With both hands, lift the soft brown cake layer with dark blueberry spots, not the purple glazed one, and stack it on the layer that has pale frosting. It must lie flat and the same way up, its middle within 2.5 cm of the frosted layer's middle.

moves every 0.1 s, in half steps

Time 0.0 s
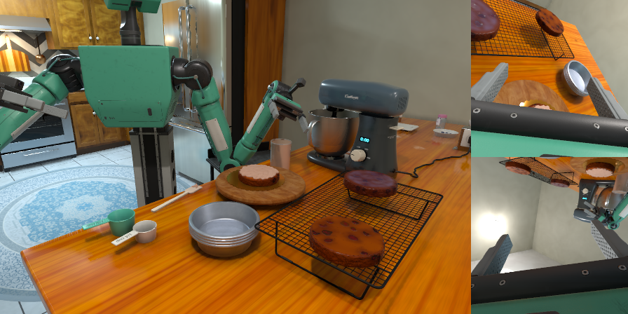C520 R397538420595530505485532593110e295577473 L545558487507535407413457477110e495618554

R498498502500500500460 L498498502
R502500502498500500460 L499504508506500497500e506496524
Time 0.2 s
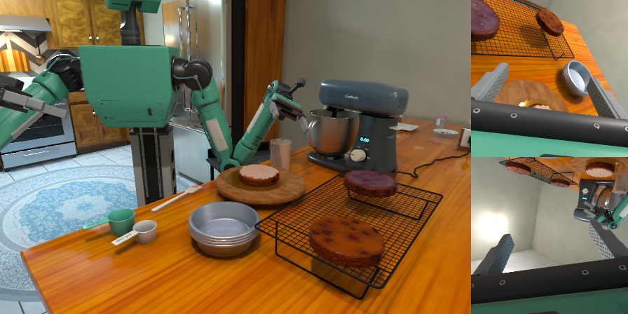C520 R397538420595530505485533593094e295577473 L545558487507535407413457477110e495618554

R510502501496502500460 L500514520514500497500e516486563
R520502502492504503477 L501528532525502494500e526478584
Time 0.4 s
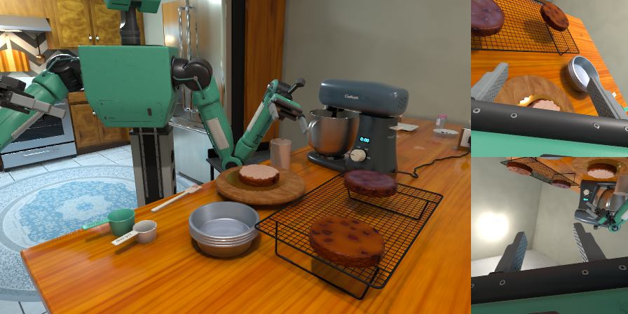C520 R398538420595530504486534593060e296578473 L545561489508542409412460474110e496617561

R528504501490504503500 L502536542535502491500e534464603
R534508497488506503500 L502542542541502490500e539454609
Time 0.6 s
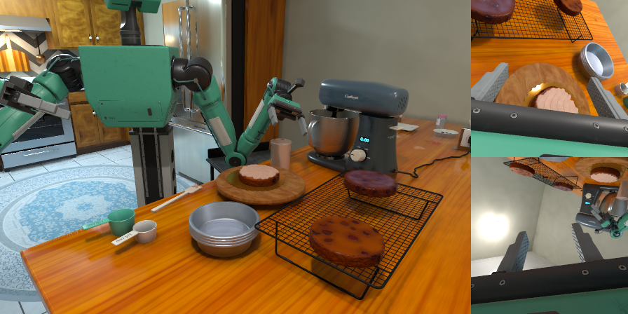C520 R402539420595532501487538592060e297578472 L545565494509554416411468469110e500613571

R538510496486506505500 L502544540543500490500e543440610
R542510496484506506500 L499544536545498490500e545440590
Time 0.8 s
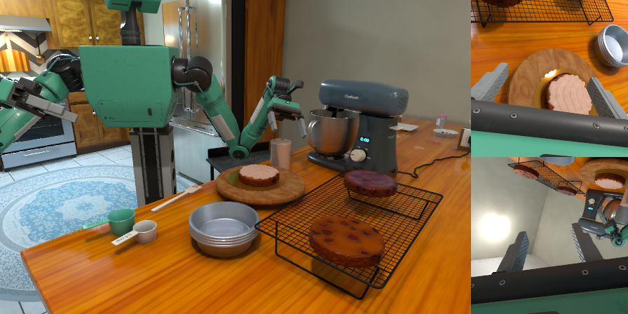C520 R406540419594534497488542590060e299578471 L545570498512567427410477464110e504607583

R544510496484506506500 L497542530545498492500e542454544
R548514495482506506500 L496538518545496492500e548462515
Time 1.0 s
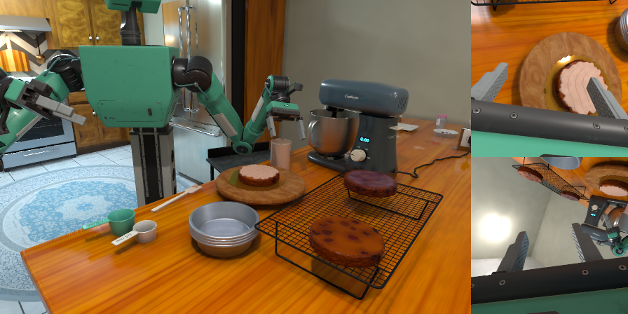C520 R411542418593535493489547587060e301577470 L545575500515578439409486460110e508602589

R554514495482506506500 L493534509545494492500
R560516496481506508500 L489530493546492494500
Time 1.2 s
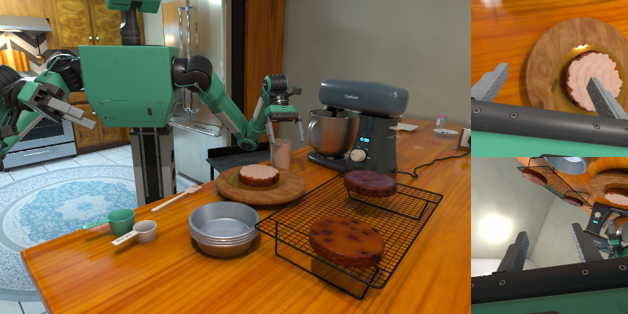C520 R418544418592537488489553584060e304577468 L544579500519587454410496456110e514598590

R568518495477506508500 L486526475544490496500
R574522493475506508500 L481518450542486496500
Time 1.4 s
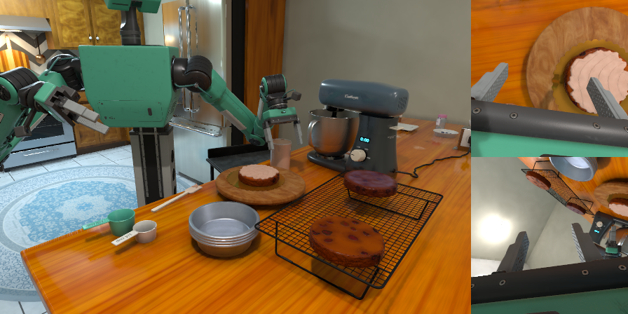C520 R426546417591539483489560579060e309577466 L543582497522593469412505452110e524591587

R578524492475504508500 L479508424536484497500e630404409
R578524494475504508500 L479498406528482499500e626386393
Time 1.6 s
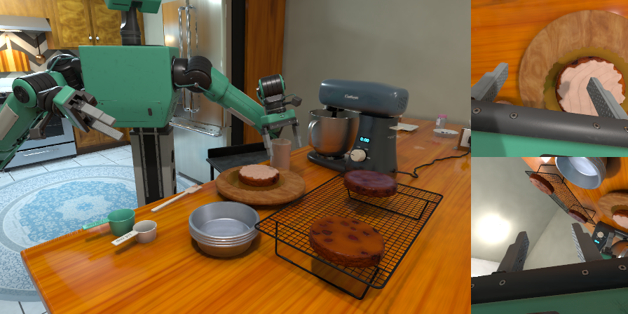C520 R435549416589540478488567573060e314577464 L541582487525595483416512448110e538582578

R574522495477502508500 L478492398520482500500e603390380
R566520496479502508500 L480486393510484503500e577394378
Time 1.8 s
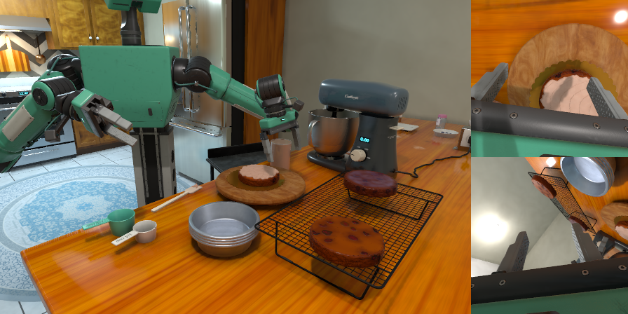C520 R443552415588541474486573567060e320577463 L539582476526596491420516443110e549569565

R558520498481500508500 L481484391504486504500e559388386
R546516500484500506500 L485484405500488504500e543388407
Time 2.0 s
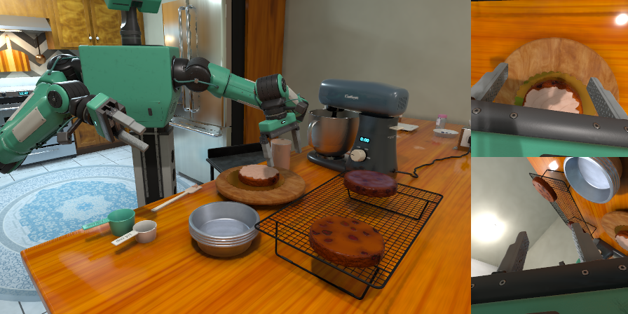C520 R449554415587541472484577562060e325576462 L538580464526597495423517439110e556557552

R532510499490500503500 L491484431496492504500e528404441
R520506502494500503500 L493488452494496505500e514436462
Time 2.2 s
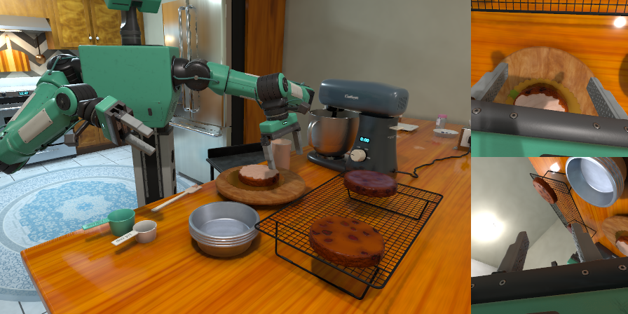C520 R453555414586541470483578560060e328576461 L538579458525597495425517436110e560545545

R516502502494500501500 L494490458496498504500e504472461
R518504502494500501500 L494490456496496504500e494518454
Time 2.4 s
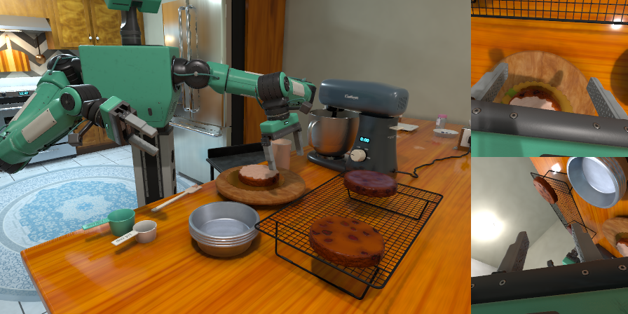C520 R455556414586541469483580558060e330576461 L538578453524597495425515435110e560541542

R522508500494500503500 L495490452496496502500e483554445
R530510497490500503500 L496490434494496503500e473570428
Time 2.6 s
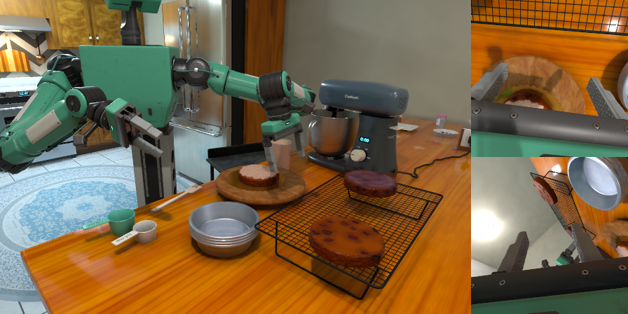C520 R458557414585541468482581556060e332576461 L537577448523597494427514434110e559547536

R538512498488500503500 L496486414492494503500e463570407
R544518498486498505500 L498484398492492503500e462548401
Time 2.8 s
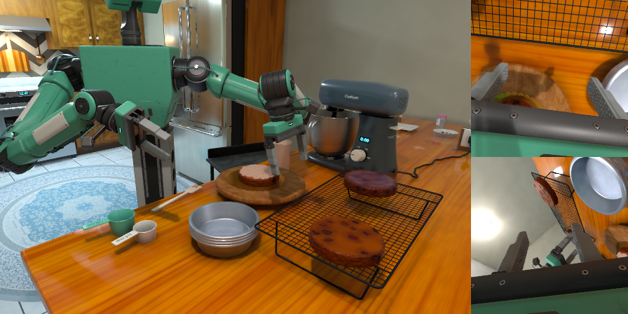C520 R462559414585541467480583552060e335576461 L537576437522597492428511431110e555554527

R548518497486498505500 L501484389490492503500
R552520499484498504500 L507482385486494501500
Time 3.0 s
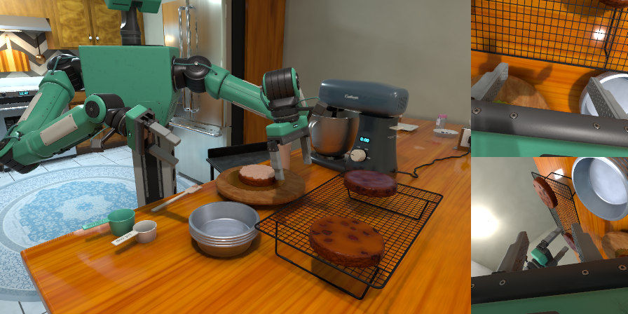C520 R468561413584541465478585547060e340576460 L538575425521597490430508429110e551557516

R554520499484498504500 L513484384484494502500
R552522497484496504500 L519488386484496502500
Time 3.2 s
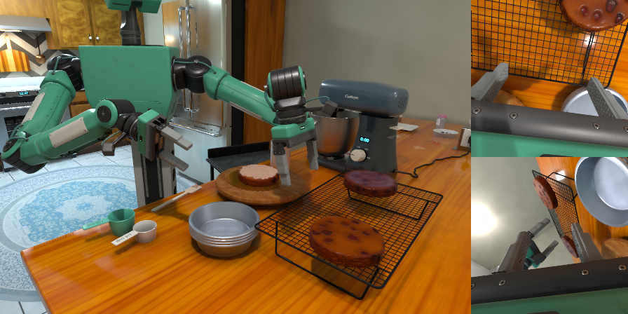C520 R474564412584540464476588542060e344575461 L540573412520597486432503427110e547558506

R554524499486496503500 L525492383484496500500
R556528499486496503500 L533496386484498500500
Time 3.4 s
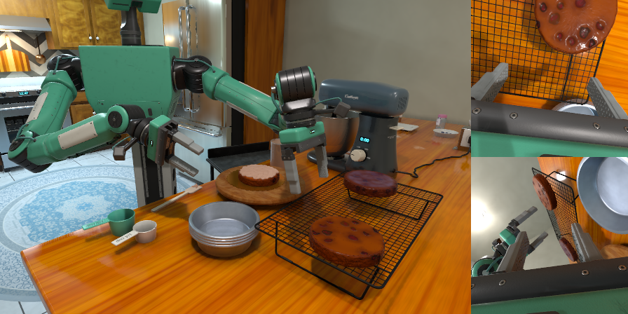C520 R480567412584539463475589537060e349575461 L543573400521596481433500426110e542558497

R560528498484496504500 L542500389482500498500
R564532496482494504500 L550510395483502496500
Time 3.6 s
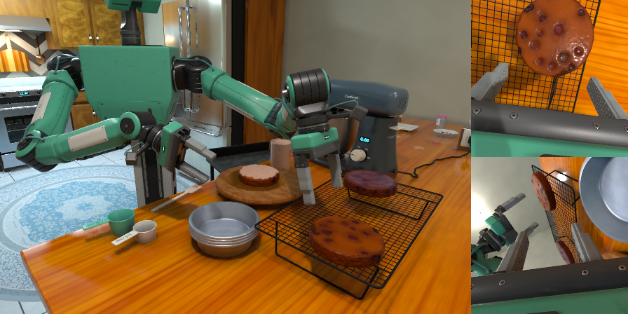C520 R487570411585538463473591531060e354574461 L548573388521595476433496426110e538556490

R566534498482494504500 L559520402485504493500
R566536496482494504500 L566532413489504493500
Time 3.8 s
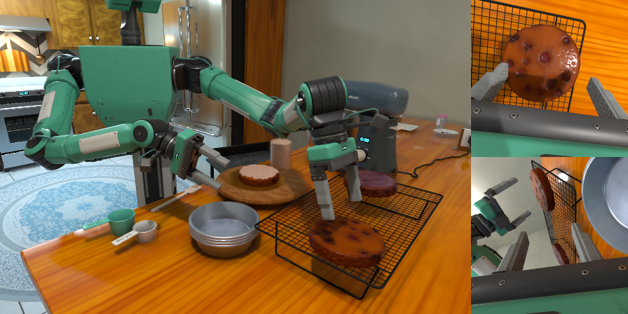C520 R495575411585537462470592524060e360573462 L555576377522593472431495428110e533553483

R564540496484494502500 L567546429497502492500
R556536497486494501500 L559548448501500494500
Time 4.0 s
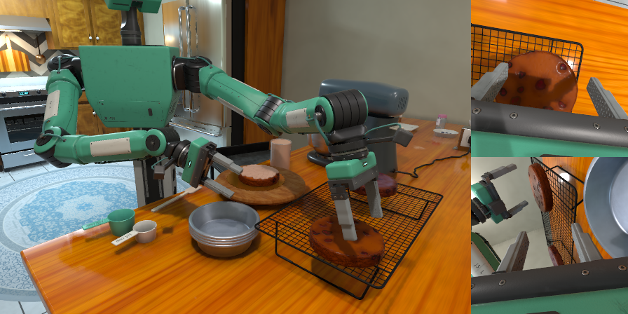C520 R502579410586535462469593518060e367572463 L562581370524593473431497428110e528549476

R542528498490496501500 L543544468506498495500
R522514502492498501500 L525528488
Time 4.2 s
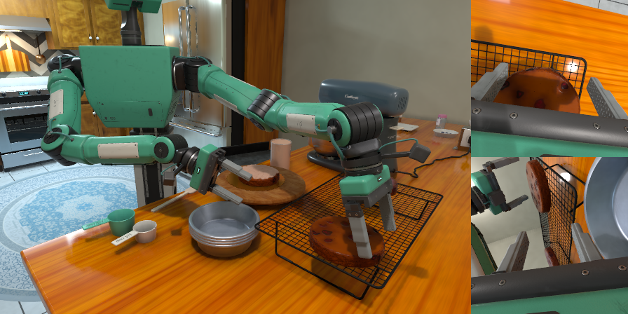C520 R507582409586534462469594514060e371570464 L567586366525594475431499427110e522544469

R506504503 L508512499
R498500504500500500500 L501502508500500498500
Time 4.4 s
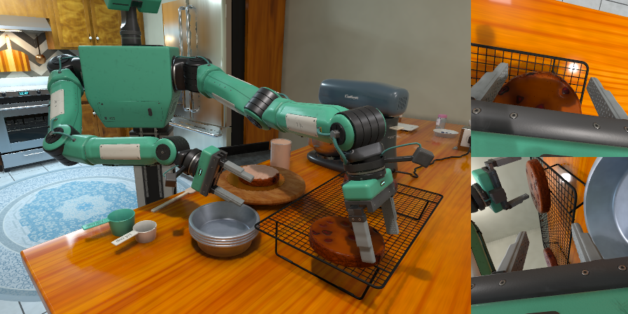C520 R507583409586534462469594513060e373570465 L568586366525593475431500427110e520542467

L497500506
L496500504
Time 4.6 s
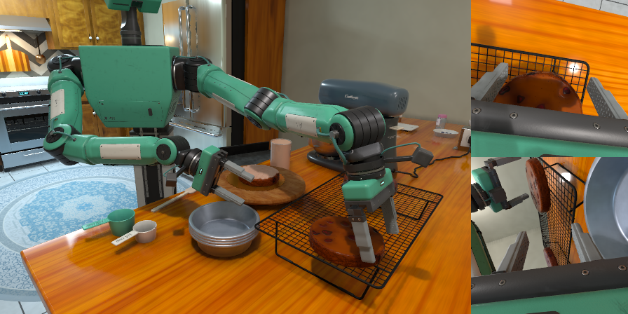C520 R507583410586534462469594514060e373570465 L568587366526593476431500427110e520542467

hold
hold
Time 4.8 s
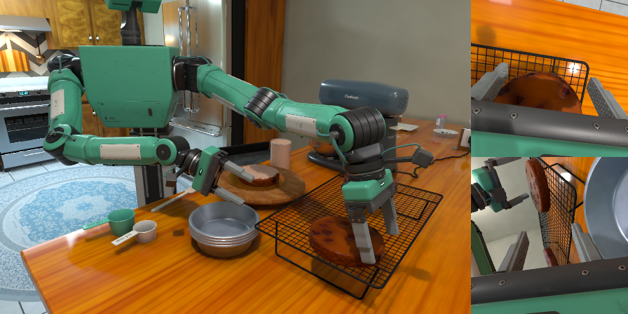C520 R507583410586534462469594514060e373570465 L568587366526593475431500427110e519542467

hold
R496496504
R496496504
R495496507
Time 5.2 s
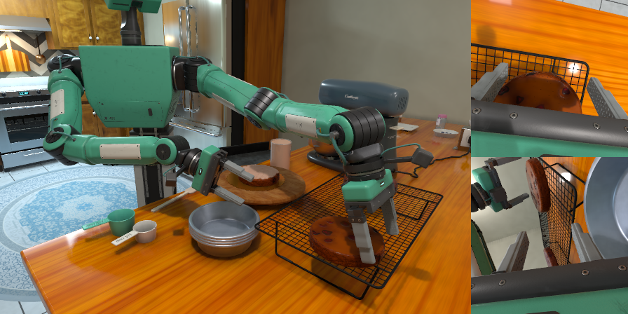C520 R507582410586534462469594514060e373570465 L568587366526593475431500427110e519542467

hold
hold
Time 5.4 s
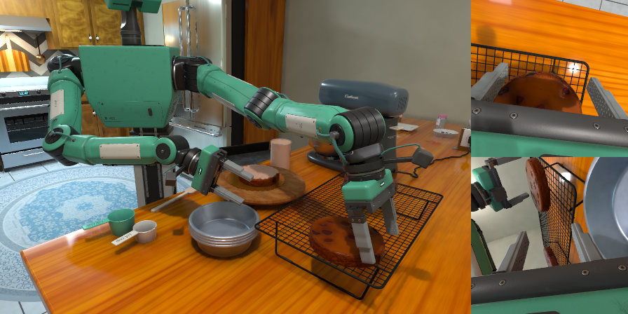C520 R507582410586534462469594514060e372570465 L568587366526593475431500427110e519542467

R498496502
hold
Re501482490
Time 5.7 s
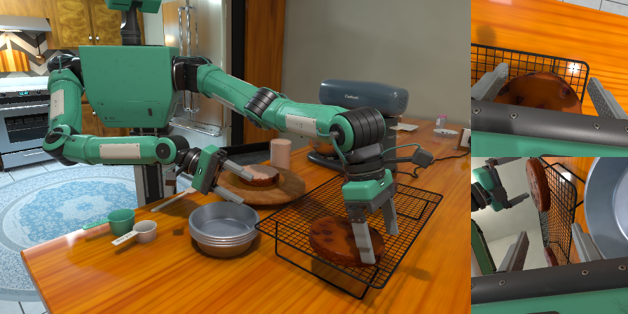C520 R507582410586534462469594514060e372570465 L568587366526593475431500427110e519542467

Re496470482
R496498502500500500508 L497500506
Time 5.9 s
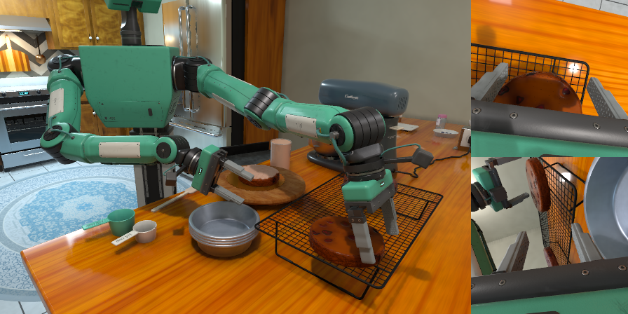C520 R507582410586534462469594514060e371568463 L568587366526593475431500427110e519542467

Re501484492 L497510508
R500500504 L497522512
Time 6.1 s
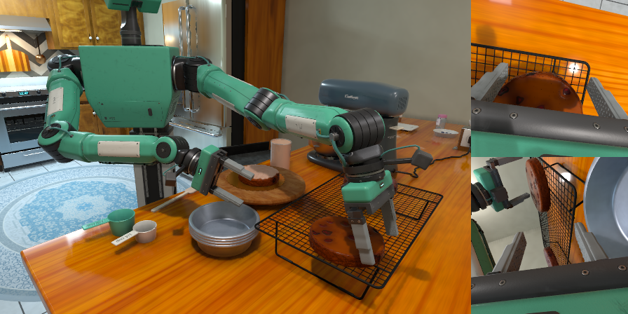C520 R507582410586534462469594514068e371567462 L568588366526593475431500427110e520543468

R502504504 L494530517
R502506504 L488524521
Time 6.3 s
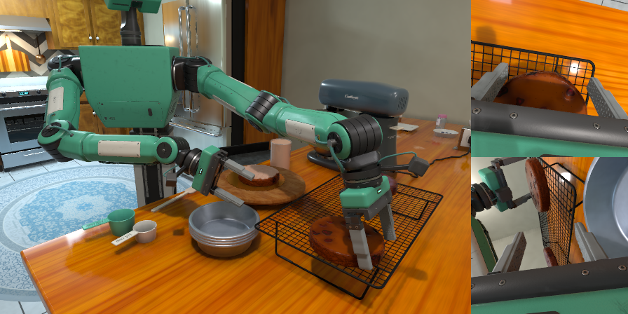C520 R507583410586534462469594514068e372566462 L567592368526593475431500427110e521546470

R500504504 L479512528502498502500
R500504504 L471502533505498506500
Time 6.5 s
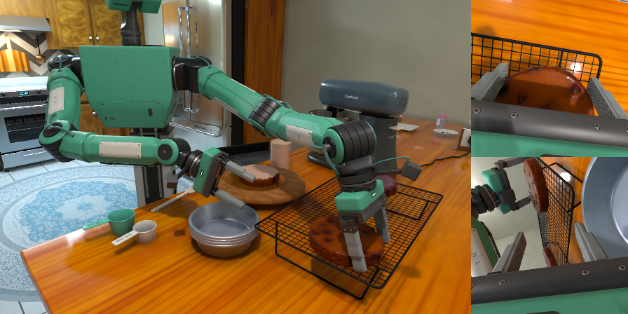C520 R508584410586534462469594514068e372567463 L566593370526594476432500427110e524550473

R500504504 L467500533507498505500
R500508504500500502500 L467500535507496507500
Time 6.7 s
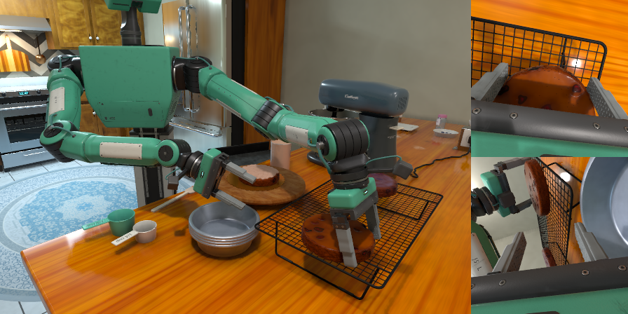C520 R508585410586534462469594514068e372567463 L563594373524594478432500427110e526553476

R502512502 L464498540507494509500
R504514502500500502500 L462498544509490511500
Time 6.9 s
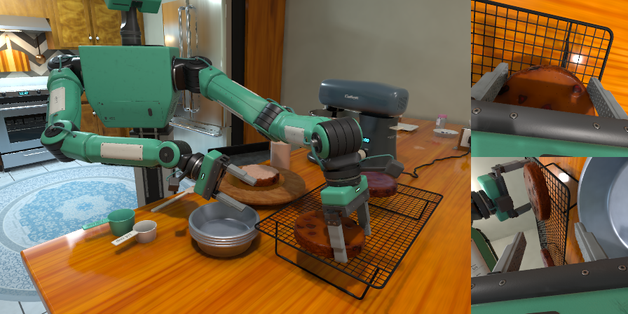C520 R508586410586535462468594514068e373567463 L559594377521596481434500425110e528555479

R507516505 L460498546511486513500
R506518503502500502500 L458498548511484513500
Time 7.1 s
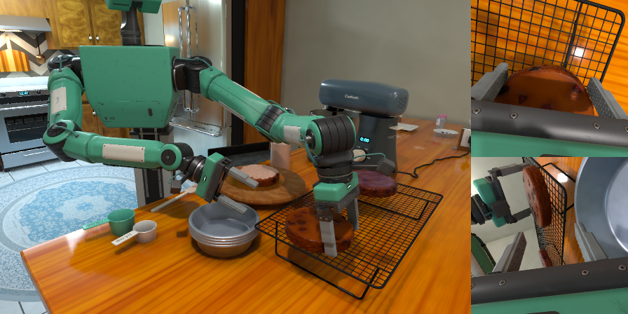C520 R509588410586536462467593514068e374567464 L555594382518597486438500422110e530557481

R506520503 L457498550511482515500
R504516504500500502500 L458498548512480517500
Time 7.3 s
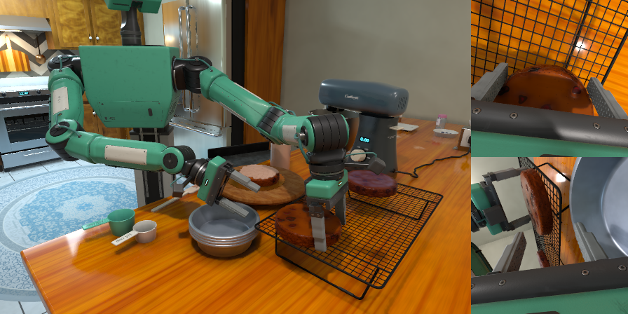C520 R510591410585537463467593515068e376566464 L550594387514599491443500418110e531558484

R502512504 L460498546512478517500
R500504502 L460498542512480517500
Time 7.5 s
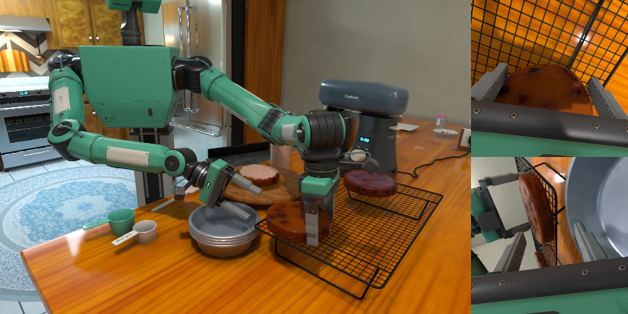C520 R511592410585537463466593515068e377566465 L546594392508600495450500413110e532560485

R498500504 L461496538510482519500
L465496532510486519500
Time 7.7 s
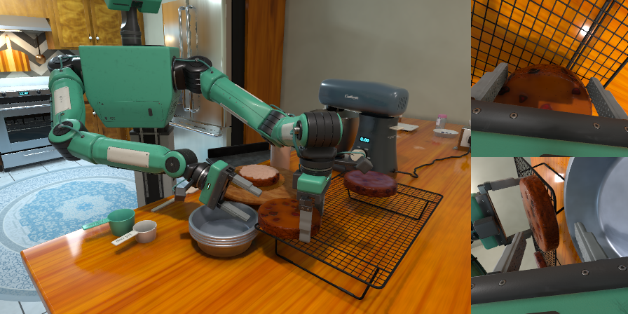C520 R511593410585537463466593515068e377566465 L542594395501600499456500410110e532562487

L474496523508492517500e500496498
L481496514505496512500e502490496
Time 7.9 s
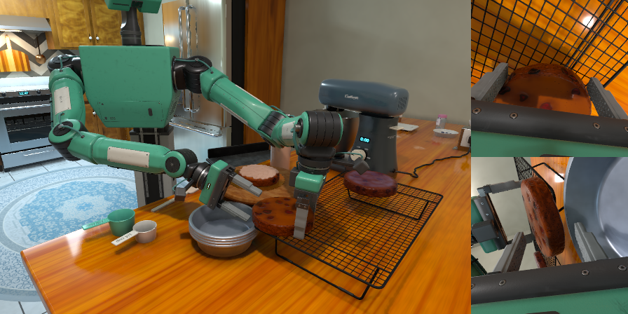C520 R511593410585537463466593515068e377566465 L539594398495600502459500409110e533562487

L491496507503498506500
hold
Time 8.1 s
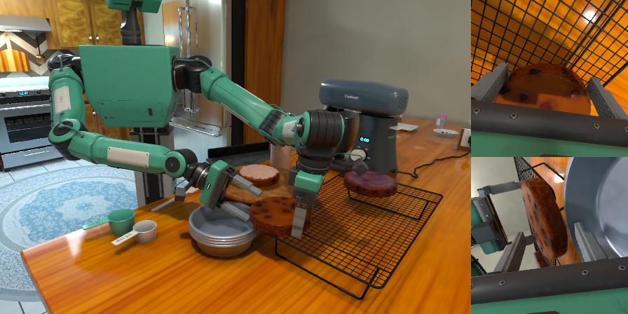C520 R511593410585537463466593515068e377566465 L538594398492600503460500408110e533561487

hold
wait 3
L496494504
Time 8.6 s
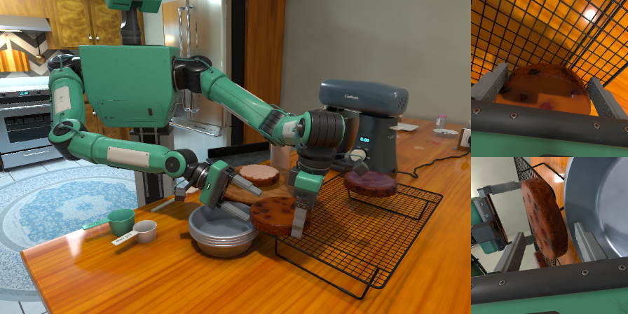C520 R511593410585537463466593515068e377566465 L538594398492600503460500408110e533561487

hold
hold
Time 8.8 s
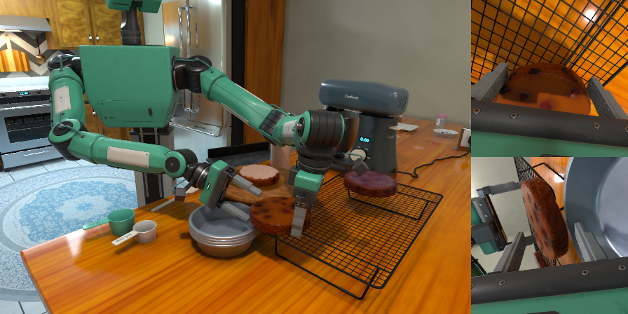C520 R511593410585537463466593515068e377566465 L538594398492600503460500408110e533561488

hold
L496498504
L496502504
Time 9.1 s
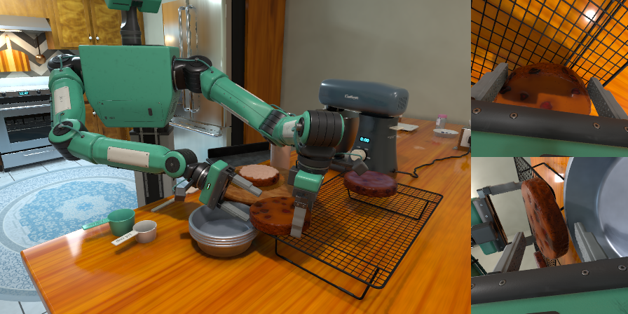C520 R511593410585537463466593515068e377566465 L538594399492600503460500408110e533561488

L498506502
L498508502
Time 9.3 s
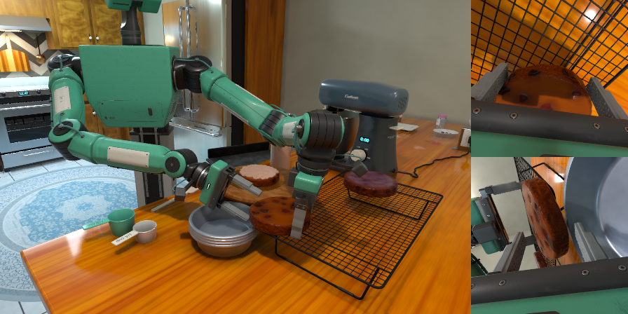C520 R511593410585537463466593515068e377566465 L538595398492600503460500408110e533562488

L496510502
L498498502
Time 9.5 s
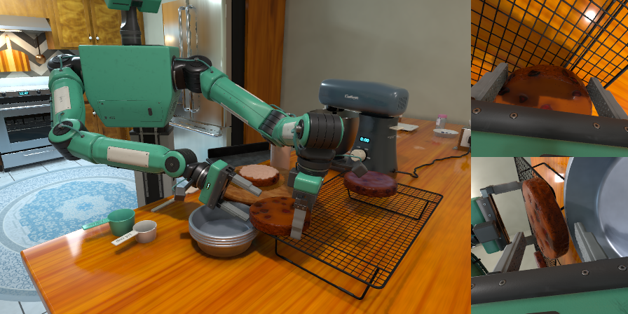C520 R511593410585537463466593515068e377566465 L538595399493600503460500408110e533562488

hold
hold
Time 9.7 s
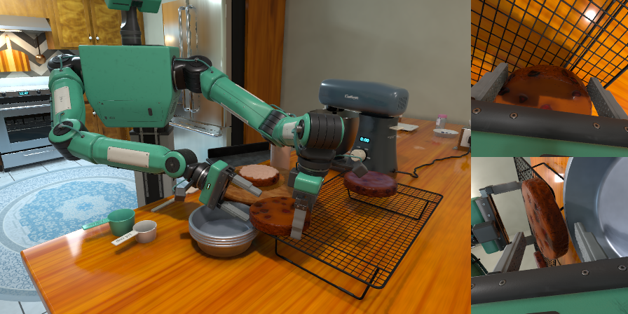C520 R511593410585537463466593515068e377566465 L538595398492600503460500408110e533562488

hold
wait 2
L492496505
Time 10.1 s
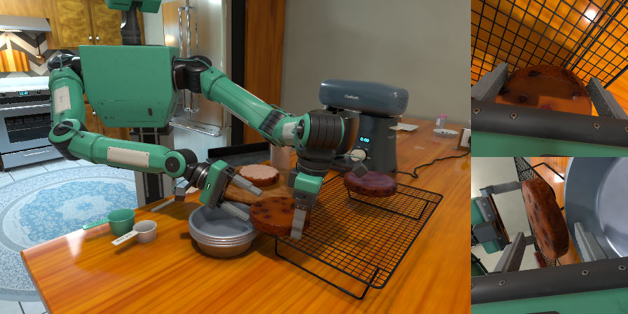C520 R511593410585537463466593515068e377566465 L538595399492600503460500408110e533562488

L487496507502500502500
L483496510502500504500
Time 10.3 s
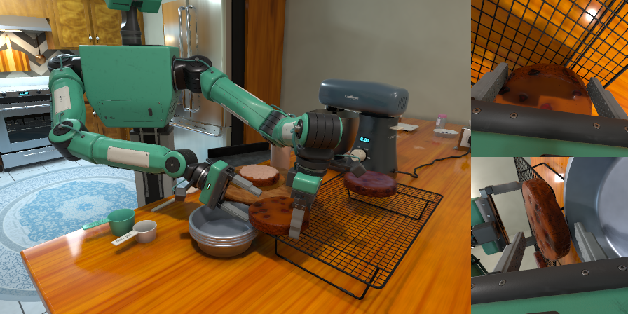C520 R511593410585537463466593515068e377566465 L537595399491600504460500408110e533562488

R496494504 L481494510502500504500e502494500
R496488504 L477494512503500506500e504492502
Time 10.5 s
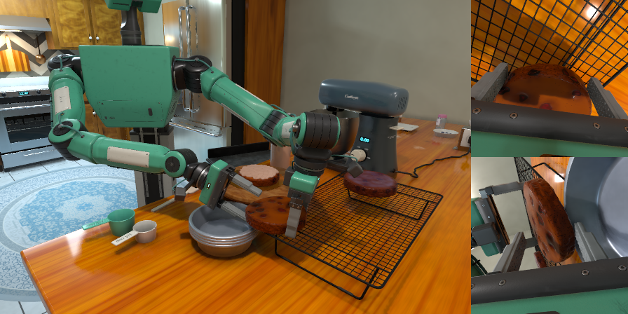C520 R511592410585537463466593515068e377566465 L535595400490599505461501408110e534562488

R496482504 L475494512503500506500e504494502
R498478504 L471496513503500506500e506494503
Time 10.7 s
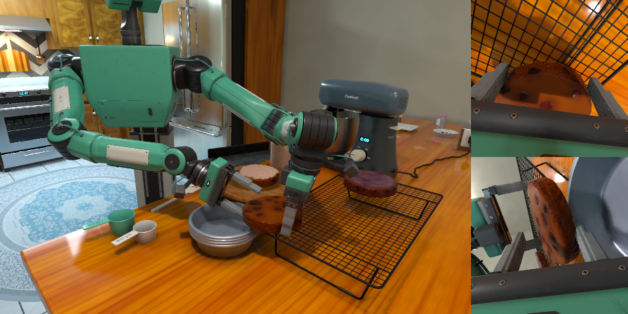C520 R511591410585537463466593515068e377566465 L532595401488599506461501408110e534561489

R498480502 L469496513503500506500e508490503
R498486504 L469496515503500508500e509488505
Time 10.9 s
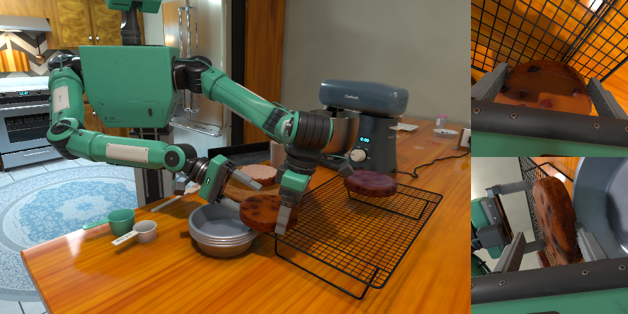C520 R511589410585538463466593515068e377565464 L529595402486599507460501408110e536560490

R498492504 L468496517503500508500e509488505
L469494515503500508500e506490503
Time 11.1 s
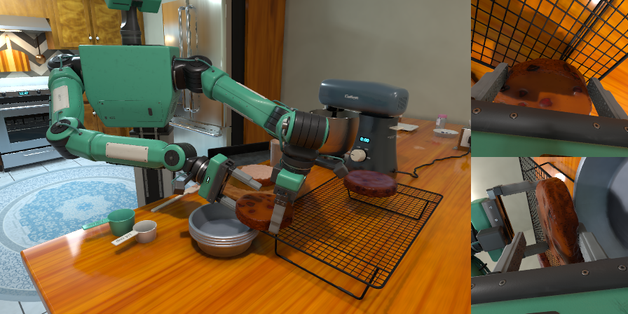C520 R511589410585538463466593515068e376565464 L526595404483598508460500408110e537559491

L471496515503500508500e504494500
L475496512503500506500e502496500
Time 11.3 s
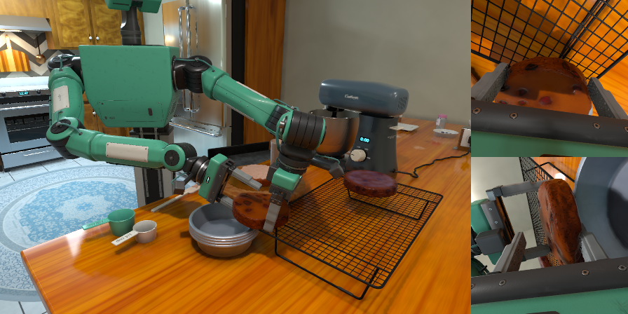C520 R511589410585538463466593515068e377565464 L524595405481598509460500408110e538558492

L479496510503500506500e502494498
L483496508
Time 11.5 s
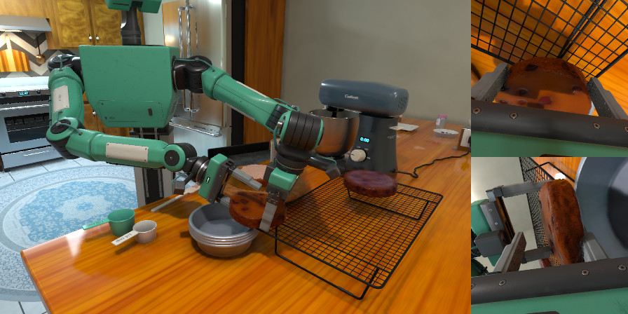C520 R511589410585537463466593515068e377565464 L522595406479597509460500408110e539557493

L485496508500500504500
hold
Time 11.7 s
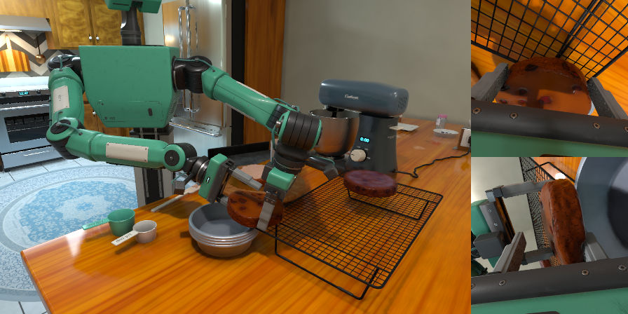C520 R511589410585537463466593515068e377565464 L521595406478597510460500408110e539557493

hold
hold
R498498504500500500460
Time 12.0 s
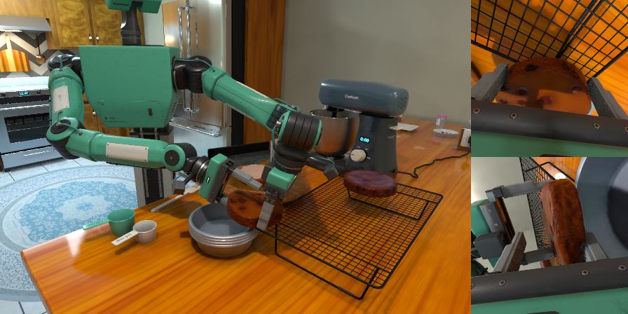C520 R511589410585537463466593515068e377565464 L521595406478597510460500408110e539558493

R498498504500500500460
R498496504500500498460
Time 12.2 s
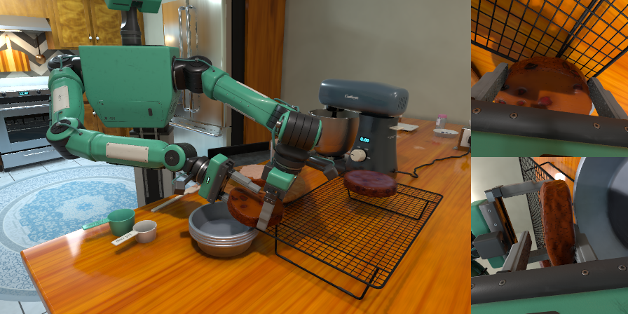C520 R511589410585538463465593515041e377565464 L521595406478597510460500408110e539558493

hold
hold
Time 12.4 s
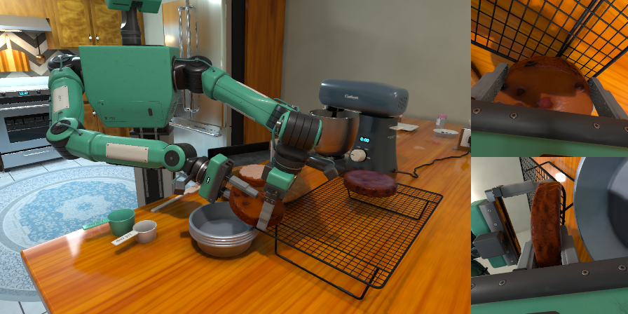C520 R511589410585537463466593515025e376565464 L521595406478597510460500408110e539558493

hold
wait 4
R498492504 L496492504
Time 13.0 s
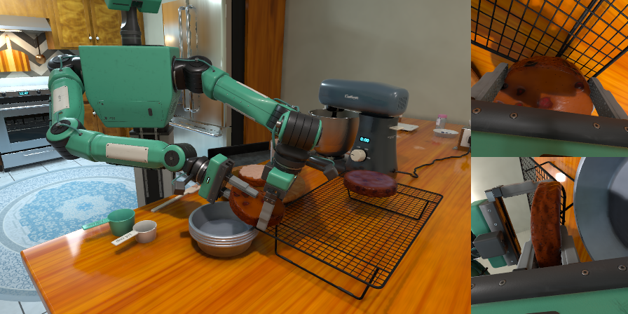C520 R511589410585537463466593515024e376565464 L521595406478597510460500408110e539558493

R499486506 L496486504502500502500e499488494
R499478508 L497476506502500504500e504480496
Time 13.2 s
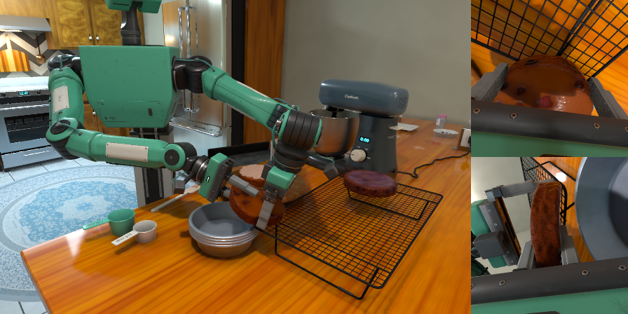C520 R511588410585537463466593515024e376565464 L521594406477597510460500408110e539556493

R499470512 L497468510503500506500e506478497
R500464516 L498464516503500508500e508480499
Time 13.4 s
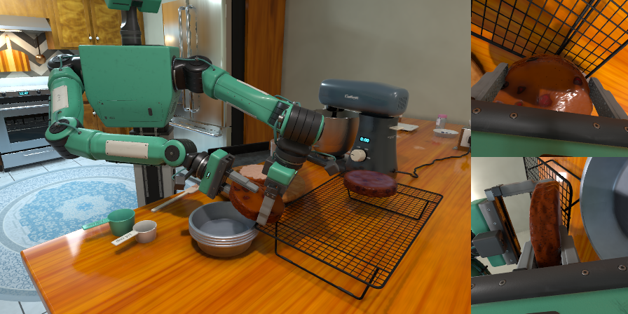C520 R511585411585537463466593515024e376564463 L521591407475596511460500408110e541554493

R500460522 L500458520503500510500e512474503
R501464526 L500462524505500510500e515470507
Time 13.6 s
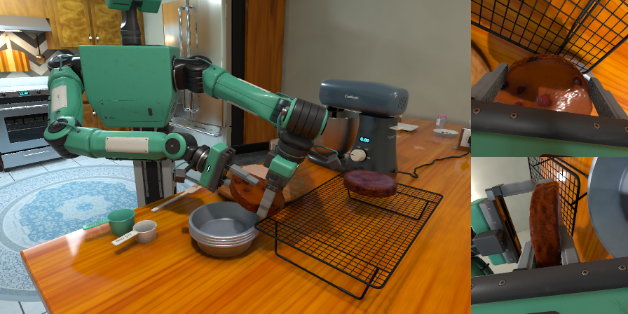C520 R511581413585537463466593515024e375564463 L521587409472595512460500408110e542551494

R501468530 L501468526505500510500e517468512
R501476528500500500500 L500476524503500508500e513480511
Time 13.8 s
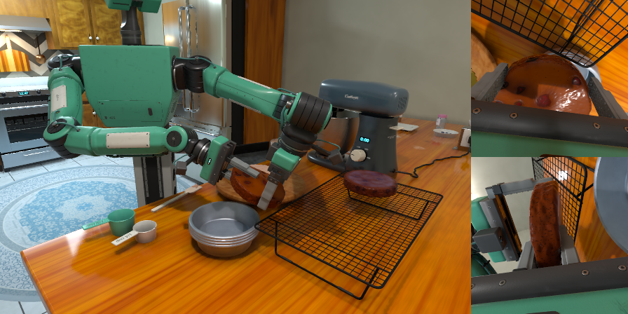C520 R512578416585537463466593515024e375564463 L521584411469594514460500408110e545548496

R500484522 L500482522503500506500e507494507
R499490514 L498490516503500506500e502500504
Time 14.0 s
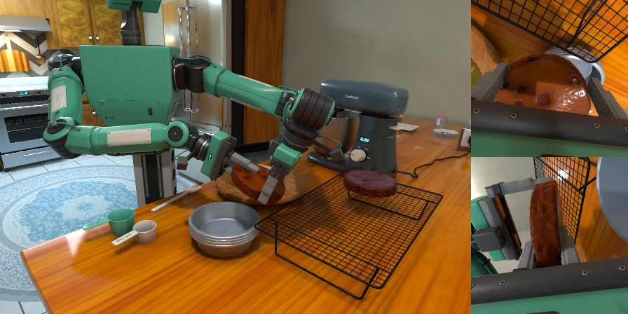C520 R512576418585537463466593515024e375564463 L521582414467593515460500408110e546547498

L499494508
hold
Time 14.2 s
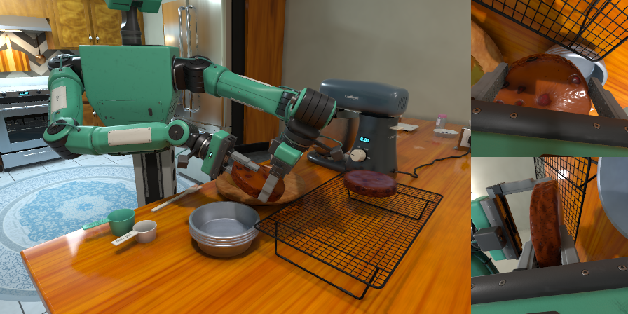C520 R512576419585537463466593515024e375565463 L522582414465593515460500408110e546546498

hold
L496496502
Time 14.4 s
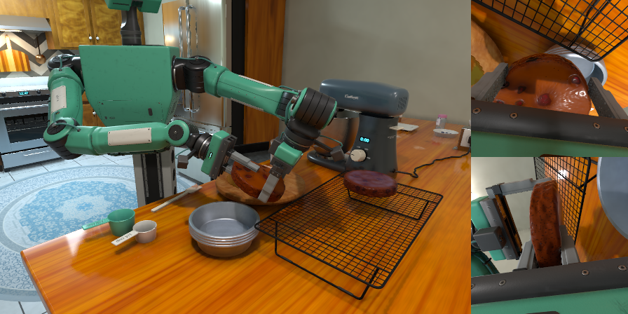C520 R512576419585537463466593515024e375565463 L522582414465593515460500408110e546546498

R499496512 L497496510
R501496526 L499494526500498500500
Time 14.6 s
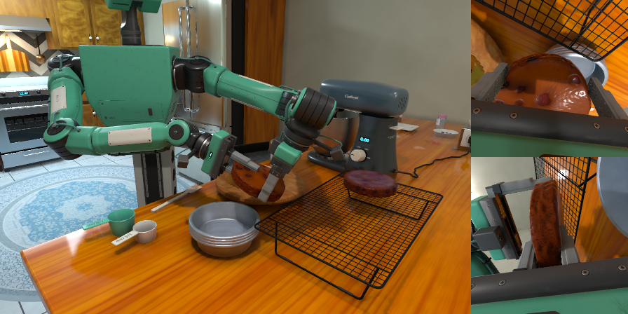C520 R512576420585537463466593515024e375565463 L522582415465593515460500408110e547546499

R502494544500498500500 L502492544
R504492562 L504490562500496500500
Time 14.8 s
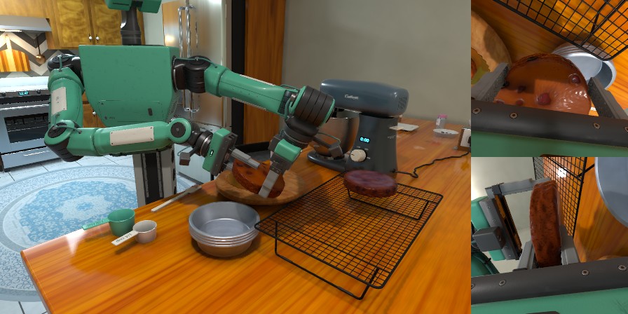C520 R513576425585537464466593515024e375567464 L522581420465593515461500408110e549546503

R505492574498496500500 L505490576500494500500
R506492584498492500500 L506492586500492500500
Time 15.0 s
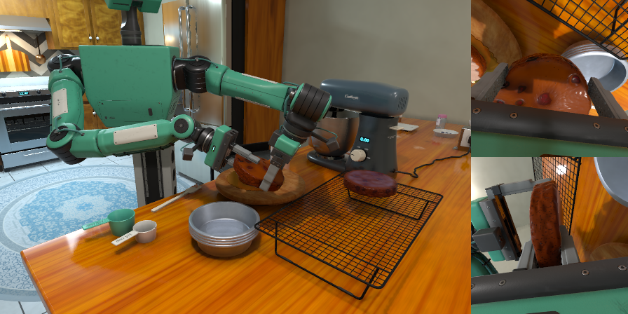C520 R513575433586537465465593514024e375569465 L523581429466593513463500407110e553544511

R508494586500490500500 L507490588500490500500
R508496586500488500500 L507490588502488500500
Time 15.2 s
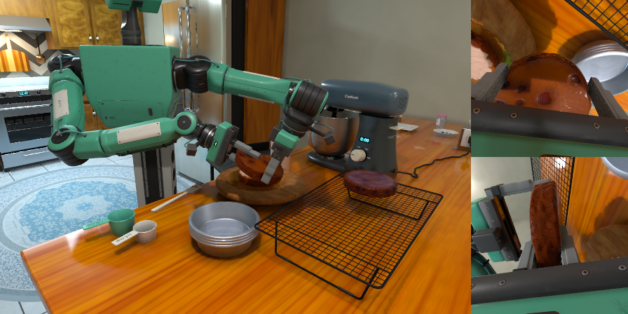C520 R514575442587538468465593512024e375571467 L524580438465593512467500406110e557540521

R506494584500486498500 L506492586502486502500
R506496582500484500500 L506494586500484502500
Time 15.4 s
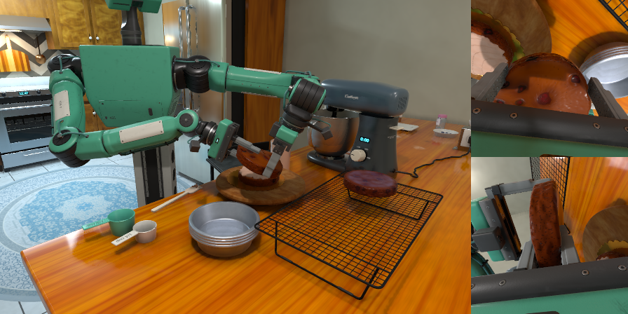C520 R515574451589537473464593510024e374573467 L525580448464593510472500404110e560534531

R508498582500482500500 L507496588500482500500
R508498582500480500500 L507496588502482500500
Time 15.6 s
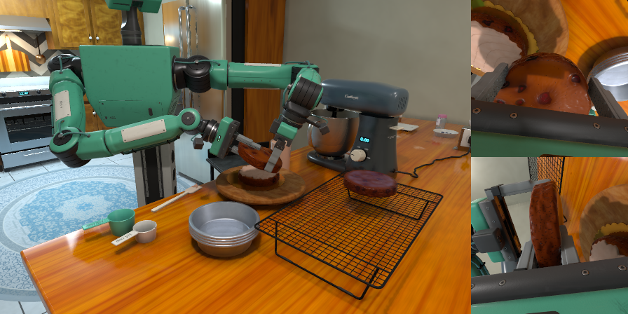C520 R516574459590537479464593508024e375573468 L526580457464593508479500402110e562525542

R506504582500478500500 L506498586502480502500
R506506578500476500500 L506502584500478502500
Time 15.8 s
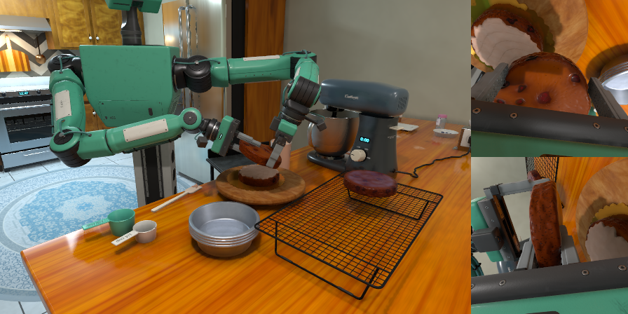C520 R517575468592538486463593505024e375573468 L527580466463593505486500401110e562515551

R505512576500476500500 L506510586500476500500e482420580
R507518576500474500500 L506516584500474500500
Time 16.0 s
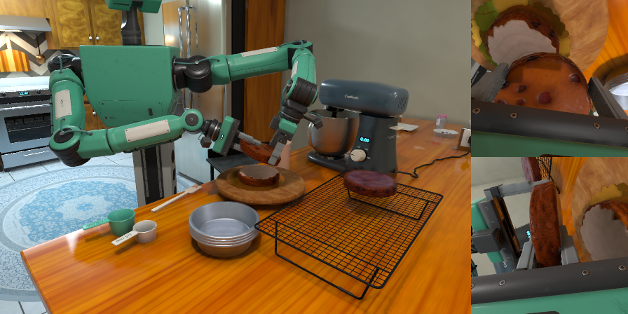C520 R517577476593538495462593502024e375572467 L527582475463593501495500400110e560506560

R507532568500478500500 L505528574500478500500
R503546550500486500500 L503538556502486500500
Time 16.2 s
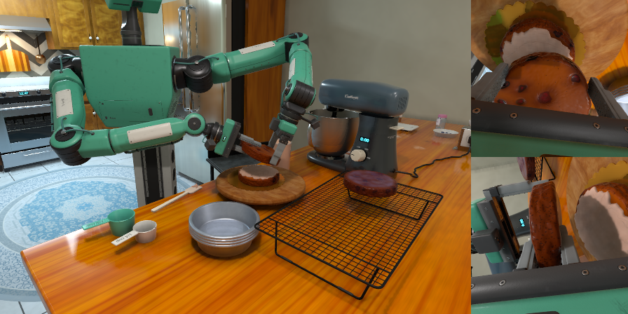C520 R518581482593538501462593499024e375571467 L528586482463593498503500400110e557499567

R501554532500492500500 L503542536502494500500
R502550516 L504538518
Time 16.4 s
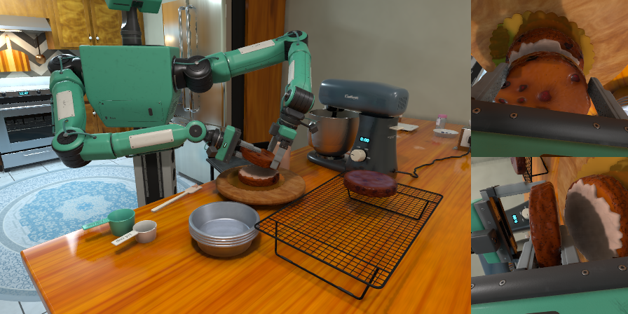C520 R518587485593538504462593498024e375574468 L529591485463593498505500400110e556497568

R499542508 L503530508
R498532504 L500522504
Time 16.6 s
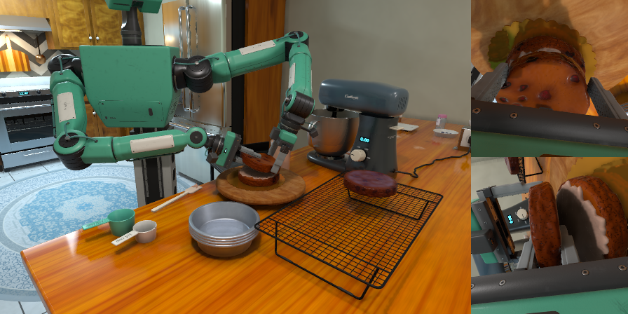C520 R518591485593538504462593498024e375576470 L529594486463593499505500400110e556498568

R498522504 L498518504
R498514502 L498512502
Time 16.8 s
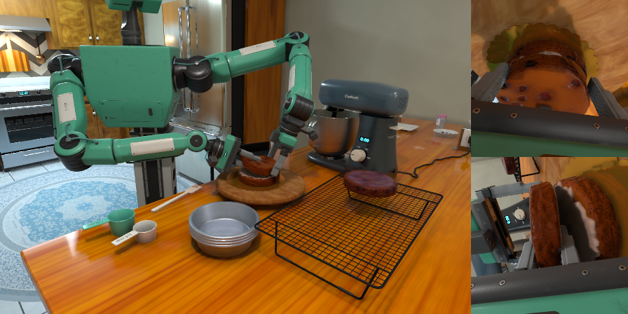C520 R518593485593538504463593498024e375577471 L529596486463593499504500400110e557498567

R498508502 L498506502
hold
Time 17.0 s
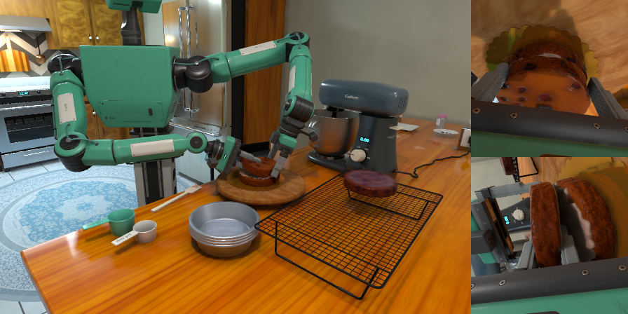C520 R518594485593538504462593498024e375578471 L529597486463593499504500400110e557499566

L498498502
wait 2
R500490502500500502518 L504496502
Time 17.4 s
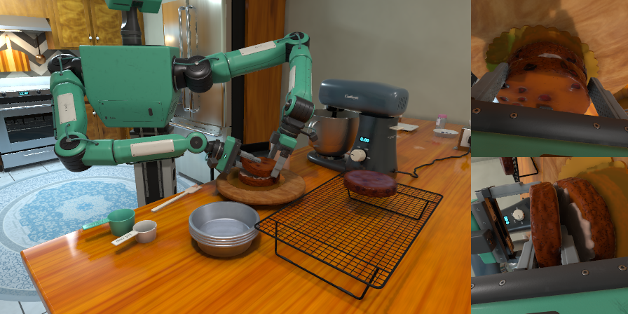C520 R518594485593538504462593498024e375578471 L530597486463593499504500400110e557499566

R498484502501500506500 L512496503
R490488501500500518500 L520496502
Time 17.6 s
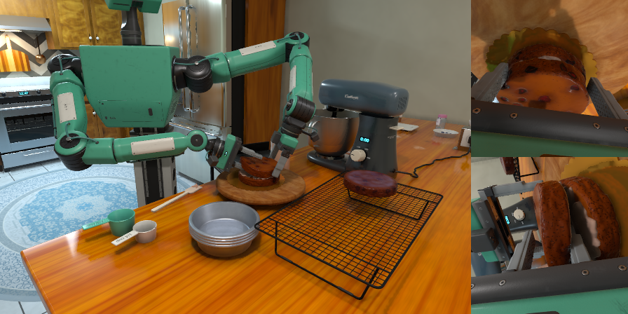C520 R519593485592539504461592498042e375576470 L531597486463593499504500400110e557498567

R480496500499500528500 L524494504
R468498501499500528500 L524492504
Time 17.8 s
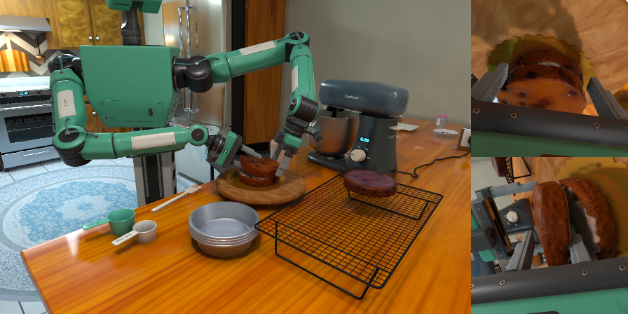C520 R517593485587548504452587498042e376571467 L534597486463593499504500400110e557498567

R456498502499500526500 L522490504
R450498501500500516500 L520486502500498498500
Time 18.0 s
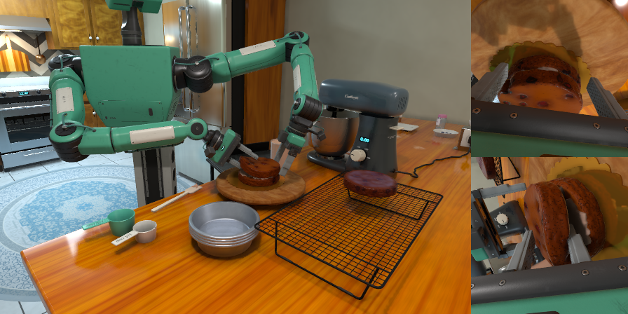C520 R512593485582557503443582497042e375567464 L537596486463593499504500400110e557498567

R448498501 L518482502500498496500
R446498499 L516480502499500492500e499500508
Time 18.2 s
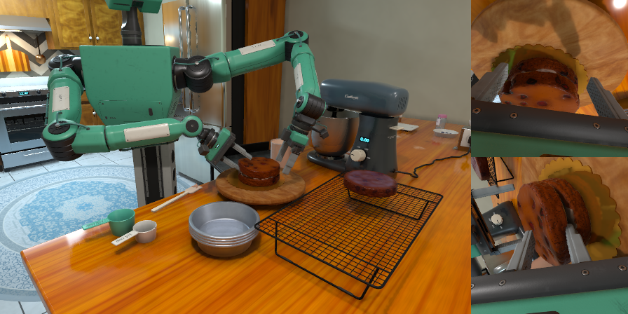C520 R507593485581559503441581498042e371567462 L539594486464593498505500400110e556497568

R446494499 L514476503501502486500
R442486502 L514462503502500478500
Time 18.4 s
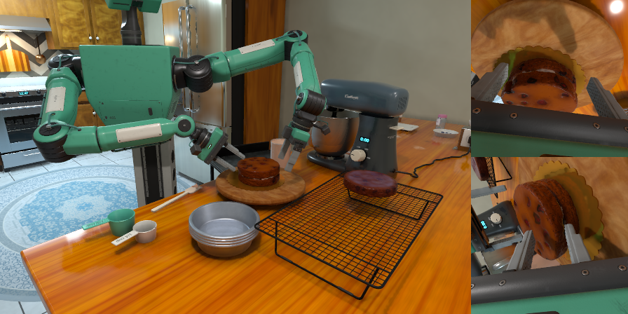C520 R501592484581559503441581498042e366567461 L541592486469595499505500400110e556496569

R438476500 L512446503501500472500
R448460499 L506432501499500472500
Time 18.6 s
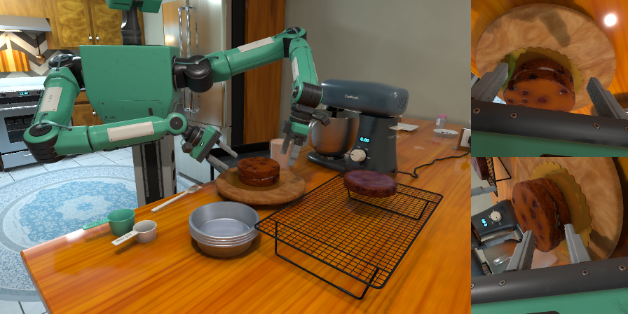C520 R495590484581559503442581498042e360567459 L542586486479598499505500400110e554493571

R464446501 L502426502500500476500
R482448504 L500436502500500484500
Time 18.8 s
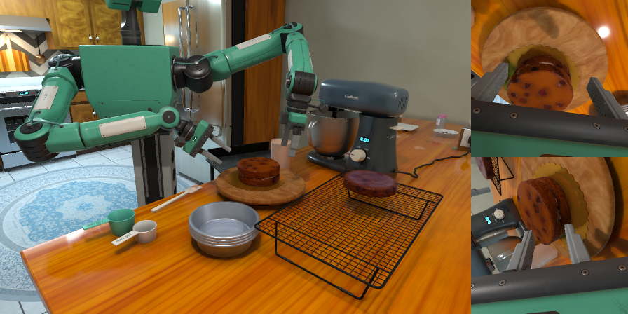C520 R490585484581558503442581498042e357564457 L543578486488599499505500400110e552489573

R492458501 L498454502
R498474502 L498476502
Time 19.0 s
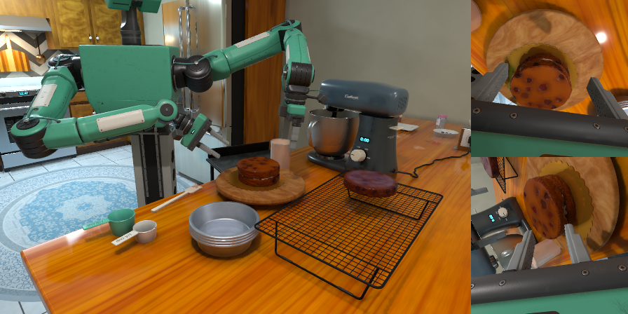C520 R490580484581559503441581498042e357562456 L543573486491600499505499400110e551487574

R498490502
hold
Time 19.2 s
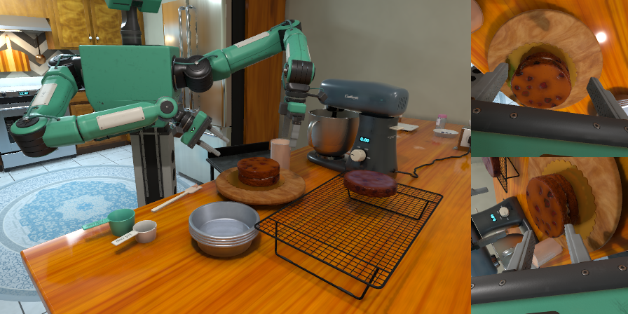C520 R490579484581559503441581498042e357561455 L543573486491600499505500400110e551487575

hold
hold
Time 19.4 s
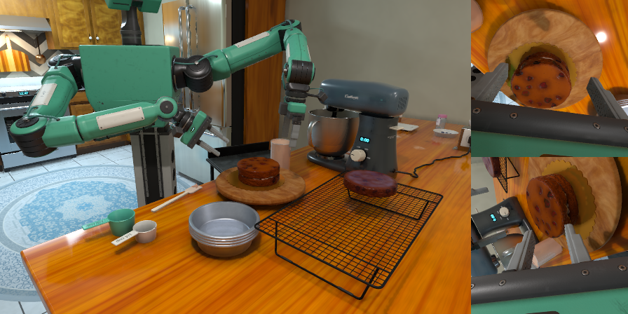C520 R490579484581559503441581498042e357561455 L543573486491600499505500400110e551487575

hold
R498500500
hold
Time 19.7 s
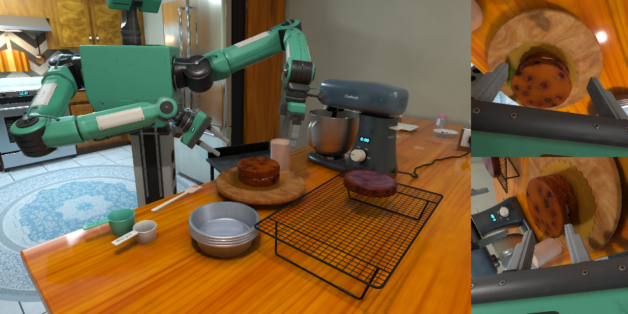C520 R490579484581559503441581498042e357561455 L543573486491600499505500400110e551487575

hold
L498496502
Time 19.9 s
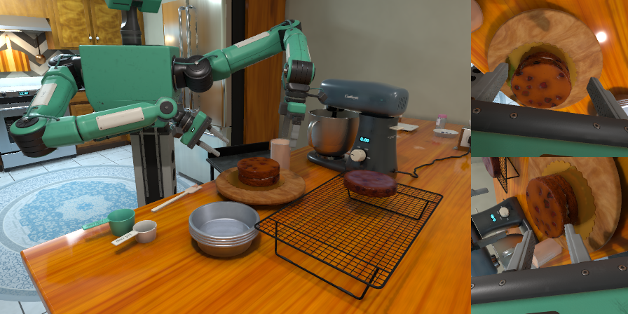C520 R490579484581559503441581498042e357561455 L543573486491600499505500400110e551487575

hold
hold
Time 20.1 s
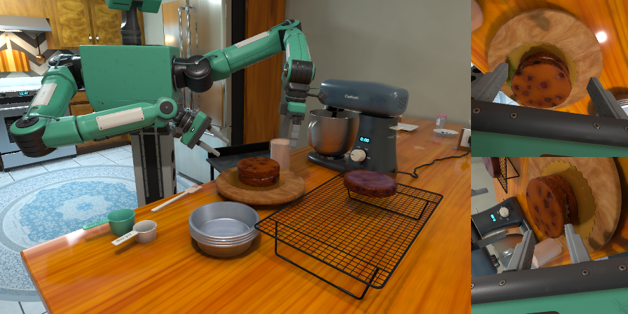C520 R490579484581559503441581498042e357561455 L543572486491600499505500400110e551487575

hold
hold
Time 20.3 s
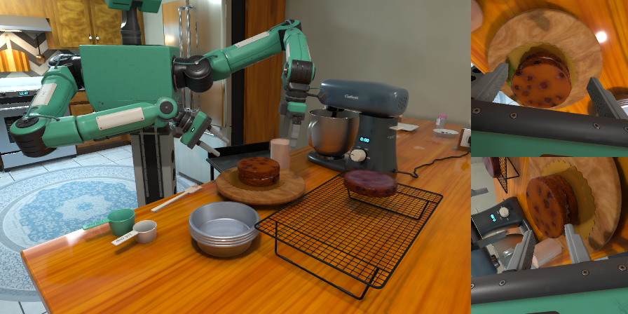C520 R490579484581559503441581498042e357561455 L543572486491600499505500400110e551487575

hold
hold
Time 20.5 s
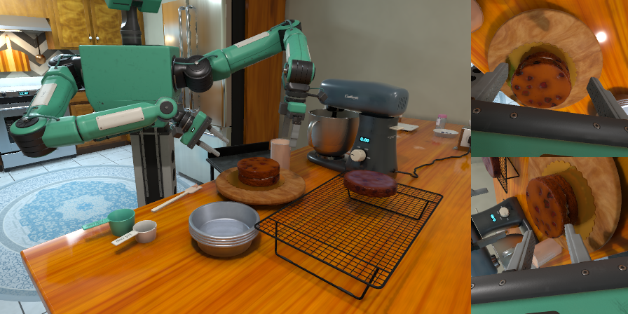C520 R490579484581559503441581498042e357561455 L543572486491600499505500400110e551487575

done
